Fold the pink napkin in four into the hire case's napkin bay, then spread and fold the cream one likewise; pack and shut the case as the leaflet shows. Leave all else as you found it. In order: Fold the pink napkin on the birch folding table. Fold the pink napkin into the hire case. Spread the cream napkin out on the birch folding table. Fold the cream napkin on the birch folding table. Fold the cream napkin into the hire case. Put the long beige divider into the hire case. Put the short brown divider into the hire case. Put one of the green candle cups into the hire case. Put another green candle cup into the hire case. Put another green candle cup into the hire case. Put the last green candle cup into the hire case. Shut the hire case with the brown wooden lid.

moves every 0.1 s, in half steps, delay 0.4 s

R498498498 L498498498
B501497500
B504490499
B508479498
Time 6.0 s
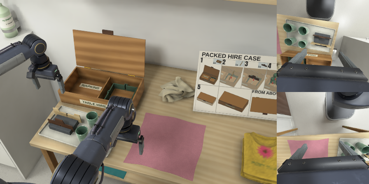C543 R483721409500600500404500526110e462644336 L399702475500600500404500526110e346647418

B512468497
L504500498 B515457496
B518449495
B521444495
B523438495
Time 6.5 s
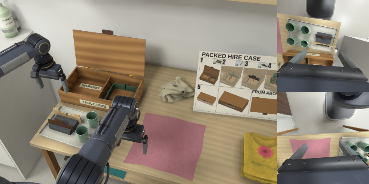C543 R488720409500600500404500527110e466644336 L405702476500600500404500527110e350647418

B524436494
B524433494
B524434494
B523437494
B521442494
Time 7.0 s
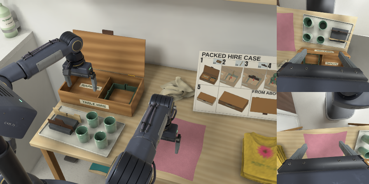C543 R519721410500600500404500528110e493644337 L437702478500600500404500528110e379647421

B519448495
B516457496
B512466497
B508476498
B505487499
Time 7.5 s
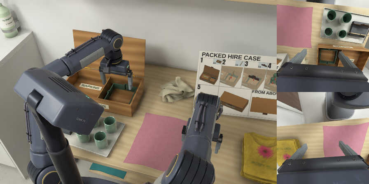C543 R555721410500600500405500530110e528644337 L475702479500600500405500531110e416647424

hold
hold
hold
hold
hold
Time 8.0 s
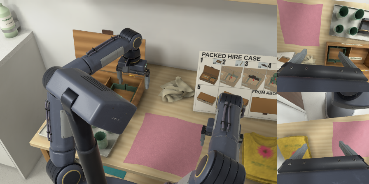C543 R569721409500600500405500531110e544644337 L490702479500600500405500531110e433647425

hold
R498500500500498500460 L498500498500502500460
R496502502500494500460 L499506494500506500460
R494506505500486500460 L501514490500514500460
R489514513500476500460 L501524486500524500460
R486522519500466500460 L502534480500534500460
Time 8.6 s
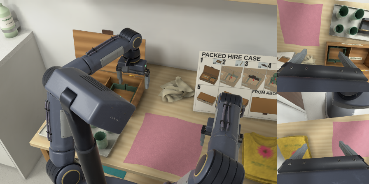C543 R569721409500600500405500531110e545644337 L489702479500600500405500531110e433647425

R484524523500460500465 L502540478500540500464
R484524521502460500500 L504540476500540500500
R484524521502460500500 L504540476500540498500
R486524521500460500500 L504540476500540498500
R484524523500458498500 L504540476500542500500
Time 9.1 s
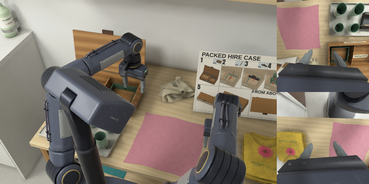C543 R567724412500600499401500515068e546644340 L490707477499600500412500547070e432647425

R484524525502458500500 L504542476500542500500
R484524523502460500500 L504542476500540500500
R484524523500460500500 L502542476500540500500
R484524523500458500500 L504542474500540500500
R484524521500460500500 L504540476500540500500
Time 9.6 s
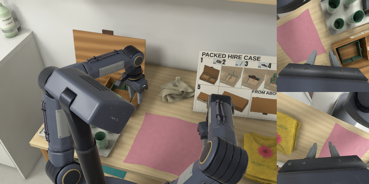C543 R564730418500600500402500479040e549644347 L491718471500600500434500575040e430647425

R484524521502460500500 L504540476500540500500
R484526521500460500500 L504542476500542500500
R484524523500458500500 L504542476500542498500
R484524523500460500500 L504540476500540498500
R484524523502460500500 L504540476500540500500
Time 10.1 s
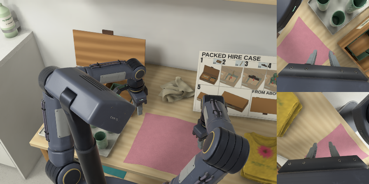C543 R560737424500600500416500445040e552644354 L493729465500600500465500594040e429647426

R486524521502460500500 L504542476500540500500
R486524521502460500500 L504540478500540500500
R486522521500462500500 L502538478500538500500
R489516517500470500500 L501528482500530500500
R491512511500480498500 L501520486500520498500
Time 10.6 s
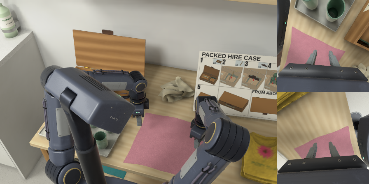C543 R556744431500600500441499419040e555645363 L494740460500600500501500600040e430649428

R494506503502490498500 L501510492500510498500
R496500500502496500500
hold
hold
hold
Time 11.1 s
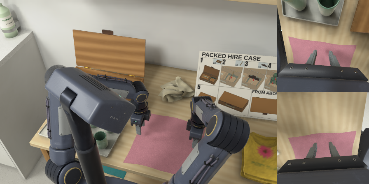C543 R554749435500600499467499406040e557647370 L495749455500600500530500595040e432650431

hold
hold
R498498498 L498498498
hold
L498498498
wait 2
R500514500 L496516500
R500534500 L494534501
R500552500 L494552501500500502500
R500554500 L494556500
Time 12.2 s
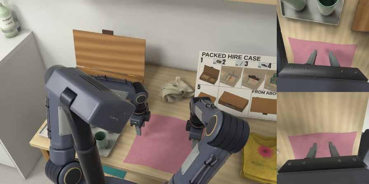C543 R553749436500600500469500405040e557647370 L495749455500600500531500595040e432650431

R500542500 L496544500
R498526498 L498526500
R498512498 L498512498
L498504498
hold
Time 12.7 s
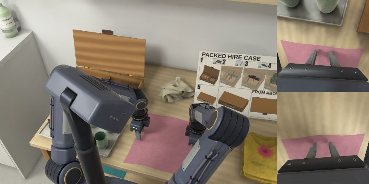C543 R554760436500600500469500405040e559649376 L494760455499600500531501595040e435653435

hold
R498502498500500500490 L498502498500500500490
R498502498500500500490 L498502498500500500490
R498502498500500500490 L498502498500500500490
L498502498500500500490
L498502500500500500490
R500502498500500500490 L498502500500500500490
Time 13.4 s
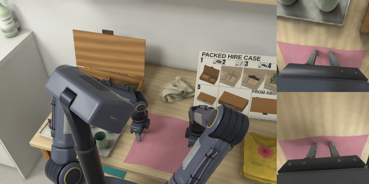C543 R554762436500600500469500405040e559650378 L494762455500600500531500595040e436654436

R500502498500500500490 L498502500500500500490
R500502498500500500490 L498502498500500500491
R498502498500500500490 L498502498500500500494
R498502498500500500495
R498502498500500500495
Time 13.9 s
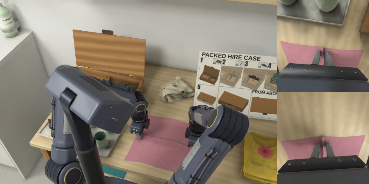C543 R554762436500600500469500405020e559650378 L494762455500600500531500595012e436654436

R498502498500500500495
hold
hold
hold
hold
hold
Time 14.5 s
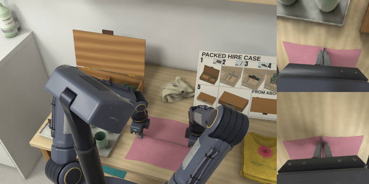C543 R554762436500600500469500405006e559650378 L494762455500600500531500595002e436654436

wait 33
R500494500 L498494498
R500478500 L498480498
R498464498 L500466500
R498458498 L498460498
R498468498 L498468498
hold
L500496500
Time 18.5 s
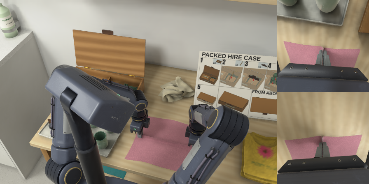C543 R554759436500600500469500405002e559650377 L494760455500600500531500595002e436653435

R500500500
hold
hold
R497488492 L497488492
R494472481 L494474481
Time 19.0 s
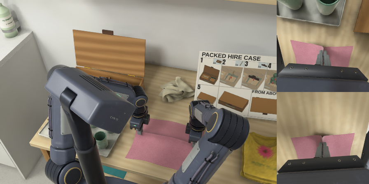C543 R554754436500600500469500405002e558648373 L494755455500600500531500595002e433652433

R489448465 L489448465
R484428452500498500500 L484428451
R479414440 L479414438500498500500
R479412434 L477412434
R480410430 L478410430
R479416434498500502500 L479416434498500502500
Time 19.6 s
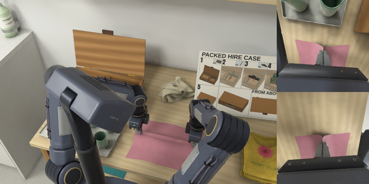C543 R553749433500600500469500405002e556647368 L493750452500600500531500595002e430649430

R490456473490500503500 L490458473490500503500
R504498518482500504500 L504500518482500504500
R517542558477500506500 L517542558479500506500
R522566572479500506500 L522564572481500506500
R524578578481500506500 L524578578481500506500
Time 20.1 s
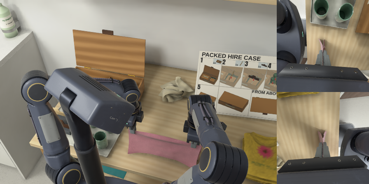C543 R548727416500600501470500405002e548644342 L488727435500600500530500595002e417643414

R522578576486500505500 L522578576484500505500
R522572572488500503500 L520572572488500503500
R520566570488500503500 L520568570490500503500
R519556566490500503500 L519558566492500503500
R517546560494500501500 L517546560492500501500
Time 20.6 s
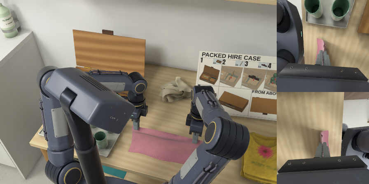C543 R551737429494598484470483406002e556646367 L492737448494599484530517594002e428649429

R517538556496500502500 L516538553494500501500
R514534549496500502500 L514534549496500502500
R511526537496500500500 L509526537496500502500
R506516523 L506516525
R501504508500500500500
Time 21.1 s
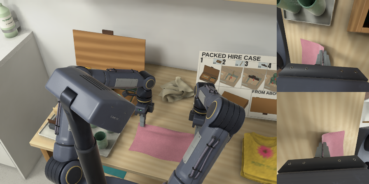C543 R557753447491596473471472409002e562658394 L497753466491596474529528591002e441663446

R500500500
hold
L498500500
hold
hold
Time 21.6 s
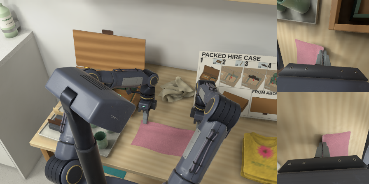C543 R560759455491595470471469409002e563665403 L500759474490595470529531591002e446670452

hold
hold
R498498500500500500514 L498498498500500500514
hold
hold
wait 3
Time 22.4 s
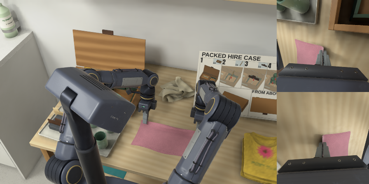C543 R560759455490595470471469409002e563665403 L500759474490595471529531591002e446670452

R502500502502500498500 L502498504502500498500
R503498510508500497500 L503498512508500497500
R506490521516500495500 L506490521516500495500
R508474529525500492500 L508474527525500492500
R508454521529502490500 L510458521529496492500
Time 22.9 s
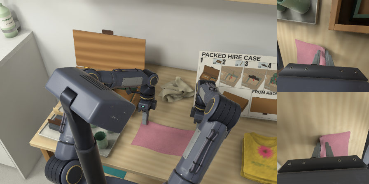C543 R560759455490595470471469409016e563666404 L500759474490595471529531591016e446670452

R508436501529504492500 L510446503527488494500
R510436479520508498500 L512452481518478496500
R515448465512512501500 L514466471510468499500
R517460459508516505500 L517482467504460500500
R517464459506516504500 L517488467502458500500
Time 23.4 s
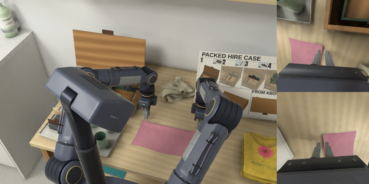C543 R562753460496599488469487406016e562661398 L502753479496599488528513595016e444665448

R516464457504516504500 L517488465502460500500
R516464457504516504500 L517488463502460500500
R518464457506516504500 L519490463500460502500
R520462455506516504500 L519492463500458502500
R520464455506516504500 L519492465502460500500
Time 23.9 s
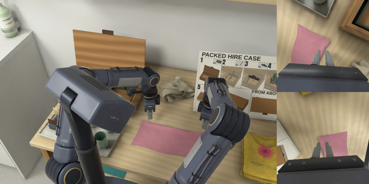C543 R566741452494600499458496409016e561652382 L506747472499600495497505600016e444658439

R520468457506516504500 L519494465502460500500
R517470459504516504500 L519494467502460500500
R517474463504516504500 L519498469502458500500
R517476465505516506500 L518498471502460500500
R519478465506516504500 L518500471502460500500
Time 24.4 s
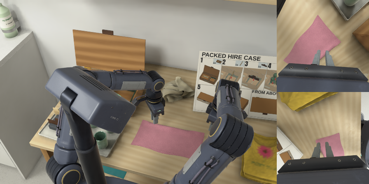C543 R571732441490599505446499416016e559648367 L511745463500600496462504592016e447655433

R519480465506514504500 L518500471502460500500
R519480465506516504500 L518502471502458502500
R519482465504516504500 L518502473502460502500
R519482465504516504500 L520504474502460500500
R519480465506516504500 L520504474502460500500
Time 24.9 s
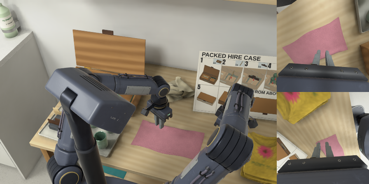C543 R576726431487599511434500425016e555645357 L517744456501600498431502573016e451652428

R519480467506514504500 L516502473502462500500
R514484473504512502500 L514502477500468500500
R510488481502508502500 L509502485500478500500
R505494488502506502500 L505500490500488500500
R502496494
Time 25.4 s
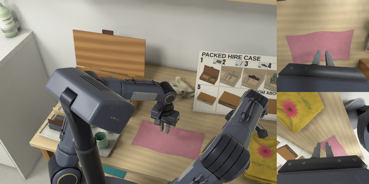C543 R581721423485597518424500435016e550644349 L522745449500600499410500543016e457652422

L498498498500498498500
hold
hold
hold
L501510506504502500540
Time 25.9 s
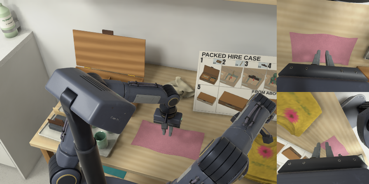C543 R584719419484596521421500439016e548644346 L524746446500600500405500530016e460652419

L505522514510502499540
L508542525516502497540
L509554531518502496540
L508556523514502497539
L503548510
R496498498 L500534502
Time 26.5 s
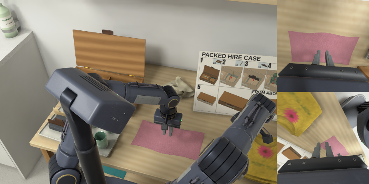C543 R584719419484597521421500439016e548644346 L525748447500600502405500530017e461652419

L498522500
L498510500
hold
hold
L496506498500500500460
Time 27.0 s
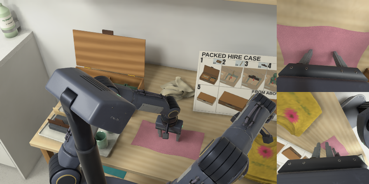C543 R584719419484597521421500439016e548644346 L527761452502599512405498531070e468656420

L496506498500500502490
L496506498500500502490
L496506498502500502490
L494504500502500502490
L494506500500500502490
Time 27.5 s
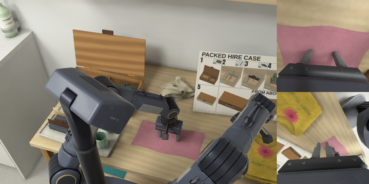C543 R584720419484597521421500439016e548644346 L527762452503599512405500531070e467656420

L494506500500500502490
L494506500500500502490
L496506498500500502490
L494506498500500502490
L494504500502500502490
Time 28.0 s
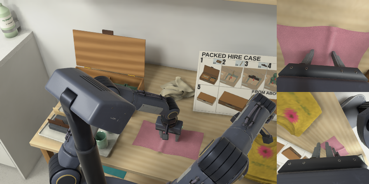C543 R584719419484597521421500439016e548644346 L527762452504599512405500532059e467656420

L494504500502500502490
L494506498500500502490
L494506498500500502490
L494506500500500502490
L496506500500500502490
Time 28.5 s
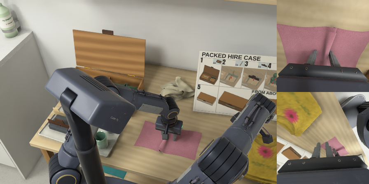C543 R584719419484597521421500439016e548644346 L527762452503599512405500532041e468656420

L496506500500500502490
L496506498500500502490
L494506498500500502493
L494506498500500502493
hold
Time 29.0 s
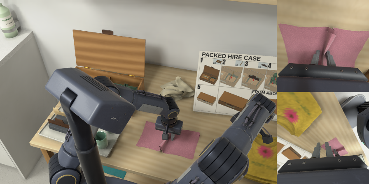C543 R584719419484597521421500439016e548644346 L527762452503599512405499531023e468656420

hold
hold
hold
L496506498500500500490
hold
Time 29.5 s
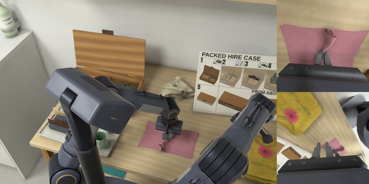C543 R584719419484597521421500439016e548644346 L527762452503599512405499531006e468656420

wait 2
L498496498
L498480498
L498452498
L496428498
L498424498
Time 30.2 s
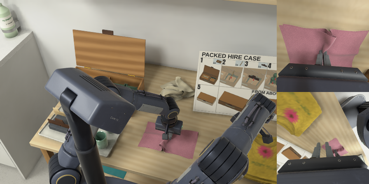C543 R584719419484597521421500439016e548644346 L527762452503599512405499531002e468656420

L498438500
L498458500
hold
hold
hold
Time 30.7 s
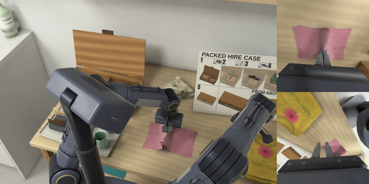C543 R584719419484597521421500439016e548644346 L527748452503599512405499531002e463653418

L498498500
hold
L498496500
L498482500
L500462504
L499434510
L496414520
L485410541
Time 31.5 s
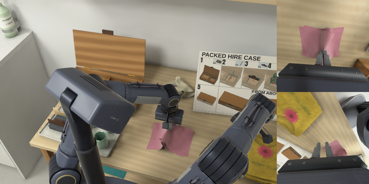C543 R584719419484597521421500439016e548644346 L527744452502599512405499531002e461651417

L470418566502500500500
L457436587
L452448594504500498500
L450454598504498498500
L450454596504498498500
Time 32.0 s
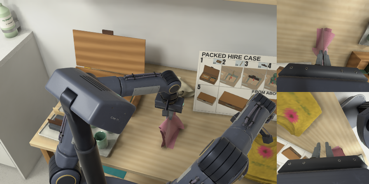C543 R584719419484597521421500439016e548644346 L526728457503599512405499532002e456649417

L450454598
L448456600504500498500
L442462597504498498500
L432470591
L419486582499500494500
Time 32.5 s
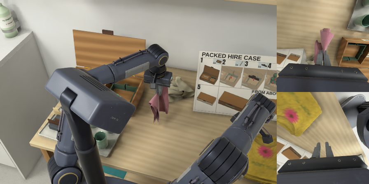C543 R584719419484597521421500439016e548644346 L515714481504599514405499531002e451651424

L412502567497502490500
L401514558495502486500
L400526546493502485500
L394532541493502487500
L399534538493502487500
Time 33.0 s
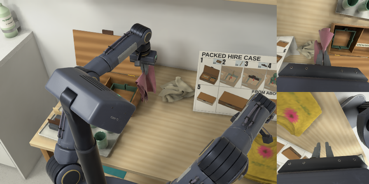C543 R584719419484597521421500439016e548644346 L502706503505599516405500530002e448656435

L401538536495502488500
L405542532497502490500
L411546529497502490500
L414548525497500490500
L412552525497500490500
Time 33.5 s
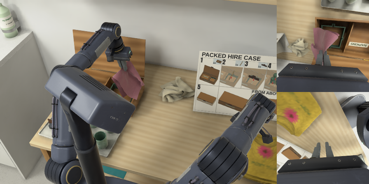C543 R584719419484597521421500439016e548644346 L474712518518598509406514532002e432657441

L414550525499500492500
L416544523499502494500
L420536521
L420530521
L422530522
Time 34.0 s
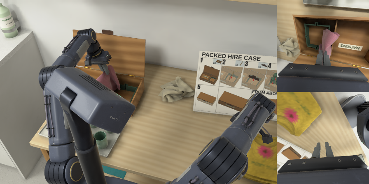C543 R584719419484597521421500439016e548644346 L451725526527596505408524532002e420662446

L426534520503498508500
L432540518505498514500
L442542517506496523500
L447546516508496527500
L455546512510496527500
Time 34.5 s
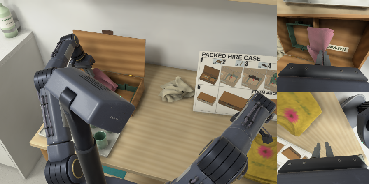C543 R583719419484597521421500439016e548644346 L430734533530595504409527533002e411670452

L461542509510496527500
L467538507510496527500
L471536508508496527500
L478528504506496523500
L486520503505498516500
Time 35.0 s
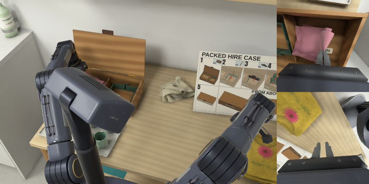C543 R583719419484597521421500439016e548644346 L417745537514599510406510531002e411673455

L494510501
L496502500502500502500
hold
hold
hold
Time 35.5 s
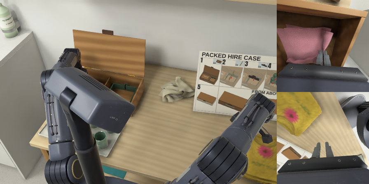C543 R583719419484597521421500439016e548644346 L409755540491598517405487528002e416672455

L500498498500500500528
hold
hold
hold
hold
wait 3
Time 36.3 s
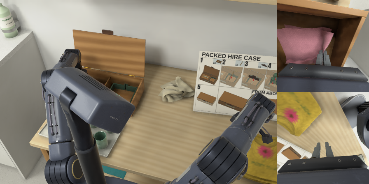C543 R583719419484597521421500439016e548644346 L409755540491598517405486528002e416672455

hold
L500490498
L498476498
L500452498500500498500
L506432497500500494500
L525408492503502486500
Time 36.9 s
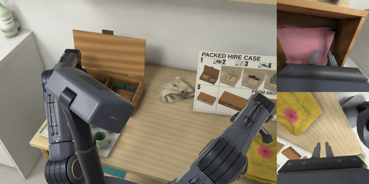C543 R583719419484597521421500439016e548644346 L409755540490598517405486528030e416672455

L543400488504504480500
L570410484504506480500
L592438482503506486500
L610466481503508490500
L618488480502508496500
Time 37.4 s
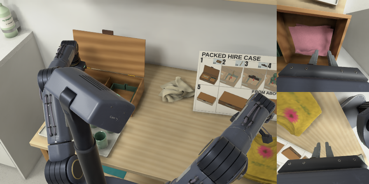C543 R583719419484597521421500439016e548644346 L412739539497598519405492529030e415668452

L616500482500508498500
L620502482502508498500
L616502482502508500500
L618502482502508500500
L616502482502508498500
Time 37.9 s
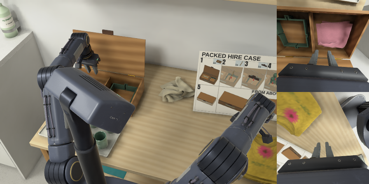C543 R583719419484597521421500439016e548644346 L437728534507598521406500535030e419661445

L616504482502510498500
L616510482502510498500
L618518482502508498500
L610526483502506498500
L608536483500506498500
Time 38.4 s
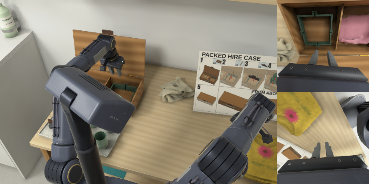C543 R584719419484597521421500439016e548644346 L465729530509597522409499540030e432660445

L606544485
L606552483502504500500
L600552484502506500500
L596550484
L571536490502502498500
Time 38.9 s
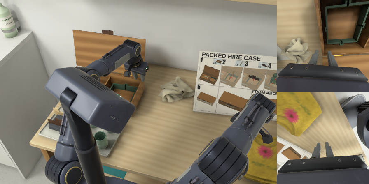C543 R584719419484597521421500439016e548644346 L497736525512597522412500547030e446665447

L547524492502502498500
L520510496
L506502497
hold
hold
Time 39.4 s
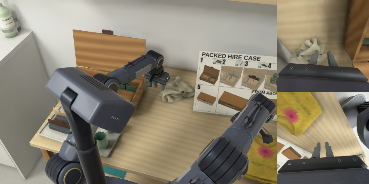C543 R584719419484597521421500439016e548644346 L520748522512597522413499550030e463677449

hold
hold
hold
L496498500
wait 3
L494504501500494500484
L490510505500486502500
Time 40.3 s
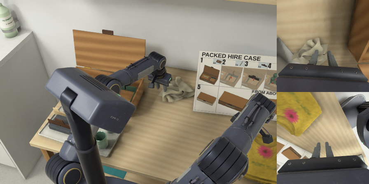C543 R584719419484597521421500439016e548644346 L522749521512597522413500550030e465678449

L485520513502476502500
L481528516502468504500
L483536515502470504500
L485540509502478502500
L488536501
L485532491
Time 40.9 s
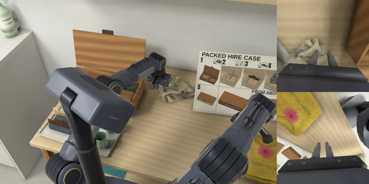C543 R584719419484597521421500439016e548644346 L520751523509597524409499542030e466679450

L478518480
L470502471500500500500
L473480468
L481460468
L492448477
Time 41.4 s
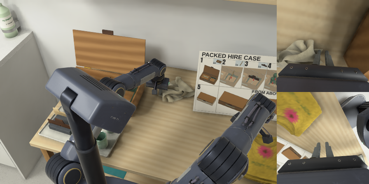C543 R584719419484597521421500439016e548644346 L517761525504597526404497527014e468682450

L497452484
L501472492
hold
L498498498
hold
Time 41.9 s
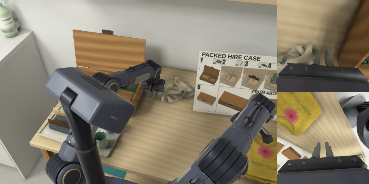C543 R584719419484597521421500439016e548644346 L512755518504597526404497527014e463672445

hold
L510514519501500506500
L521530536503498510500
L521544534503498508500
L512540523
L503530510
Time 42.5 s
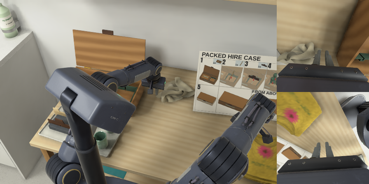C543 R584719419484597521421500439016e548644346 L512752517504597526404496527014e463670444

L498518502
L490506495
L483504493
L475504492
L469504489
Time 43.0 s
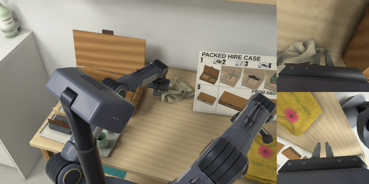C543 R584719419484597521421500439016e548644346 L516761524498596527404491526014e470683449

L471504490
L477502492
L486498495
L492490495498504500500
L503470492498514496500
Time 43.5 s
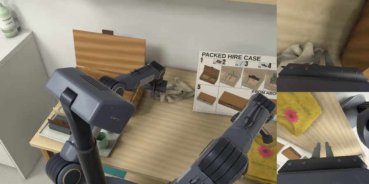C543 R584720419484597521421500439016e548644346 L513761522499596528404492526015e467679448

L509452489497526492500
L511456485497532490500
L509472485495532490500
L507488491497520494500
hold
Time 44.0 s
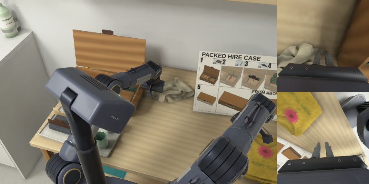C543 R584720419484597521421500439016e548644346 L510759521501596527405493530014e464675447

L500498498500502498500
hold
hold
hold
hold
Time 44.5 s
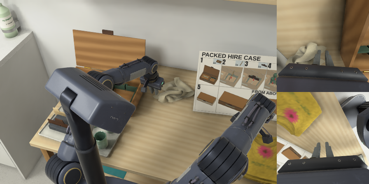C543 R584719419484597521421500439016e548644346 L513753519512597523413499549014e458672448

hold
L502502502500510500514
L508504505500520500500
L511508509500530500500
L513512509500536500500
L511522507500532500500
L510532505500522500500
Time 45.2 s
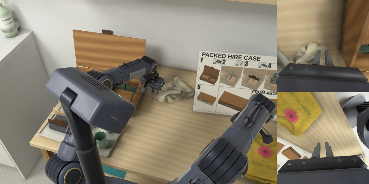C543 R584719419484597521421500439016e548644346 L513753519513597522414500551014e458672448

L506536502500510500500
L500532500
L496520500
hold
hold
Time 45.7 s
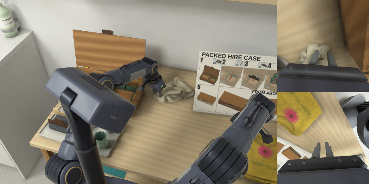C543 R584719419484597521421500439016e548644346 L517759521518597518431500572028e457678453

hold
L496506500500500500490
L496506500500500500490
L496506500500500500490
L498506498500500502490
L498506498500500502491
L498506498500500500494
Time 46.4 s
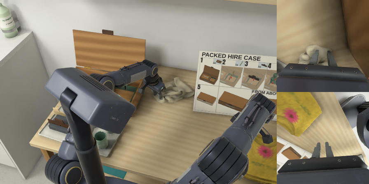C543 R584719419484597521421500439016e548644346 L517761521519597518431500572028e458680454

L496506498500500500495
hold
hold
hold
hold
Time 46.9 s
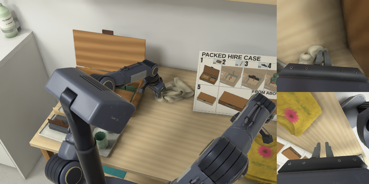C543 R584719419484597521421500439016e548644346 L517761521519597518431500572004e458680454

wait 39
L494504496
L493498489
L492490479
L489478467
L489472465
L492476473
L495486484
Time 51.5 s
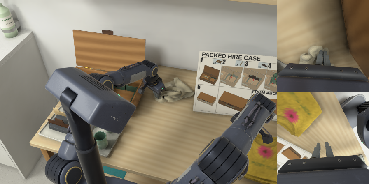C543 R584720419484597521421500439016e548644346 L516761520518597518431500572002e457679454

hold
hold
hold
hold
R494500505500498500516 L494498475500498500500
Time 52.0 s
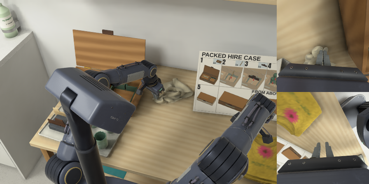C543 R584719419484597521421500439016e548644346 L515756514518597518431499572002e454672449

R489504515500494500500 L490498449498496500500
R482506525502492500500 L489496419498494502500
R479506530502492502500 L486496403498494502500
R477508532502492502500 L485496390498494502500
R477508534502492502500 L483496390498494502500
R477508534504490502500 L483498392498494502500
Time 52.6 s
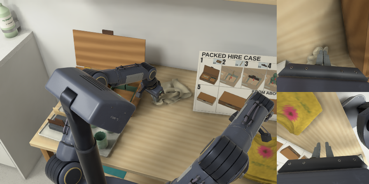C543 R582720421483597520422500437016e549644347 L514756507518597518430500571002e453668447

R479506534504490502500 L485496394496494502500
R479506532504490502500 L485496392496494502500
R477506532502492502500 L485496390496492502500
R477508532502492502500 L483498392498492504500
R477508534502492500500 L483498392498494504500
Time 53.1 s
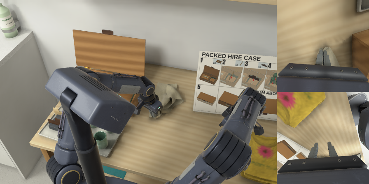C543 R577722430480596521427499431032e552644352 L510756481515597517426500567002e450655433

R479508532504492500500 L485498394498494502500
R479506532504490502500 L485496396496494502500
R477508532502490502500 L485496390496494502500
R477508532502492502500 L485496394496494502500
R482506527502494502500 L485498412498494502500e494488453
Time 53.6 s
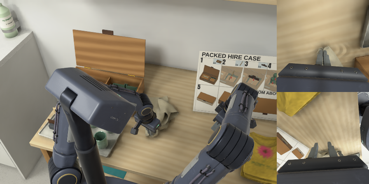C543 R572725439477595520433499426032e556646358 L506755453512598516422500562002e447647418

R486502521502494502500 L489498435498496502500
R491500511502496500500 L493498461
hold
L498500498
hold
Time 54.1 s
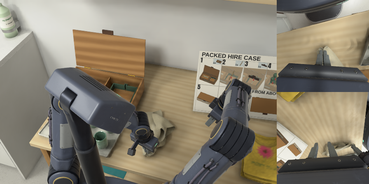C543 R568727447473594520439499421032e558647364 L502755428510598515418500558002e443642405

hold
hold
hold
hold
L500500498
hold
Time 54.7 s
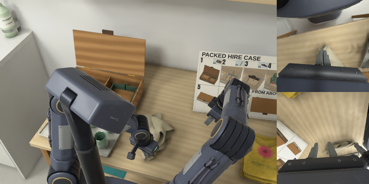C543 R567727448473594521439500420032e559647365 L502755425510599514418500558002e443641402

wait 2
R481502506500494498497
R462504517500488496500
R435510533499480494500
R414512545497472494500
R399514552497466492500
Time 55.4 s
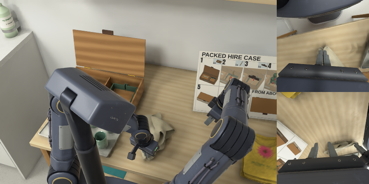C543 R567727448473594520440500420032e559647365 L502755425510599514418500558002e443641402

R395514553499464492500
R395516553499464492500
R397518554499466492500
R399522552499468492500
R399528554499468492500
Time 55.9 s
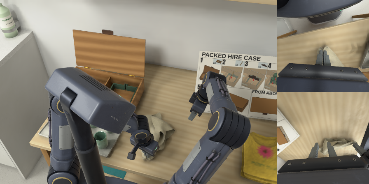C543 R548730459474596512459501409029e559649375 L502755425510599514418500558002e443641402

R403536552499474494500
R403544552499478494500
R408548548500480496500
R416548545500482496500
R435538535500486498500
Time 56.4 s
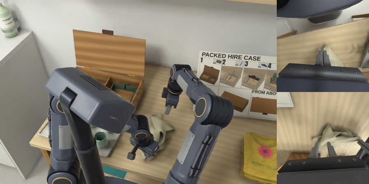C543 R522736473479598503488501401029e553655396 L502755425510598514418500558002e443641402

R456526522500492498500
R479512510
hold
R500498500502500500500
hold
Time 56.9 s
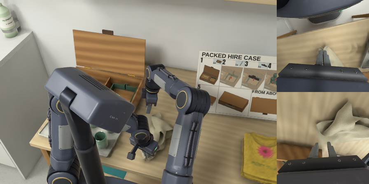C543 R502748485482598499504499400029e542665416 L502755425510598514418500558002e443641402

hold
hold
R488516497
R478532494
R476550494
R484554497
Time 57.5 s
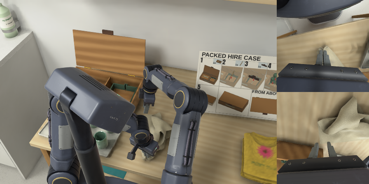C543 R500749486483598499505500400029e540667418 L502755425510598514418500558002e443641402

R492546497
R496530498
R498514498
hold
hold
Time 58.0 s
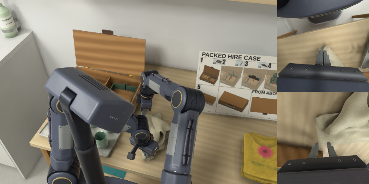C543 R496758485483598499505500400029e538670421 L502755425510598514418500558002e443641402

R500504498498500500490
R500504498498500500490
R498504498500500500490
hold
hold
R500504498498498500490
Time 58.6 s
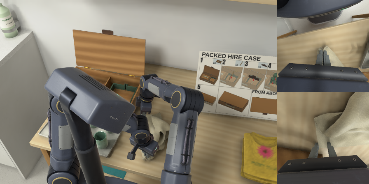C543 R496761485483598499505500400029e538671422 L502755425510598514418500558002e443641402

R500504498498500500490
R500504498500500500494
R500504498500500500495
hold
R500502496
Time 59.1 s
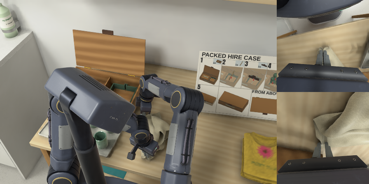C543 R496761485483598499505500400011e538671422 L502755425510598514418500558002e443641402

R507490493
R513478489
R515466487
R513466487
R509476493
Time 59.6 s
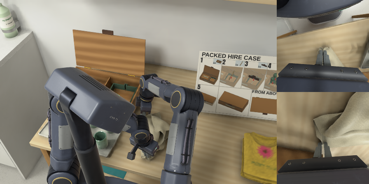C543 R496761485483598499505500400008e538671422 L502755425510598514418500558002e443641402

hold
hold
R500498498
hold
hold
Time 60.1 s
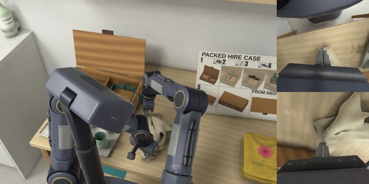C543 R499755483483598499505500400002e540667418 L502755425510598514418500558002e443641402

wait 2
R522482500502502500500 L491482507502506500500
R546464500506504500500 L485464517504514502500
R572444502508506501500 L478446526508522503500
R584434501508508499500 L473436534510528503500
R594426502508508499500 L471430540510530503500
R593426498510508499500 L476430544510532503500
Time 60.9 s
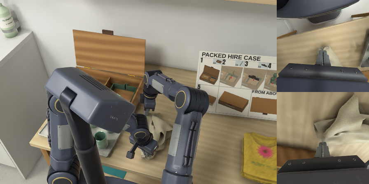C543 R502753483483598500504501400002e541667417 L501753426510598515420499560002e442641402

R593424494510510501500 L482426551512534503500
R585424487510510501500 L487424557512534503500
R582422483512510499500 L495420566512536503500
R578420478512510499500 L500420570512538503500
R578418478512510499500 L504420575514538503500
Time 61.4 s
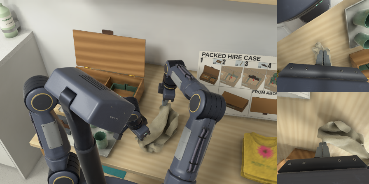C543 R522738483483598508498508400002e551660405 L496738435512597519436493576002e425640403

R576418480510510499500 L510424577514538503500
R571422488510510499500 L517424584514538503500
R562428497512510499500 L523428586514536503500
R556434505512510499500 L531432589512534503500
R549436508510510499500 L539436590512534503500
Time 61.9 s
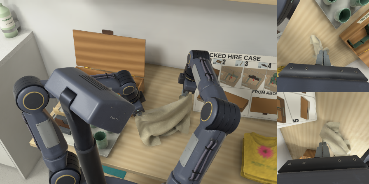C543 R546715479485597521488519403002e557653389 L495716454518595525467482593002e417641404

R545440512510510499500 L543440590512534503500
R545442516510508499500 L543440592512534503500
R545440518510508499500 L544440592512532501500
R545442518510508499500 L545442590512532501500
R537448515508508499500 L538450577512528501500
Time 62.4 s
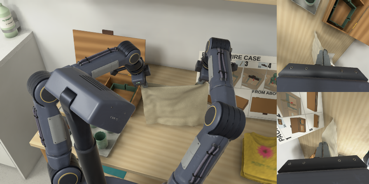C543 R561698479488594531480529406002e558651383 L503698477524593528498472596002e426642412

R529460510506506500500 L527460560510522501500
R514478505504504500500 L511476531506512500500
L503490512
hold
L496498498
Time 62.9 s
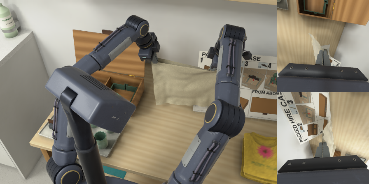C543 R572684483490591540473536411002e559653387 L514684499530591528524464590002e442650427

hold
hold
hold
hold
hold
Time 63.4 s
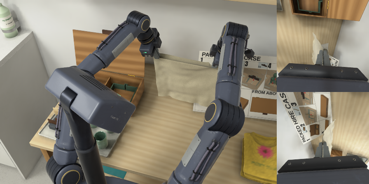C543 R573682484490591541472537411003e559654388 L516682502531591529528462588002e446653431

hold
hold
hold
hold
hold
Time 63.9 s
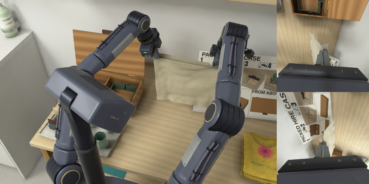C543 R573682484491591541472537411003e559654388 L516682502531591529528462588002e446652431

hold
hold
hold
hold
hold
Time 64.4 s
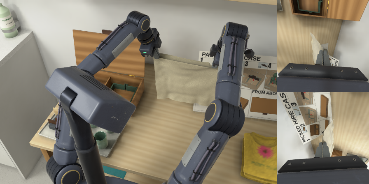C543 R573682484490591541472537411003e559654388 L516682502531591529528462588002e446652431

hold
hold
hold
hold
hold
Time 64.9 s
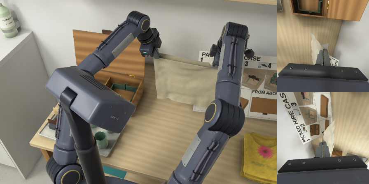C543 R573682484490591541472537411003e559654388 L516682502531591529528462588002e446652431

hold
hold
hold
hold
hold
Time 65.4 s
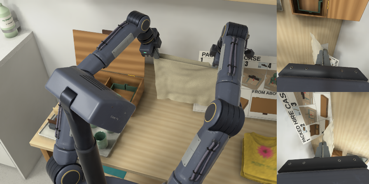C543 R573682484490591541472537411003e559654388 L516682502531591529528462588002e446652431

hold
hold
hold
hold
hold
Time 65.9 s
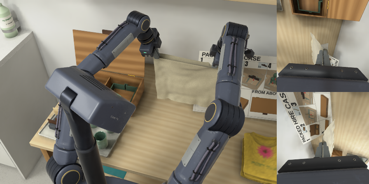C543 R573682484490591541472537411003e559654388 L516682502531591529528462588002e446652431

hold
R497512492 L495512494498500500500
R495530484498500500500 L493532485
R491558469494500500500 L488560471496500502500e476484478
R488580455492500501500 L484582454492500503500
R483594438488500503500 L479594440488500505500
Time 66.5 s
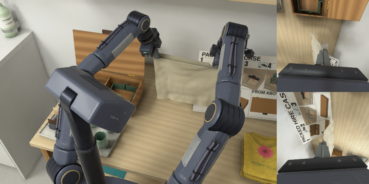C543 R573682484490591541472537411003e559654388 L516682502531591529528462588002e446652431

R480596430484500505500 L476596432484500505500
R476596426482500504500 L476596426482500504500
R476596424482500504500 L474594426481500506500
R477594420484500505500 L474594422483500507500
R477590418486500505500 L473590419486500505500
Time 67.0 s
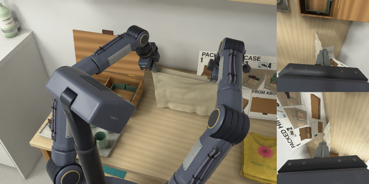C543 R571698476489593536472532410003e560651378 L513699494529593523528468590002e439649426

R475586416488500503500 L473588415488500503500
R473584415488500503500 L473584415488500503500
R473586411488500503500 L471586411488500505500
R475584412488500503500 L471582413490500505500
R473576409490500503500 L471576411490500503500
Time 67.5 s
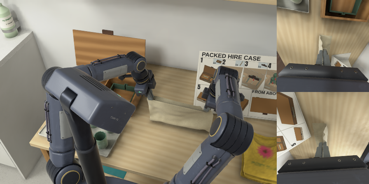C543 R565723457485596522471517406003e559648368 L507723475525596510530483594002e433646422

R473566411492500501500 L471568411492500503500
R473556411492500501500 L471558409492500501500
R473548411492500501500 L471548411494500501500
R475540416494500501500 L473540415494500501500
R476534422494500500500 L474534422494500503500
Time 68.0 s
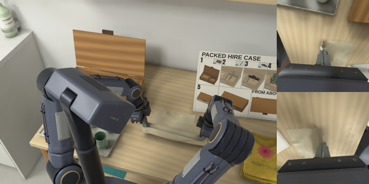C543 R558744435482597513470507405002e557647361 L500744454522598501530493595002e430645420

R481524440 L481526438e507494487
R487516461 L485518459e507496489
R496508480498498500500 L492508479e504498494
L497502492e502500498
Le502500500
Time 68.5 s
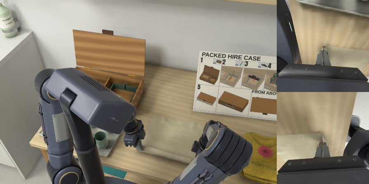C543 R551756414480598508470502405002e553645353 L494756432520598495530499595002e429644417

R498498500500500500500
hold
R500498498500500500538 L496500500500500500538
R500498498
hold
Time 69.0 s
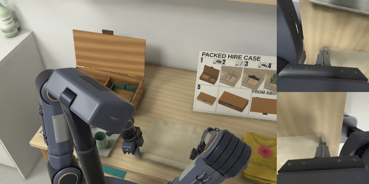C543 R550759409480598506471500404002e552645352 L492759427520598494530499596002e430643415

hold
L500498498
hold
R498498498 L498498496
R495498490 L495500490
R492498479 L492498479
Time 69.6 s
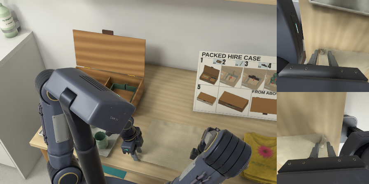C543 R550759409480598506470500404033e552645352 L492759427520598494530500596040e430643415

R487496463 L489494463
R486486455 L488484455
R492454473500500498500 L494456473500500502500
R507430511499500494500 L507432509500500506500
R526446554495500488500 L528448554503500512500
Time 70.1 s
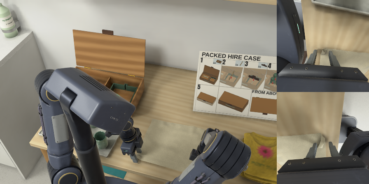C543 R549759407480598506471500404040e551644350 L491759425519598494530500596040e430643414

R541482586493500483500 L545482586504500518500
R548504602494500479500 L554504601506500523500
R546506598494502479500 L552506597506500521500
R532502573495502484500 L536504569505500514500e572520526
R520502548499500490500 L522502544503500508500
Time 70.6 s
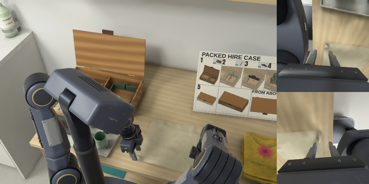C543 R550748406485599505470500405040e545644342 L492748424516599495530500596040e425642410

R508500523500500494500 L510500521504502504500
hold
hold
R498498498
hold
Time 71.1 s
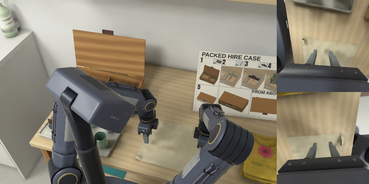C543 R560749427499600500470500405040e557646362 L504749444500600499530501595040e444646418

hold
R481506492500498500474 L501506486498498500474
R459514483498498500500 L505514468
R430524472496498500500 L508526447498498500500
R415532465496498502500 L511532435498498500500
R424542470 L511540443
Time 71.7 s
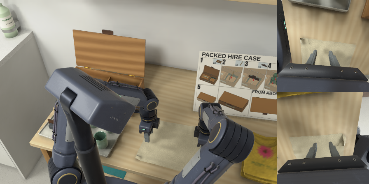C543 R561749427500600500469500405040e557647363 L504750445500600500530500595040e445647419

R448544480 L507542460498500500500
R475536490 L504536480
R490522495 L499524492498500500500
R498510498 L498512498
hold
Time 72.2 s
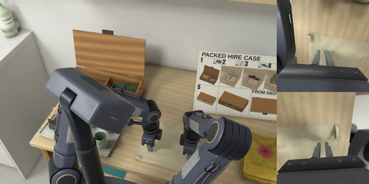C543 R545756421499600498471498404014e556646365 L506757433499600498529502596014e450647416

hold
R498502500498500500500
R498502498498500500540 L496504498500500500540
R498504496500498500540 L496508496500500500540
R497504490500498500540 L495508490500500500540
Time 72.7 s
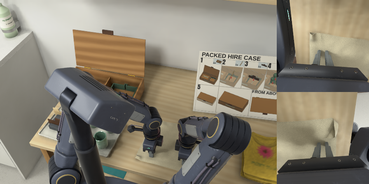C543 R542762420499600498471498404014e557647369 L507762431499600497529503596014e454648417

R493506483502500500540 L491508483500500500540
R492506477502500500540 L490508475500500500540
R492506475500500500540 L490508475502500500540
R492504471498500500540 L490508477500500502540
R493504469498500500540 L490508475500500502540
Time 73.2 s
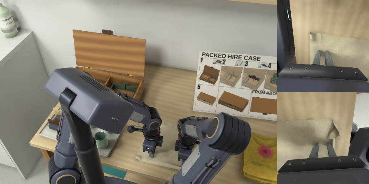C543 R541762419499600497472497404035e557647369 L507762431500600498529502596015e454648417

R492506473500500500529 L488508473500500500529
R494504479 L490508479
R495504484 L493506485
R495502486 L493506487
R495496488 L493498489
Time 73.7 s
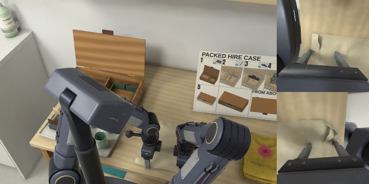C543 R539762413500600499471499404085e555646363 L505762424500600499529501596086e453647413

R497482494 L495486492
R500466502 L498468500
R501452510 L501452510
R503452514 L503452516
R504462520 L504462520
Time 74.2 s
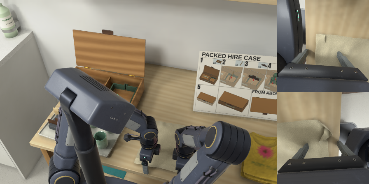C543 R538762410500600500471500404100e554645360 L504762421500600500529499596099e452646411

R505476516 L505476516
R501488510
hold
hold
L498498500
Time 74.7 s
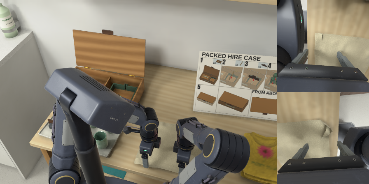C543 R539752413500600499471499404100e552644354 L505752424500600499529501596099e446644411

R506500502500500500460 L496498506500500500460
R517500511500500500460 L495498518500500500460
R540500529500498500460 L491500539502498500460
R564500548 L487500565502496500500
R579504559502496498460 L483504579502496500460
R579510559502496498460 L483512579500496500469
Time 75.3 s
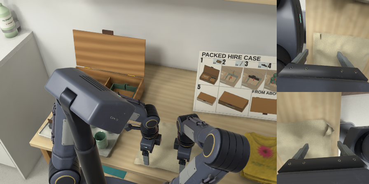C543 R540751414499600499471499404100e552644354 L505751425500600499529501596099e445644412

R559520543502498498473 L485522557
R530532521 L492530529
R506538504 L496536506
R498538498 L498538500e526510504
R498532498 L498532500e524508502
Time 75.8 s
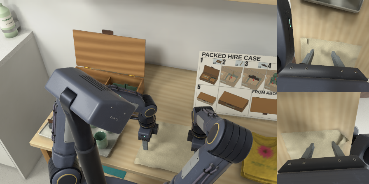C543 R556752426499600499474499403053e557646363 L502752441499600500526501596059e445646418

R498522500500500500500 L500522498e516506503
R498512500 L498512498e508504505
L498506498e504502502
R498506498 L498506498500500500500e502502502
hold
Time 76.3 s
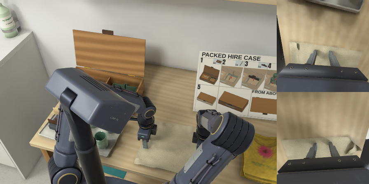C543 R560761429500600500474500403040e561649371 L501761445499600499526501597040e450649421

hold
R498506498500500500490 L498506498500500500490
R498506498500500500490 L498506498500500500490
R498506498500500502490 L498506498500500500490
L498506498500500500490
L498506498500500500490
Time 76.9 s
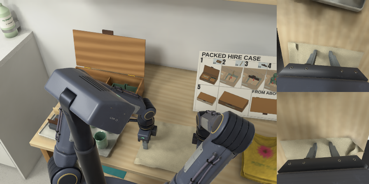C543 R560762429500600500474500403040e561650372 L501762445500600500526500597040e450649421

R498506498500500500490 L498506498500500500490
R498506498500500500490 L498506498500500500490
R498506498500500500490 L498506498500500500490
R498506498498500500490 L496506498500500500494
R498506498500498500490 L496506498500500500494
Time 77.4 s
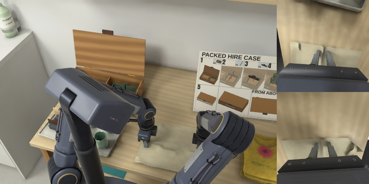C543 R560762429500600500474500403030e561650372 L502762445500600500526500597021e450649421

R498506498500498500490
R498506498500500502490
R498506498500500502494
hold
R498506498500500500500
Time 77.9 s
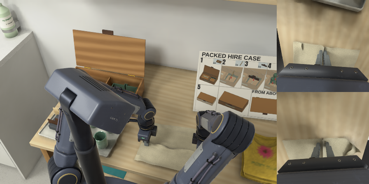C543 R560762429500600500474500403012e561650372 L502762445500600500526500597003e450649421

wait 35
R498498498 L498498500
R498482498 L498482500
R498466500 L498468498500500500495
R496458500 L498458496
R496468498 L498468498
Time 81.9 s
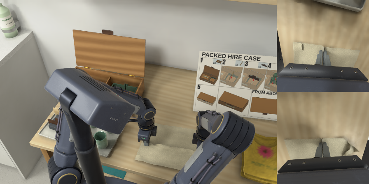C543 R560762429500600500474500403003e561650372 L502762445500600500526500597003e450649421

R498484498 L498484500
hold
hold
hold
hold
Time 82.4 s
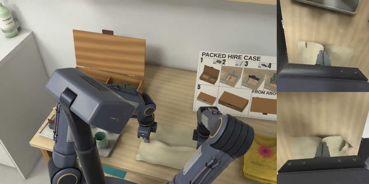C543 R560755429500600500474500403002e559648367 L501755445500600500526500597002e446647419

hold
R497488492 L497488494
R493472483 L495472486
R490446471500502500500 L490448473500502500500
R487426459 L485426463
R486416453500502500500 L484416456500502500500
R484416451500502500500 L484416456500502500500
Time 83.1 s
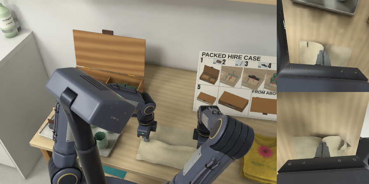C543 R560753428500600500474500403002e559648366 L501753444500600500526500597002e446647419

R486422453 L485424459498504500500
R486430457498502500500 L487430461
R487438465496502502500 L489438467496502502500
R492450477494504501500 L494450479494502501500
R503488508488502503500 L503490512490502503500
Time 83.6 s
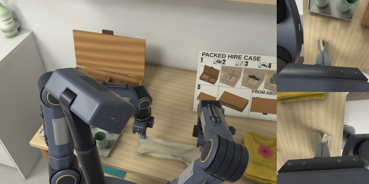C543 R557734417500600500473500404002e550644348 L498734435500600501528499596002e433642411

R513530541484502505500 L512530545486502505500
R519560566481500506500 L518560568483500507500
R522572572484500505500 L522570574484500505500
R522576574486500505500 L522576574484500505500
R522576572486500503500 L520576574486500503500
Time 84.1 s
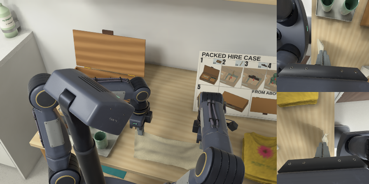C543 R555724413498600494471494405002e546644340 L497725432498600495530505595002e427641408

R520572572486500503500 L520574572488500503500e569548566
R518564570488500503500 L520566570490500503500
R519554566492500503500 L519556566492500503500
R517546560494500501500 L515546559492500501500
R515540555496500502500 L514538553494500501500
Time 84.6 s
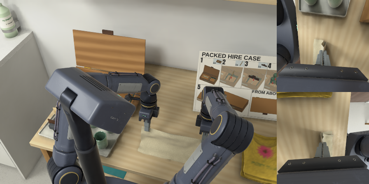C543 R561741430494598481471480406002e560649371 L502741449493598481529520594002e445649424

R514534549496500502500 L514534549494500501500
R511524537496500500500 L511524537
R506514523 L506516523498500500500
R501506510 L501506510
hold
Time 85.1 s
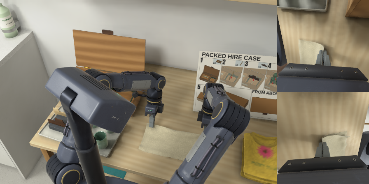C543 R566756448491595472472470409002e566661394 L508756467490596472529529591002e458662438

hold
hold
R498498498500500500514 L498498498500500500514
hold
hold
hold
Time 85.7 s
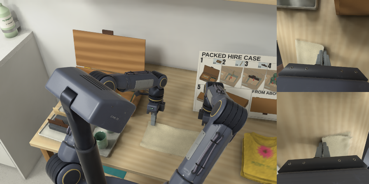C543 R568759453491595470472469409002e567667401 L509759471490595471528531591002e461668443

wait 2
R500498504502500500500 L500500502502500498500
R501498512508500499500 L501500510506500499500
R504490520516500495500 L504490520516500495500
R508474527525500492500 L508474529527500492500
R508454521529502490500 L508456523529494490500
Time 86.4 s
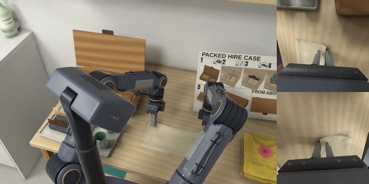C543 R568759453491595470472469409016e567666401 L509759471490595471528531591016e461668443

R508436503527506492500 L510446503527488492500
R510434481520510496500 L511450483518478496500
R513448465512512501500 L514468471510468499500
R517460459508514505500 L517482469504462500500
R518464457505516506500 L517488467502460502500
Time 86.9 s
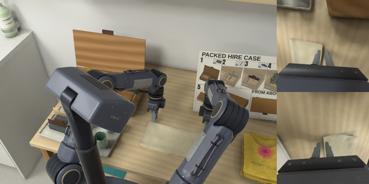C543 R570755458495599485471484406016e566662396 L511755476495599485528515595016e459663439

R518462457506516504500 L515488465502460502500
R518462457506516504500 L517488463502458500500
R518462455504516504500 L517488463502458500500
R518464455504516504500 L517490465500460500500
R518464457506516504500 L517492467500460500500e519494467
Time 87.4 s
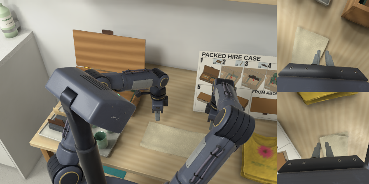C543 R574742450494600498460495408016e564653380 L515747470499600494501506600016e459656429

R520466457506516504500 L519494465502460500500e519494465
R519470459506516504500 L519496465502460500500
R519474463506516504500 L517498469502460500500
R517476465506516504500 L516498471502458500500
R519478465504516504500 L518500471502458502500
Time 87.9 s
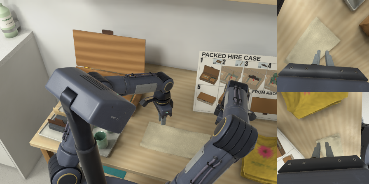C543 R579733439490599504447498415016e561649366 L520745461500600495465504594016e462654422

R519480463504516504500 L518500471502460502500
R521480464506516504500 L518502471502460500500
R519480465506516504500 L518502473502460500500
R519480465506516504500 L518504471502460500500
R519482467506516504500 L518504473502460500500
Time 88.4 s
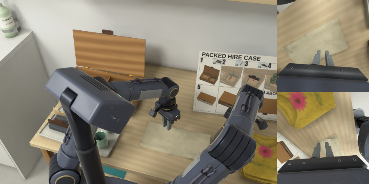C543 R584726430487599510436499423016e556646357 L525744453500600497434502575016e466653414

R519480467506516504500 L518502473502462500500
R516484471504512504500 L514502479502468500500
R512488479502508502500 L509502485500478500500
R505492488 L505500490500486500500
R500496496500502500500
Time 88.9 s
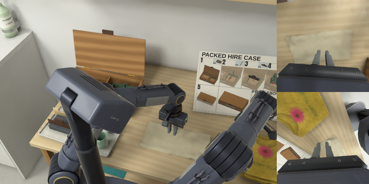C543 R590722421485597517425500433016e552644350 L530746446500600499411500546016e471654407

R498498498
hold
hold
hold
L500510506504500498540
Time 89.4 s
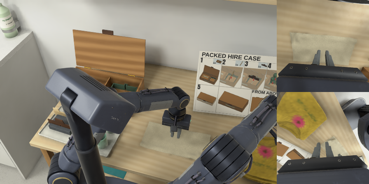C543 R592719416484597520421500439016e550644348 L533746443500600500404500529016e473655404

L503522514508500497540
L506542527514500497540
L507554533518500496540
L506556525514500497537
L503548512
L500536504
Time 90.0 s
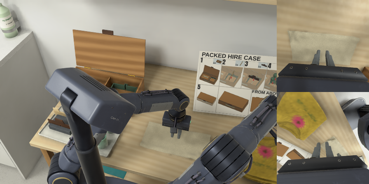C543 R592719416484597520421500439016e550644348 L534749445501600504404500529025e474655404

L498522500
L496510498
L496506498
hold
hold
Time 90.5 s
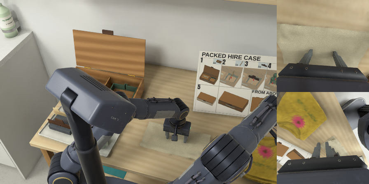C543 R592719416484597520421500439016e550644348 L535761450502599511404499529069e480660405

L496506498502500502490
L496506498502500502490
L496506498500500502490
hold
L496506498500500502490
L496506500502500502490
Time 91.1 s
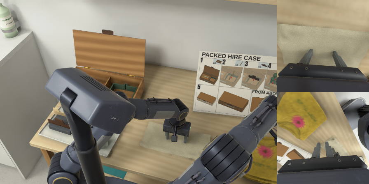C543 R592719416484597520421500439016e550644348 L535762450503599512404500529069e480660405

L494506500502500502490
L494506500500500502490
L494506500500500502490
L496506500500500502490
L496506498500500502490
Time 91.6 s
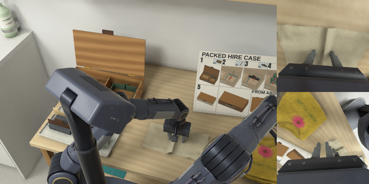C543 R592719416484597520421500439016e550644348 L535762450503599512404500529049e480660405

L494506498500500502490
L494506500500500502490
L494506500500500502490
L496506500500500500490
L496506500502500500493
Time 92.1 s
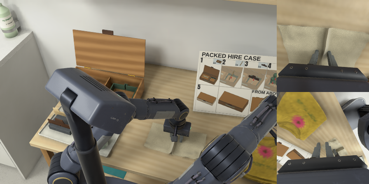C543 R592719416484597520421500439016e550644348 L535762450503599512404500529024e480660405

L496506500502500502494
hold
L496506498500500500500
hold
hold
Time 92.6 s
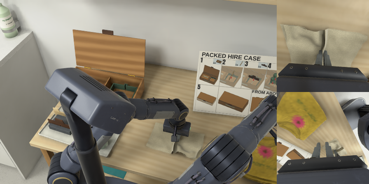C543 R592719416484597520421500439016e550644348 L535762450503599512404499530004e480660405

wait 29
L498504498
L498488498e501500492
L498468498e493492489
L498440498e481482488
L496422500
L498430500
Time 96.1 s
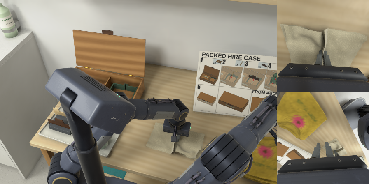C543 R592719416484597520421500439016e550644348 L535762450503599512404499530004e480660404

L500446500
L498472500
hold
hold
hold
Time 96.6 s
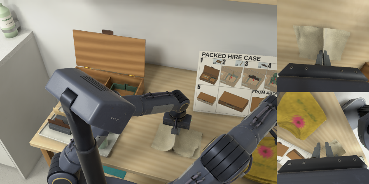C543 R592719416484597520421500439016e550644348 L535748450503599512404499530003e475656402

hold
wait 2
L498476502
L500448504
L501420512
L498406520
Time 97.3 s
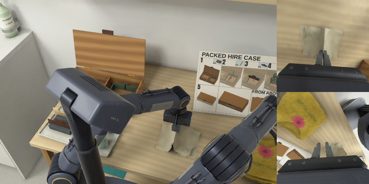C543 R592719416484597520421500439016e550644348 L535744450503599512404499530003e474655401

L493398536504500498500
L488398549508500497500
L483398563512500495500
L482406567512502495500
L483422559510502495500
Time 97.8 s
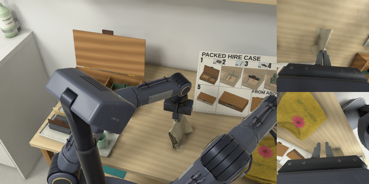C543 R592719416484597520421500439016e550644348 L535730452503599512404499530003e471653402

L486440547508500497500
L492468523
L495488508
hold
hold
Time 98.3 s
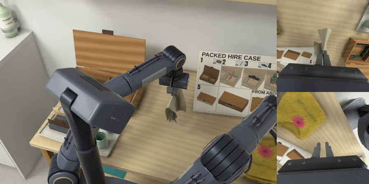C543 R592719416484597520421500439016e550644348 L532705468507597521405500530003e466651407

hold
hold
hold
hold
hold
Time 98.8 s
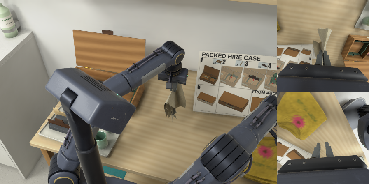C543 R592719416484597520421500439016e550644348 L531702471507597523405500530003e466651408

B500505500
B500516500
B501531500
B501544501
B501554501
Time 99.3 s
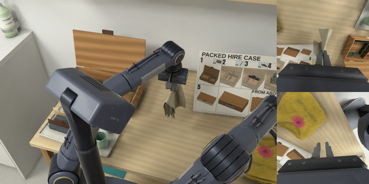C543 R592719416484597520421500439016e550644348 L531702471507597523405500530003e466651408

B501561500
B501563500
B501561501
B500557501
B500547501
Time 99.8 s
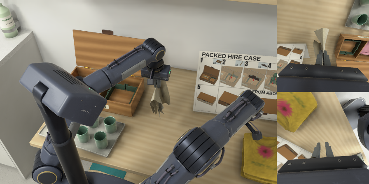C543 R573719423484597520421500438016e534644354 L512702477507597523405500530003e450651414

B500537500
B501521500
hold
hold
hold
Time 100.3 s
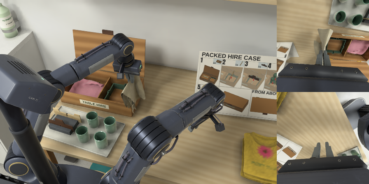C543 R546719433484597520421500438016e506644364 L484702487507597522405500530003e422651423

hold
hold
hold
hold
hold
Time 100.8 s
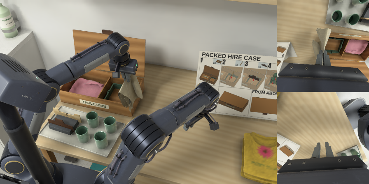C543 R543720434484597520421499438016e501644366 L482702488507597523405500530003e417651425

hold
hold
L497500514
L497500534498500498500
L498502566494502498500
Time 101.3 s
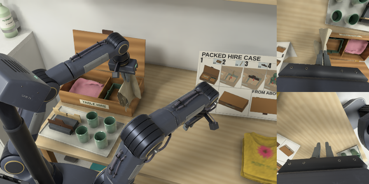C543 R543719434484597520421500438016e501644366 L482702488507597523405500530003e417651425

L496504592492502497500
L487514605490502495500
L473522604489502493500
L451536584487504487500
L431548562489504483500
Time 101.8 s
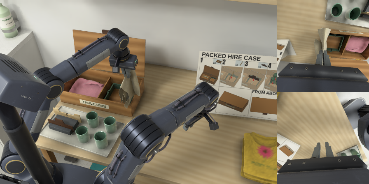C543 R543719434484597520421500438016e501644366 L482703497508598520405502530003e419654431

L416554543492502481500
L413556533493502483500
L413554527495502488500
L413550527497502490500
L412548525497500492500
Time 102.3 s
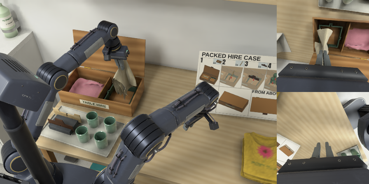C543 R543719434484597520421500438016e501644366 L471712519518598510406514532003e416663450

L412548523497500492500
L414544523499500494500e459500515
L418536523500502496500e467502513
L418530523
L420528523
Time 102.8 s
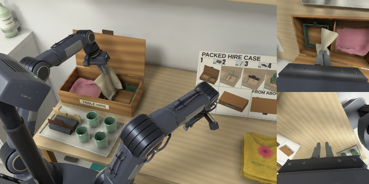C543 R543719434484597520421500438016e501644366 L449726527528596505409525532003e400658454

L426532520501498508500
L430536518505496516500
L438540517508496523500
L443544515508496527500
L453544512510496529500
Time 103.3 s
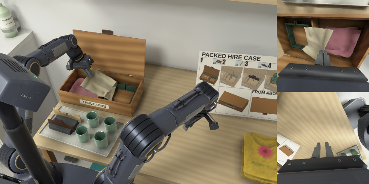C543 R543719434484597520421500438016e501644366 L429735534530595505410527533003e390658458

L461540511510496529500
L467538509508496527500
L471536508508496525500
L478528504506498521500
L486516501505498514500
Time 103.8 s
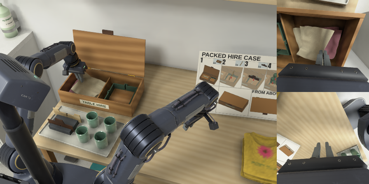C543 R543719434484597520421500438016e501644366 L414746538509599512405505531003e392660459

L492506501
hold
L498498500
hold
hold
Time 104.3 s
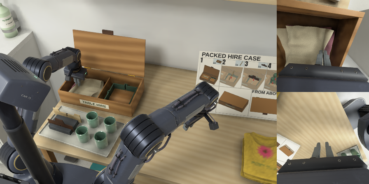C543 R543719434484597520421500438016e501644366 L409754540491598517405486528003e399663460

hold
R498498498500500500514 L498498498500500500525
hold
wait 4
R496500500
R484500505500498500500 L498490500
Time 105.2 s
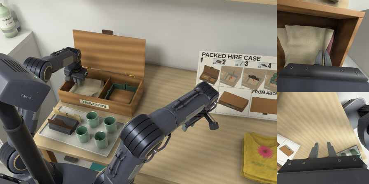C543 R543719434484597520421499438030e501644366 L409753540491598517405486528014e400663460

R465502511500496500500 L498476500
R436504519500492500500 L500450498500500496500
R409508529500488500500 L506430495501502492500
R393510533500486500500 L519410488503504484500
R389510535500484500500 L528402478504506478500
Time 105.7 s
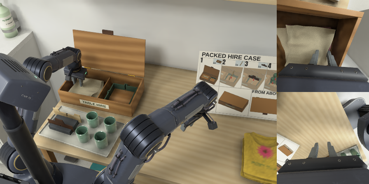C543 R541720435483597520422499438030e501644365 L409752540491598517405486528028e400663460

R387510537502484500500 L517418467504516480500
R382510538502484500500 L499446460501528486500
R385510537500486500500 L482474456500536494500
R387510537500486500500 L472484453500540498500
R389510537500484502500 L466492451500540498500
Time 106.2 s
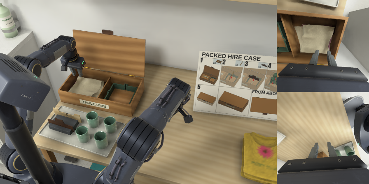C543 R517722443482597518429499429030e499644363 L413732537503598519405497531028e393655453

R389510537502484502500 L464494449500540498500
R387512537502484500500 L462494449500540498500
R387512537502486500500 L462494449500540500500
R387512537500486500500 L462494447500542500500
R389512535500486502500 L464494447500540498500
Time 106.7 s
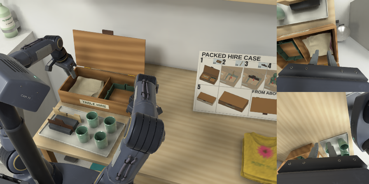C543 R488725453479597515440499420030e502644368 L407727525514598517420501560028e379648444

R389514537502488502500 L462494447500540498500
R389516537502490500500 L462494447500540500500
R391518537500490500500 L464494449500540500500
R391518537500490500500 L464494449500540498500
R391520535502492502500 L462496447500542498500
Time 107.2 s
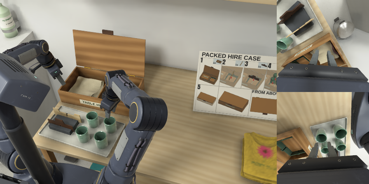C543 R459729463477597512450499413030e505646387 L398725512521597512447501585028e366645435

R389520535502492502500 L462494445500542500500
R393518535502490500500 L462496445500542500500
R401516534502490500500 L464496447500540500500
R424512526 L462498447500540498500
R452508516500496502500 L462498445500540498500
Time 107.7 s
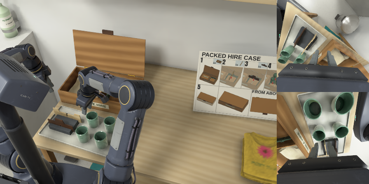C543 R433733472477597511457500410030e496651411 L389724501524597505477501597028e357644425

R481502506 L464498447500540500500
L466498449500540500500
L473498460500530500500
L482498472500520500500
L491498485
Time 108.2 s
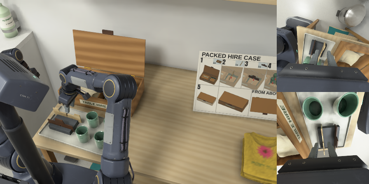C543 R411738480476597509464499407030e482657426 L378724486526597496517500598028e350644416

hold
R500498498 L500498498500500500500
hold
hold
hold
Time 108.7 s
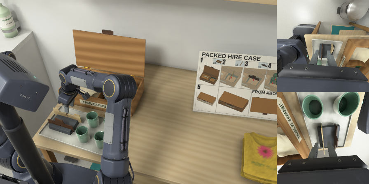C543 R411738480476597509464499407030e482657426 L372724479524597491536500593028e348645410

hold
L502498496
R502498496
L504498496
hold
R502498498 L502498498
hold
R500500498
R494508501
R488520505
R479538506
R475552508502500500500
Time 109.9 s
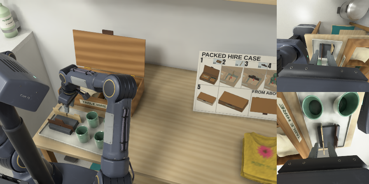C543 R411737480476597509464499407030e482657426 L373724479524597491536500593028e347645410

R479558506
R490550503
R496536498
R498522498e499512514
R500510498
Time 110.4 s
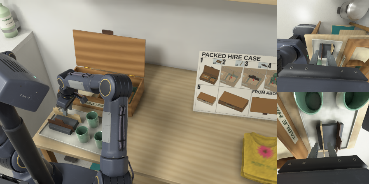C543 R406746482476597509464500407030e478660430 L373724479524597491536500593028e348645410

hold
hold
hold
R502498498500500500470
hold
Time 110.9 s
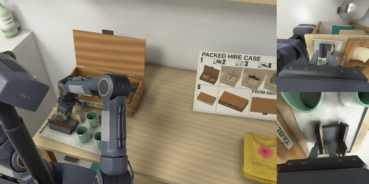C543 R405754483476596510464500407030e476664434 L373724479524597491536500593028e348644410

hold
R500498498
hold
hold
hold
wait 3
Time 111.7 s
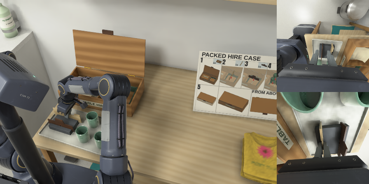C543 R405754483476597510464500407004e476664434 L373724479524597491536500593028e348644410

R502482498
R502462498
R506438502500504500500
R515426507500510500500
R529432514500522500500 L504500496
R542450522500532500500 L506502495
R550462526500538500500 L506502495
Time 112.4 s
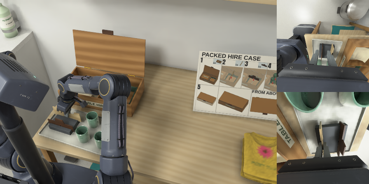C543 R405750483476597510464500407004e476663433 L373724479524597491536500593028e348644410

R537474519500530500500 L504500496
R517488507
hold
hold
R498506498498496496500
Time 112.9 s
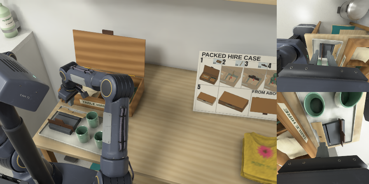C543 R413736487478597514445500417000e480657426 L373724479524597490536500593028e347644410

R494514498497490492500
R486530499493482485500
R482540500490476481500
R482546500488474477500
R484544501488474479500
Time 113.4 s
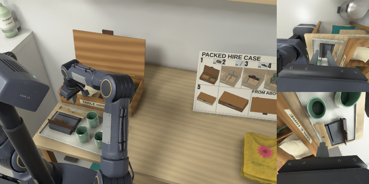C543 R415735489481597514441500419000e480657426 L374724478524597491536500593028e347644410

R486534499489480483500
R492522499493486487500
R496508500
hold
hold
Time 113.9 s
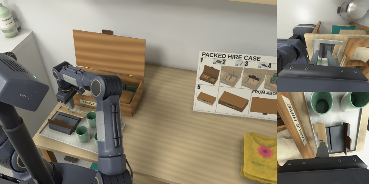C543 R410746489496600502460500409000e469665435 L374724479524597491536500593028e347644410

hold
R499510494
R495520492502498500500
R493524487
R493520485
R495516486
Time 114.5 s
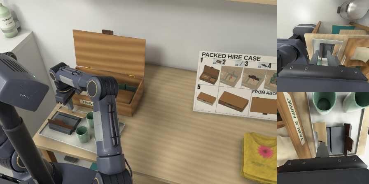C543 R409748489500600500463500407000e464668438 L374724478524597491536500593028e347644410

R497512486
R496506482
R494502477
R492502473
R491502469
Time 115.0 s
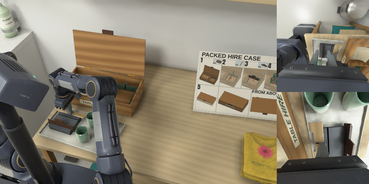C543 R407754487500600501464500407000e464669438 L374724479524597491536500593028e347644410

R489502467
R492500473
R496494482
R499490490
R500478496
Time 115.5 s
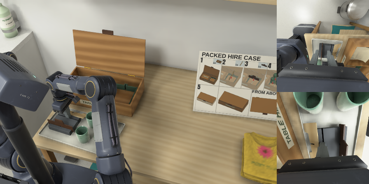C543 R405754481500600501464501407000e463667436 L374725479524597491536500593028e347644410

R500468498
R500464498
R500470498
R502482496
hold
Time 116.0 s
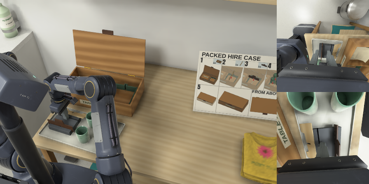C543 R404751478500600500464500407000e463665435 L374724479524597491536500593028e347644410

hold
hold
R511500515502498500500 L502500500498500502519
R523500534506496499500 L504502502496500504500
R539504559508494497500 L504504504496500506500
R548508574510494497500 L504504502493500507500
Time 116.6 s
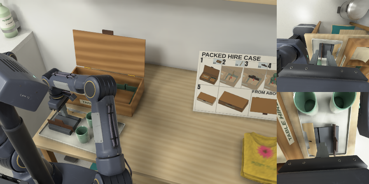C543 R404747478500600500464500407000e464663433 L374724479524597491536500593028e347644410

R550516578510494497500 L504504502493500509500
R546522570510494497500 L506506504493500509500
R532534547 L505506506493500507500
R518542522 L503506506491498507500
R507544507 L504506504491498509500
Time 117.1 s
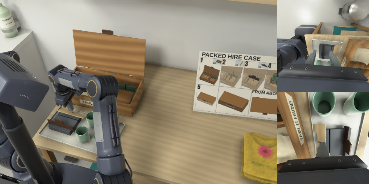C543 R411748489501600505468505406000e466666436 L374725480521597487536505593047e349644414

R502538498 L504506504491500509500
R500524494 L506504504493500509500
R499514488 L506504504493500509500
R496502482 L506504504493500507500
R494498473 L503506506493498507500
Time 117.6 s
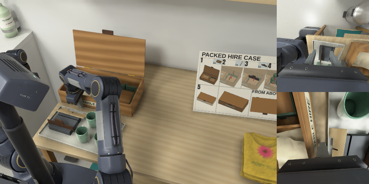C543 R418757500503600509470510405000e467671441 L375727481513597480535514593047e353644420

R493498469 L504506504493498507500
R494498471 L504504502493500507500
R494498475 L504502502493500507500
R496494482 L504502504494500505500
R499478492 L504502502496500506500
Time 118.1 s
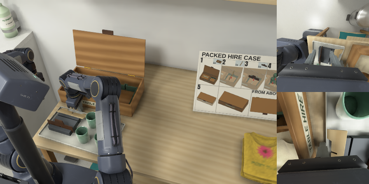C543 R417761497503599510470510405000e467671440 L376729483506596474533523592047e357644427

R504454498 L502502502496500506500
R512430501500502502500 L502502500
R522422502498506506500e533480485 L502502500498500504500
R539426493493514513500 L502500500498500504500
R553434484488524519500 L504500500
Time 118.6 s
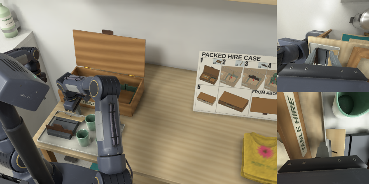C543 R416759493503599510470510405000e467668438 L376730485501595468531530590047e361645432

R562436479488530525500
R562438479488530525500 L502500498500500500500
R564440479486530525500 L504500498
R564446479486528525500 L508502499498500502500
R564454481486528525500 L512506499
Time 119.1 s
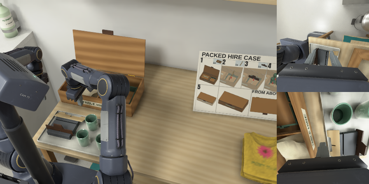C543 R423742492495600506461503408000e477662432 L377731486498594466530533589047e362645435

R562462483488528525500 L518510498498500504500
R557470485488530525500 L522514498498500504500
R557476485486530527500 L526516498496500506500
R555482487486528527500 L528518498496498506500
R557484487486528525500 L530520499496498506500
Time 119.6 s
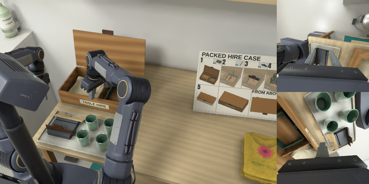C543 R439727487473596499440482422000e495656421 L378732486497594465530535589047e363646436

R557484487488530525500 L532520497496500504500
R559484487488530525500 L532520497494500503500
R559484487488530525500 L532520499496500506500
R559484487486528525500 L530520501496500506500
R559484487486530525500 L528516498496500504500
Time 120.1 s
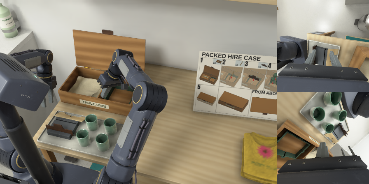C543 R454721483452587498429459443000e507655412 L385736486493592461528539588047e368647441

R557484489486528525500 L524514498496500504500
R555484489488528525500 L520512498498500504500
R555486491488526523500 L518512500498500504500
R541488491491520517500 L512508499
R526492496495514512500 L506504499
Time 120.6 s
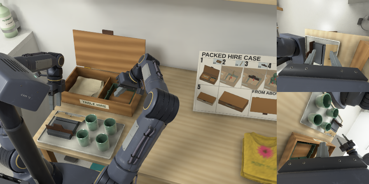C543 R469718481433574504428438468000e515655402 L393742486489590457526544586047e375650447

R510496497498506506500
L500500498
hold
hold
hold
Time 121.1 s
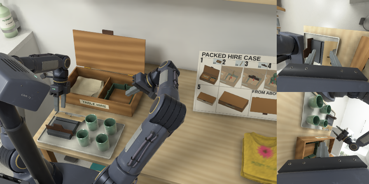C543 R481714479423562513436424488000e519656396 L397744486487588455525547585047e378651450

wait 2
L496500500
R498500500
hold
R498498498
hold
R498498498500500500530 L500500498
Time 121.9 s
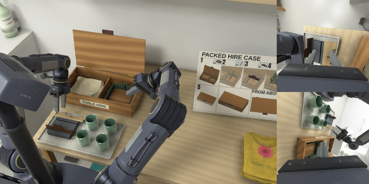C543 R482714478422562513437423489000e520656396 L397745486487589455525547585047e378651450

L504514498502500500500
L510530497506500499500
L516540497
L516540497
L510532497
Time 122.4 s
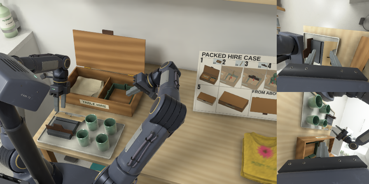C543 R481714479422562513437423489000e520656396 L397745486487589456525546585047e378651450

L502524496
L499516494
L499514494
L499510494
L498506496
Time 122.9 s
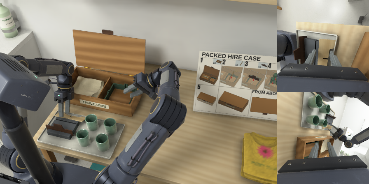C543 R481715479422562513437423489030e520656396 L400754485487590458525544586047e381654453

hold
L498500498
hold
hold
L498500498500500500487
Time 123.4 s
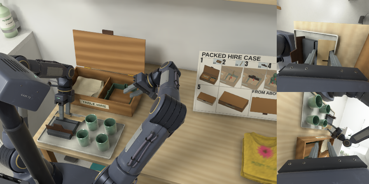C543 R481714479422562513437423489030e520656396 L400757484487590458525544586047e382654455

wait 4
L500500500
L500498500
L500492500502500500494
L498484498
L498474496
L499470494
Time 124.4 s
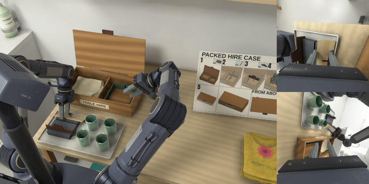C543 R481714479422562513437423489030e520656396 L400757484487590457525545586039e381654455

L499466492e498488482
L497470492
L497478494
hold
L500496498
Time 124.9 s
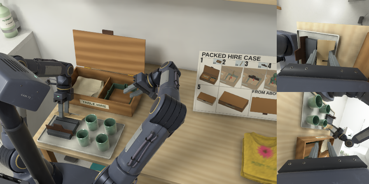C543 R481714479422562513437423489030e520656396 L400753484487590458525544586039e380653452

hold
hold
hold
L500486498502504496500
L504468496507508493500
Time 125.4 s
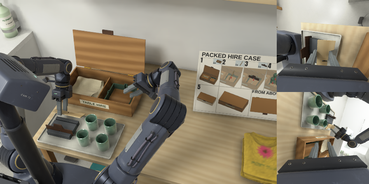C543 R481715479422562513437423489030e520656396 L400748483487590458525544586039e379651449

L515444493513516487500
L527430492518522481500
R496500498 L535442495520524478500
R492500497 L538464499520524476500
R490502497 L542480500520526476500
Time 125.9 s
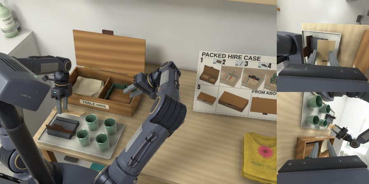C543 R481715479422562513437423489030e520656396 L400744483489592461530540587039e378649447

R490500495 L548484500520526476500
R490500495 L552488498520526476500
R490500497 L554488501522526476500
R488502497 L552488500522524476500
R486502495 L552488500522524476500
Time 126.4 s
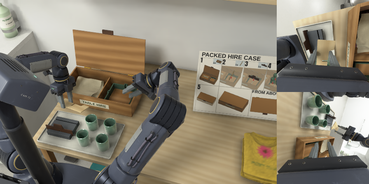C543 R480715478422562513437423489030e519656396 L410733482501598479555517582039e369645436

R484502495 L552490500522526476500
R482502495 L552492500520526476500
R482502495 L552492502520526476500
R480504494 L552494502522526476500
R478504494 L552494502522524476500
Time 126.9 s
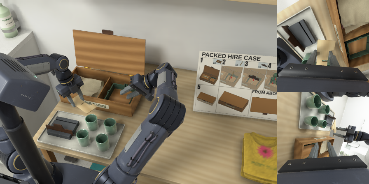C543 R477716478422562513437423489030e519655396 L424731482520598496573489568039e365643431

R476504494 L552496502522524476500
R474504494 L552496502522526476500
R474506494 L552496500522526476500
R474506494 L552494500520526476500
R476506494 L548494500520524478500
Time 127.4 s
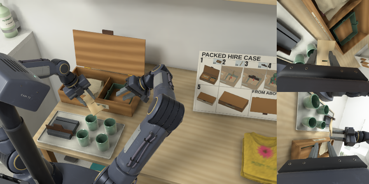C543 R472717477422562513437423489030e518655395 L438729483540591506580461545039e363643429

R480502494 L536496501515518483500
R488500495 L524498500511512489500
R494500496 L512498499
L504498498502502496500
hold
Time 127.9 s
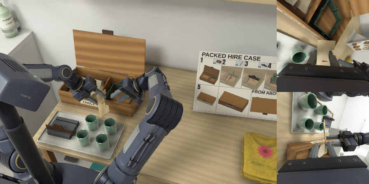C543 R466718476422562513437423489030e517654395 L451728484560580511577439518039e363645433

L498498498
hold
L498498498
R496500500
R490504499500500502500
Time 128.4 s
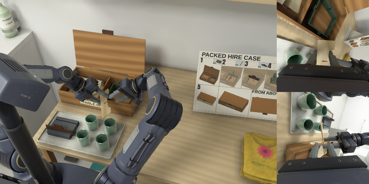C543 R465719475422562513437423489030e517654395 L454728484563577511575436513039e363645435

R482512499500500504500
R472522500500500506500
R462528501499500508500
R460528501500500506500
R464526501
R474516500
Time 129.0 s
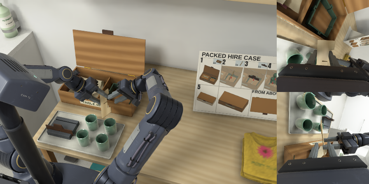C543 R463720476421560513438422489030e517654396 L453728484563577511575436513039e363645434

R482510499
hold
hold
hold
hold
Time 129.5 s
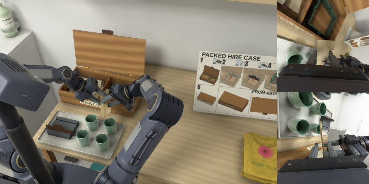C543 R455727476419558513441420489030e518657401 L453728484563577511575436513039e363645434

hold
R500500500
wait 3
R500498498500500500470
hold
hold
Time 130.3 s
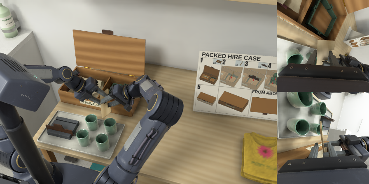C543 R454727476419558513441420489030e518657402 L453728484563577511575436513039e363645434

hold
hold
hold
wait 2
L498498498500500500511
hold
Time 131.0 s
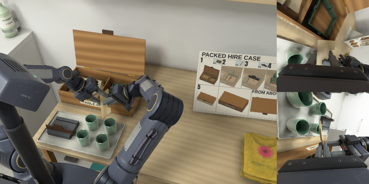C543 R454727476419558513441420489004e518657401 L453728484563577511576436513039e363645435

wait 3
R498498498
L496494498
L492486497
L480476494
R500498502500502496500 L465466489498498502500
R503498512499506488500 L453468486494490503500
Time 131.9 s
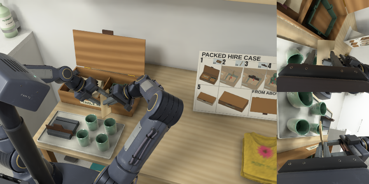C543 R454727476419558513441420490003e518657401 L453728484563577511576436513050e363645434

R508498525498512474500 L447480484487480507500
R513500535499516466500 L445496481481474508500
R515498539499518462500 L444502479479472510500
R515498539499518462500 L444504479481474510500
R515496537499518464500 L444504479481474510500
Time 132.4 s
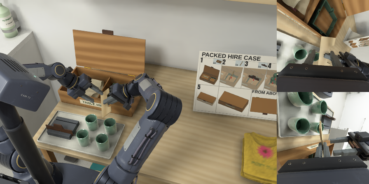C543 R455727478423562514437423492003e517656401 L446722482561578512576438519050e358644428

R515498537499518464500 L444504479479472512500
R515498537497518464500 L444504479479472512500
R517498540497518464500 L442506477481472512500
R517500540499516466500 L442508477481472510500
R517500542499514470500 L440510477479472510500
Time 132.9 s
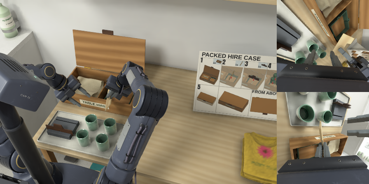C543 R459727488450583523415448505003e507651403 L431723477551585511573450547050e352644418

R514500543500512476500 L438510477477470512500
R514500545500510478500 L438512475477470512500
R514502547500508480500 L438514473479468512500
R514504549500508480500 L438514473479468512500
R516506549500510480500 L438514475477468514500
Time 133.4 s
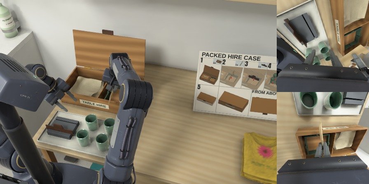C543 R463727498478594526405473517003e496650410 L417724472541591507563466570050e347644410

R516510546500510480500 L442516475477470512500
R515518539500508482500 L450518478479472512500
R510538529499506486500 L463522481485480509500
R507564517 L481530486492490505500
R501570506 L495530492
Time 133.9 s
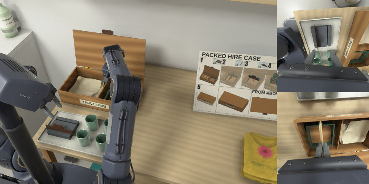C543 R467728512499597525404492527003e487654422 L400729466529596498540490591050e345645404

R504550500 L500522494
R500528498 L502512496
hold
hold
hold
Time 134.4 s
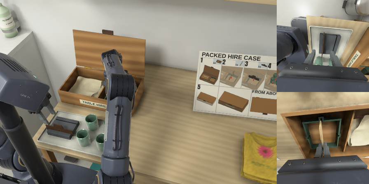C543 R469741518508597524405500530003e481660430 L393735463525597492529501596050e346645405

hold
hold
hold
L502498498
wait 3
R500502498512500497500 L510508495500500500478
R498506498523500494500 L523522492
R496510496520500496500 L529538490
R500514496 L525546490502498500500
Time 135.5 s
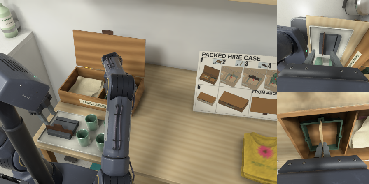C543 R469744518508597525405500530003e481661431 L394736463525597492529501596050e346645405

R500512494502500498500 L517540493
R499510492500500500500 L510528495
R499510494494500501500 L504514496
R500514496488500505500
R500514496488500503500
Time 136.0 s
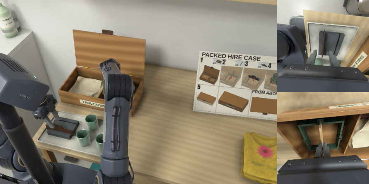C543 R468746518511593536405499530003e480658428 L398743461524597492529501596034e348644411

hold
hold
L500498498
R499500494498500502500 L500498498500500500472
R500506496494500503500
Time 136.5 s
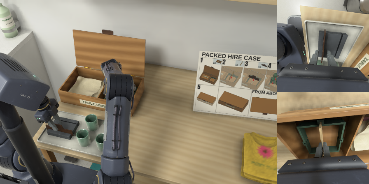C543 R468749518509595531405500530003e481660430 L400747461525597493528500596028e349644413

R500512498490500505500
R500520498490500503500
R500524498
R500522498
R500518498
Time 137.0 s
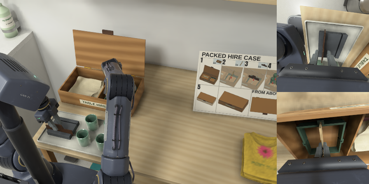C543 R468750518508596528405499530003e481661431 L399747461525597493528500596026e349644413

R500510498
hold
hold
R502504498500500500537
hold
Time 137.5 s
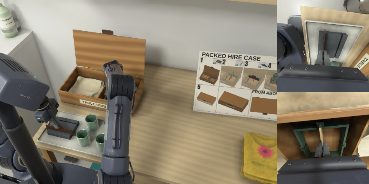C543 R468755518507597525405499530003e481664434 L399747461525597493528500596003e349644413

hold
hold
hold
hold
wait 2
R500490498 L500492498
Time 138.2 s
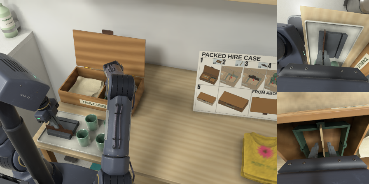C543 R469756518507597525405500530037e481665435 L399747461525597493528500596003e349644413

R500476498 L500482498
R500452496 L502462500
R502424494 L502442502
R509416487502492500500 L507432515
R522434476502478500500 L513442531
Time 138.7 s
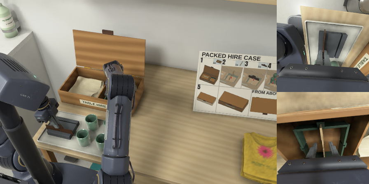C543 R469754518507597525405500530040e481664434 L399746461525597493528500596003e349644413

R533462465502466502500 L522458546
R542472457504460502500 L527466556500502500500
R542476453506460502500 L527468560
R540478453504460502500 L527468558
R540478451504458502500 L527468560
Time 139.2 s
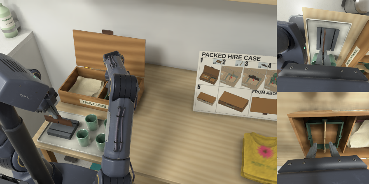C543 R471738514505596527402499521040e484658427 L401733465525597493528500596003e347644409

R536480451504460502500 L527470560
R532480451504460502500 L529474559
R524482448504460502500 L536476555
R513486443504460502500 L554482553e546508556
R501490436504460502500 L578488557
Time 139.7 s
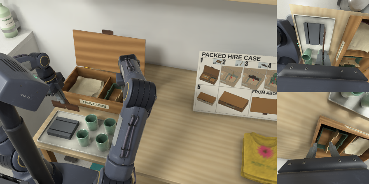C543 R482733503492595530401497484040e499653413 L408725481525597492529500596003e353644421

R490494431504460502500 L598496556
R480496428504462502500 L606500555
R474498428504462502500 L606504549
R472500427504462502500 L606504547
R472500427502462502500 L606504547
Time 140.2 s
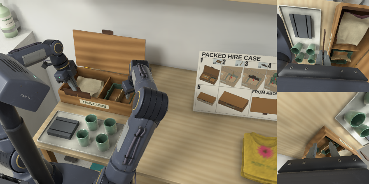C543 R485729489480594529413497451040e507650399 L423720496524597492529500596003e363646435

R472500429502462502500 L606504549
R469502433504462502500 L602510549500502498500
R467506443504462504500 L595518544
R457516458504462502500 L570534532
R448530480502464502500 L537554517
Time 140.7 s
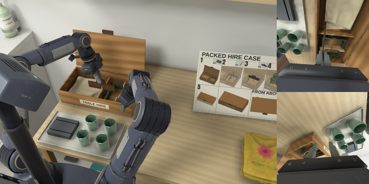C543 R479729470469592523435497424040e508647385 L450721509524597492529500596003e383654453

R446534494502470502500 L514560505
R462524503502480502500 L500546500
R478514502502488500500 L498526498
L496510498
R496500500
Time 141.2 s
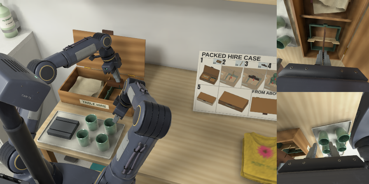C543 R468734460461591514463499407040e507646382 L469731517524597492530501595003e402667464

L498498498
hold
hold
hold
hold
hold
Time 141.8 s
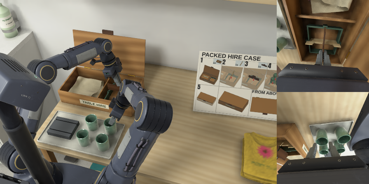C543 R464737461460591512470500405040e509648387 L469736517525597492530500595003e401668465

L496498500
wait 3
L498504500499500490500
L496512500496500480500
L492518501496500482500
L494518501497500490500
L494516500
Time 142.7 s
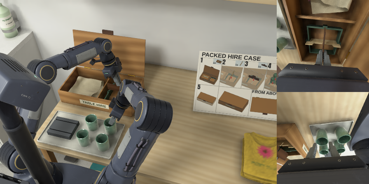C543 R464737461460591512470500405040e509648387 L468736518525597492530500595003e401668465

L494514500
L498514498503500508500
L502514496505500516500
L502510498505500514500
hold
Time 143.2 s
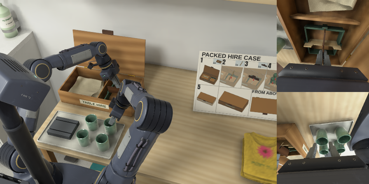C543 R464737461460591512470500405040e509648387 L467740518535593489530500595003e396668467

hold
hold
L500506498502500504500
L502512496501500508500
L502520496501500506500
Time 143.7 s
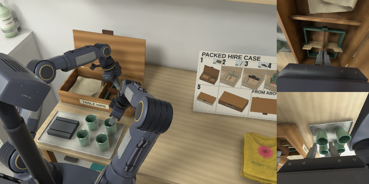C543 R464737461459591512470500405040e509648387 L468743518528596491530500595003e400669467

L500522498
L498522498
L498518498
hold
hold
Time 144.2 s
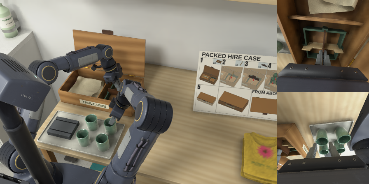C543 R464737461459591512470500405040e509648387 L468745518524597492530500595003e402670466

R498500498500500500531 L500502498500500500540
L500502498500500500540
L500502498500500500540
R500498500 L500502498500500500540
L498500498500500500540
L498498498500500500528
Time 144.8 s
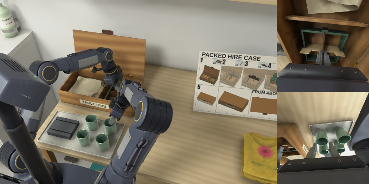C543 R464737461460591512470500405040e509648387 L468749518525597492530500595003e402671467

hold
hold
hold
hold
L498494500
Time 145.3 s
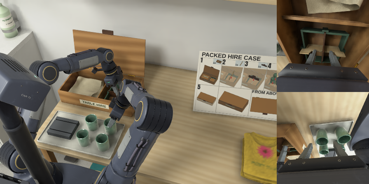C543 R464737461459591512470499405071e509648387 L468749518524597492530500595043e402671467

L498474500
L496450496
L488426481500500498500
L473420462500500496500
L451444436499500492500
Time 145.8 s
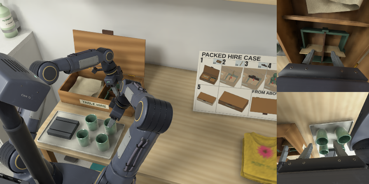C543 R464737461459591512470499405071e509648387 L469749518524597492530500595056e402671467

L437480416497500490500e422434445
L427498408495500490500
L428502406495500490500
L426504405497500490500
L426506403497500492500
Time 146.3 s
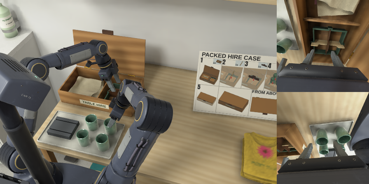C543 R464737461459591512470499405071e509648387 L463734511527596492530499595056e393661460

L428508406497500494500
L431510410497502494500
L440510425497502494500
L456508444
L478504470
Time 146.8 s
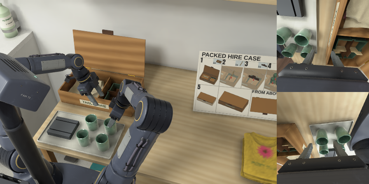C543 R464737461459591512470499405071e509648387 L444735487536593490529499596056e371648444

hold
L500498498500500500500
hold
hold
L498500500500500500515
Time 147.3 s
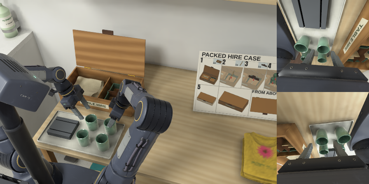C543 R464737461459591512470499405071e509648387 L432737471540591488530500595056e359645431

hold
hold
L500498498
hold
hold
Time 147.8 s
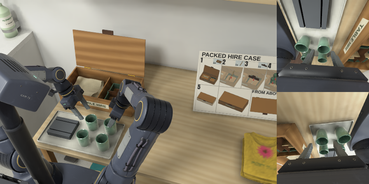C543 R464737461459591512470500405071e509648387 L432737471540591488530500595056e359645431

R496506500 L504504498
R490516505 L514516497
R485532507 L518532496
R485544507 L518544496
R488546503 L512546495
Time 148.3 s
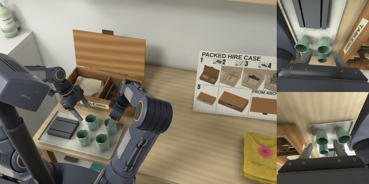C543 R464737461459591512470500405071e509648387 L431737471540591487530500595071e359645431

R494538501e514514527 L506538495
R496524500 L502524496
R498510498 L500510498
L500502498
hold
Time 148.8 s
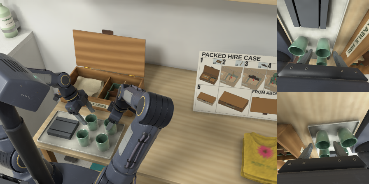C543 R461745463459591512470499405071e510650394 L435745470540591487530500595071e363646437

hold
R500498500502500500480 L500498498500500500480
hold
R500498498500500500500
hold
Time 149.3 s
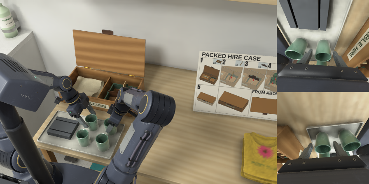C543 R461749463459591512470499405071e511651397 L436749470540591488530500595071e365647439

hold
L498500498
R498498498500500500497
hold
hold
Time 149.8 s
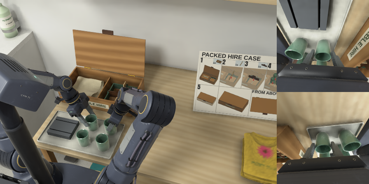C543 R461748463459591513470500405054e511651396 L436749470540591487530500595054e365647439

hold
R500476502 L500476500
R501450506 L502452504
R506424519 L508424519
R511414533 L515412535
R516414551 L524412552
R518420568 L529420565
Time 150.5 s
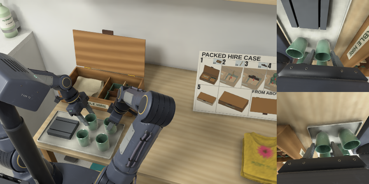C543 R461745463459591512470500405054e511651396 L436746470540591487530500595054e364646438

R525446586 L537446583
R530472599 L542472598
R533490607 L545490606
R533494611 L547494608e568540576
R533496609 L547496606
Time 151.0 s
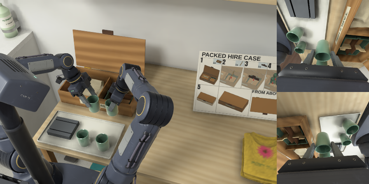C543 R465725476459591512470500405054e510650395 L441725482540591487530500595054e364646437

R531498607 L547498604
R533500611 L547500608
R531508607 L544508604
R524532578 L532532575
R512558543 L519558542
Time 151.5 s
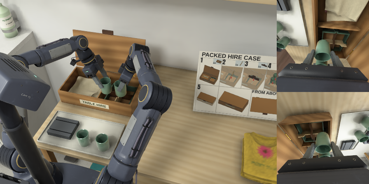C543 R473723503459591512470499405054e510660417 L454723510540591487530501595054e380655455

R505568514 L507566515
R502566502 L502564502
R500560498 L498560498
R500556496 L498556498
R500546498 L498546498
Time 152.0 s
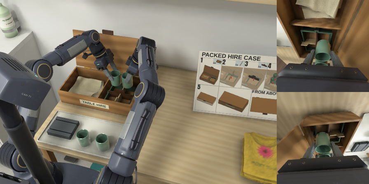C543 R479732523459591512470499405054e506677437 L462732529540591487530500595054e395672471

R498534498 L500534498
R498518498 L498518498
hold
R500500498
hold
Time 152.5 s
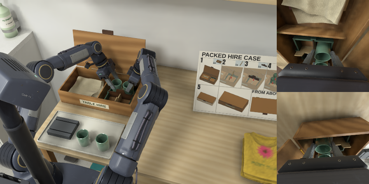C543 R480746524459591512470500405054e509681438 L462747529540591487530500595054e394676473

R500500498500500500517 L498502498500500500517
hold
hold
hold
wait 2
R498492498 L500492498
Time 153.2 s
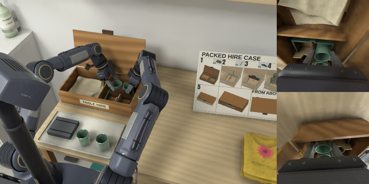C543 R480748523459590513470500405054e509682439 L462748529541591488530499595054e394676474

R498470498 L500468498
R497442494 L499440494
R491428469 L487428469500500500500
R485430439 L473430442
R477456410 L461456414
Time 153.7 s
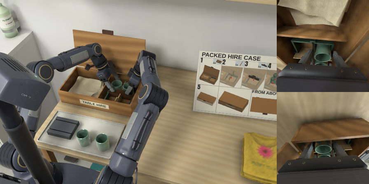C543 R480748523459590512470499405071e509682439 L462748529540591488530500595071e394676474

R473482393 L454482398
R471500385 L451500392
R472500383 L451500390e446444429
R471500385 L451500390
R471500385 L451500392
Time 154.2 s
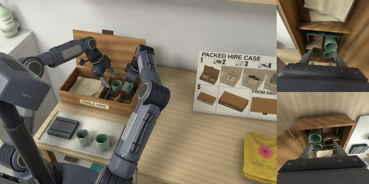C543 R478734515459590513470500405071e510669428 L459734522540591488530500596071e387664465

R471502385 L449502391
R469502385 L449502389
R471504387 L451504392
R471506385 L453506392
R471508385 L451508392
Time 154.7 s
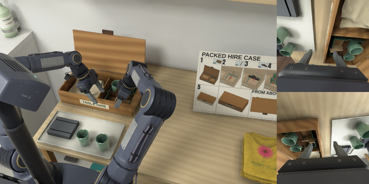C543 R469734484459590513470500405071e513655404 L445734491541591488530499596071e371649446

R471508389 L453510396
R476508404 L457508410
R482506424 L468506427
R490504457 L482502456
R495500484
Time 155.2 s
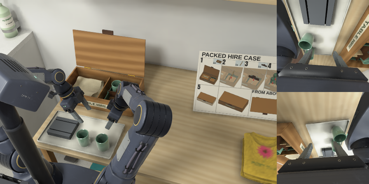C543 R461735454459590513470500405071e507646380 L432735463541591488530499596071e356644425

hold
hold
hold
hold
R492512503 L508512497
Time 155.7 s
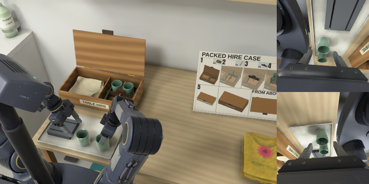C543 R457737438459590513470500405071e501644366 L425737448540591488530500595071e349644413

R485526507 L518526496
R483540509 L520540496
R485546507 L516546497
R490542503 L510542497
R494532500 L506532499
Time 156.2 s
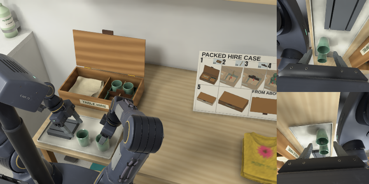C543 R456738439459591512470500405071e502644368 L426738448540591487530500595071e349644414

R498516498 L502518498
hold
hold
L498498498
R500500498500500500480 L498498498500500500480
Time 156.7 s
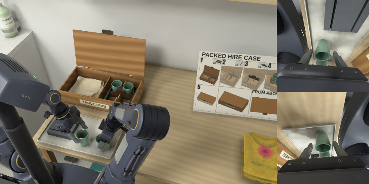C543 R454748440459590512470499405071e506646379 L429748448540591487530500595071e355644423

hold
hold
hold
hold
hold
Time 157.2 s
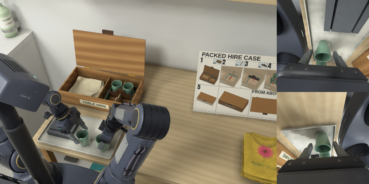C543 R454748440459590512470500405071e506646380 L429749448540591487530500595071e356644424

hold
R498498500502500500497
L500500498500500500497
hold
hold
hold
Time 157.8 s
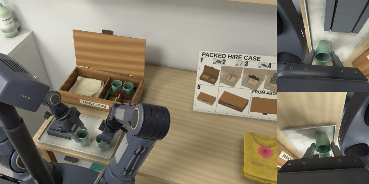C543 R454749440459590512470499405054e507646380 L429749448540591487530500595054e356644424

hold
R502486502 L502486504
R505468510 L505468510
R506442521 L508442521
R507420531 L514422529
R511410541 L517410540
R516414553 L522414550
R522434574 L530434571
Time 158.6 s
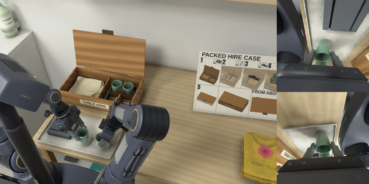C543 R454746441459590513470500405054e506645378 L430746449540591487530500595054e355644423

R526458593 L539456590
R531480607 L544478604
R533492611 L545492608
R533496611 L545498608
R533498609 L545498606
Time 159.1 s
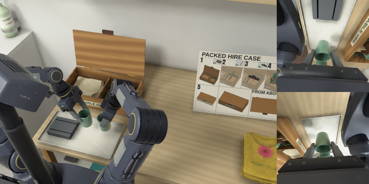C543 R458726454459590513470500405054e505645377 L435726461540591487530500595054e355644423

R533498611 L545496608e566532576
R533500611 L545500608
R530508603 L544508600
R527522591 L537522589
R517548558 L523548556
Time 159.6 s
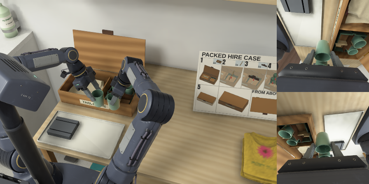C543 R467723482459590512470500405054e511653401 L447723488540591487530501595054e369648443

R506566523 L510568523
R500570502 L502570500
R498560498 L498560496
R500554498 L498554498
R500552496 L498550498
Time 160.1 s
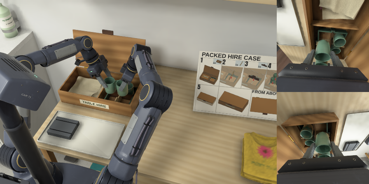C543 R474728506459590512470499405054e511665422 L457728512540591487530501595054e384659460

R500538496 L500536498
R498522498 L498524498
R500510498
R500502498 L498502498
hold
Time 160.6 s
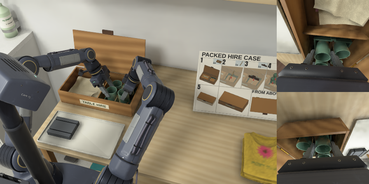C543 R474745507459590513470500405054e514669425 L457745513540591487530500595054e385663465

hold
R498500498498500498510 L498500498500500500510
R498500498498500498506 L498500498500500500506
hold
hold
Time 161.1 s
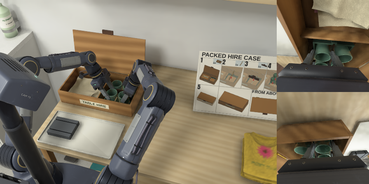C543 R474748507459590513470500405054e514670426 L457748513540591487530500595054e385664466

hold
hold
R500484498 L500484498
R500458498 L500458498
R503434492502502500500 L496430500502496500500
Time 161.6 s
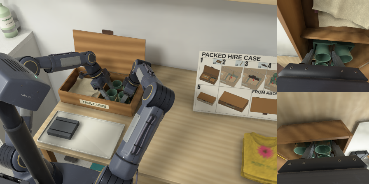C543 R474748507460591512470500405060e514670426 L457748512540591487530500595060e385664466

R508424481500506500500 L490416503502490498500
R517426465498512500500 L483414507502480494500
R526442454498516498500 L479424510505470490500
R533454445498520498500 L475432512505464488500
R533458441498522498500 L471436514505462488500
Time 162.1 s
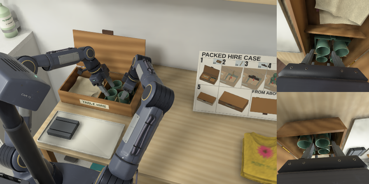C543 R475739506460591513469500405060e513668424 L456739513540591489528500596060e384662463

R533460441498522498500 L471438516505460490500
R533462441498522498500 L474438518507460491500
R535466441498522498500 L480440522507462489500
R535466439498522498500 L484440529507462489500
R533472445498520498500 L487446533505460488500
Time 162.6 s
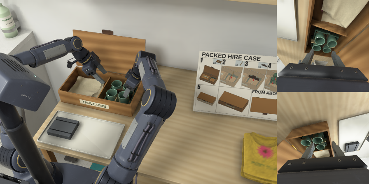C543 R482725493464591518454500411060e513657408 L450720516549587505499495600060e376653453

R528480454498516498500 L495450534505462490500
R523486460498514498500 L499454538507462491500
R521488462498514498500 L502456542507462489500
R521488460498514498500 L506456545507460489500
R521490460498514500500 L510458549507460489500
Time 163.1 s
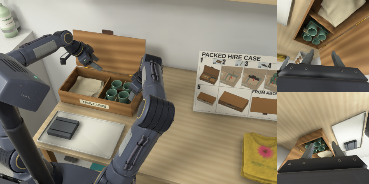C543 R491717479470592524438500422060e510649389 L446706523552581527464492593060e372648444

R523490460498514500500 L514460551507462489500
R521492460498514498500 L512460553507462489500
R521492460498514498500 L512460551507462491500
R524492458498516498500 L512460549507460491500
R523492460498516498500 L512460549507460489500
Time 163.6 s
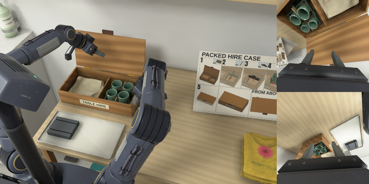C543 R497715469474593526428499430060e507646378 L448695535546574549434492574060e376647442

R521492460498514498500 L510460551507460489500
R519494461498512498500 L508462547505464488500
R517494469500510500500 L507470535505472492500
R510496479500508500500 L504480522504480494500
L501490510
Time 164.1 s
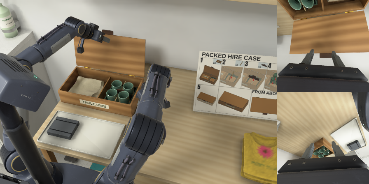C543 R503713459479594528419500441060e502644367 L451685549532568566412496547060e389649443

hold
hold
hold
hold
L498498498500500500525
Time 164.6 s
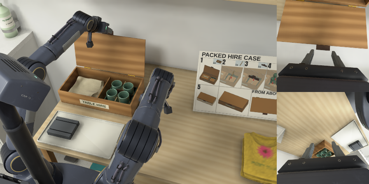C543 R506712453481594529416500446060e498644361 L453680556523565573405500530060e400653446

hold
hold
hold
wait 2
L498500500
L501506506
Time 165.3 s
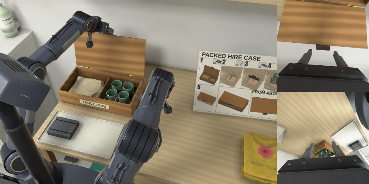C543 R506712454481594529416500446060e498644361 L453680556523565573405500530081e400653446

L503514514
L506522527
L507530535
L507528531
L504520522
L501506508
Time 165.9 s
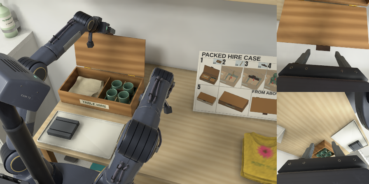C543 R506712454481594529416500446060e498644361 L454681557523565573405500530085e400654448

hold
R498498498
hold
L498498498500500500471
hold
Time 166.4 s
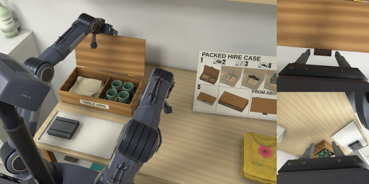C543 R506712454481594529416500446060e498644361 L455687564523565573405500530085e404659454

hold
hold
hold
hold
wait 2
L493498483500500500496
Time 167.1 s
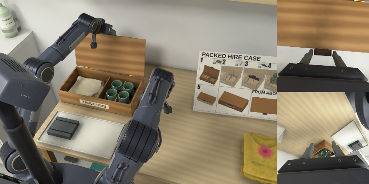C543 R506712454481594529416500446060e498644361 L455687564523565573405500530061e403659454

L489496465496500502500
L479494434492500503500e482462450
L471498411488500503500
L468506399486500503500
L466514397486500505500
L466524397486500505500
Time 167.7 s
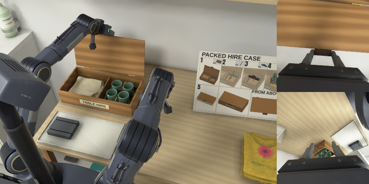C543 R506712454481594529416500446060e498644361 L454686560522566572405500530060e402656451

L468534399486500505500
L468546401484500505500
L471554409484500505500
L473564415486500505500
L474572422486500505500
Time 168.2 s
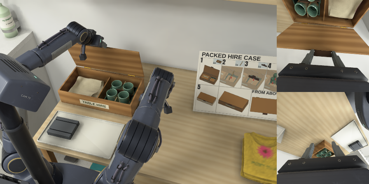C543 R506712453481594529416500446060e498644361 L446689534520573565405500530060e391645433

L476580430486500505500
L479586438486500503500
L482592446486500505506
L486594457486500505500
L489596465488500503500
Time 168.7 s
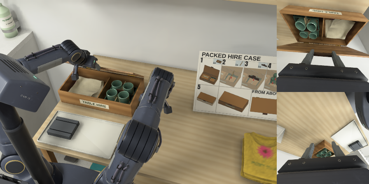C543 R506712453481594529416500446060e498644362 L439705512517582555405500530060e379641422

L490592475488500503500
L493570485
L497544494494500501500
L498532498
L498528498496500500500
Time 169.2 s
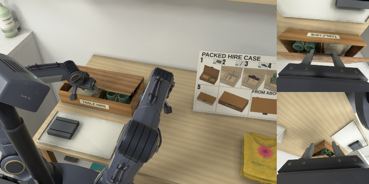C543 R506712454481594529416500446060e498644361 L435729499514588545405500530060e379640422

L498522498
L498514500498500502500
L498506500
hold
hold
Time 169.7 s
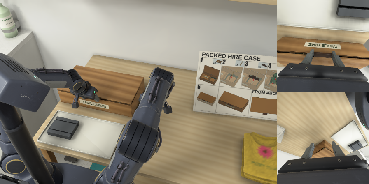C543 R506712454481594529416500446060e498644361 L435741498513590541405500530060e385642426

L498498500500500500525
hold
hold
hold
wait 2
L498496498
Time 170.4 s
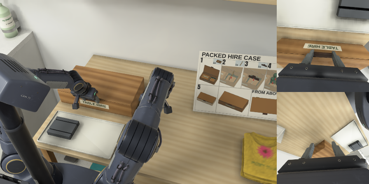C543 R506712454481594529416500446060e498644361 L435742498512591540405500530063e387642427

L497486494
L495472488
L494444479
L492416473
L492398475
L492398477
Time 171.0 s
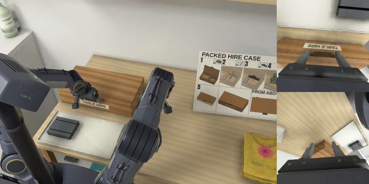C543 R506712454481594529416500446060e498644361 L434741498512591540405500530085e386642426

L493420483
L495446490
L498474496
hold
L500498498
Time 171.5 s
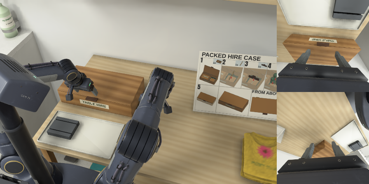C543 R506712453481594529416500446060e498644361 L433721492513591540405500530085e371640419

hold
hold
hold
hold
hold
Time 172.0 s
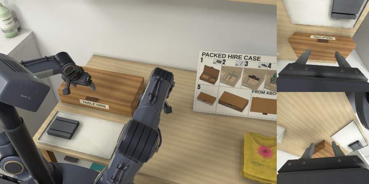C543 R506712454481594529416500446060e498644361 L432714491512591540405500530085e368640418

hold
hold
hold
hold
hold
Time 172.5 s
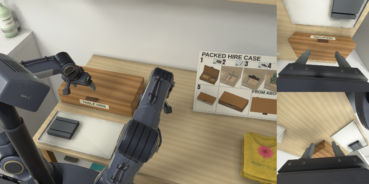C543 R506712454481594529416500446060e498644361 L432714491512591540405500530085e368640418

done
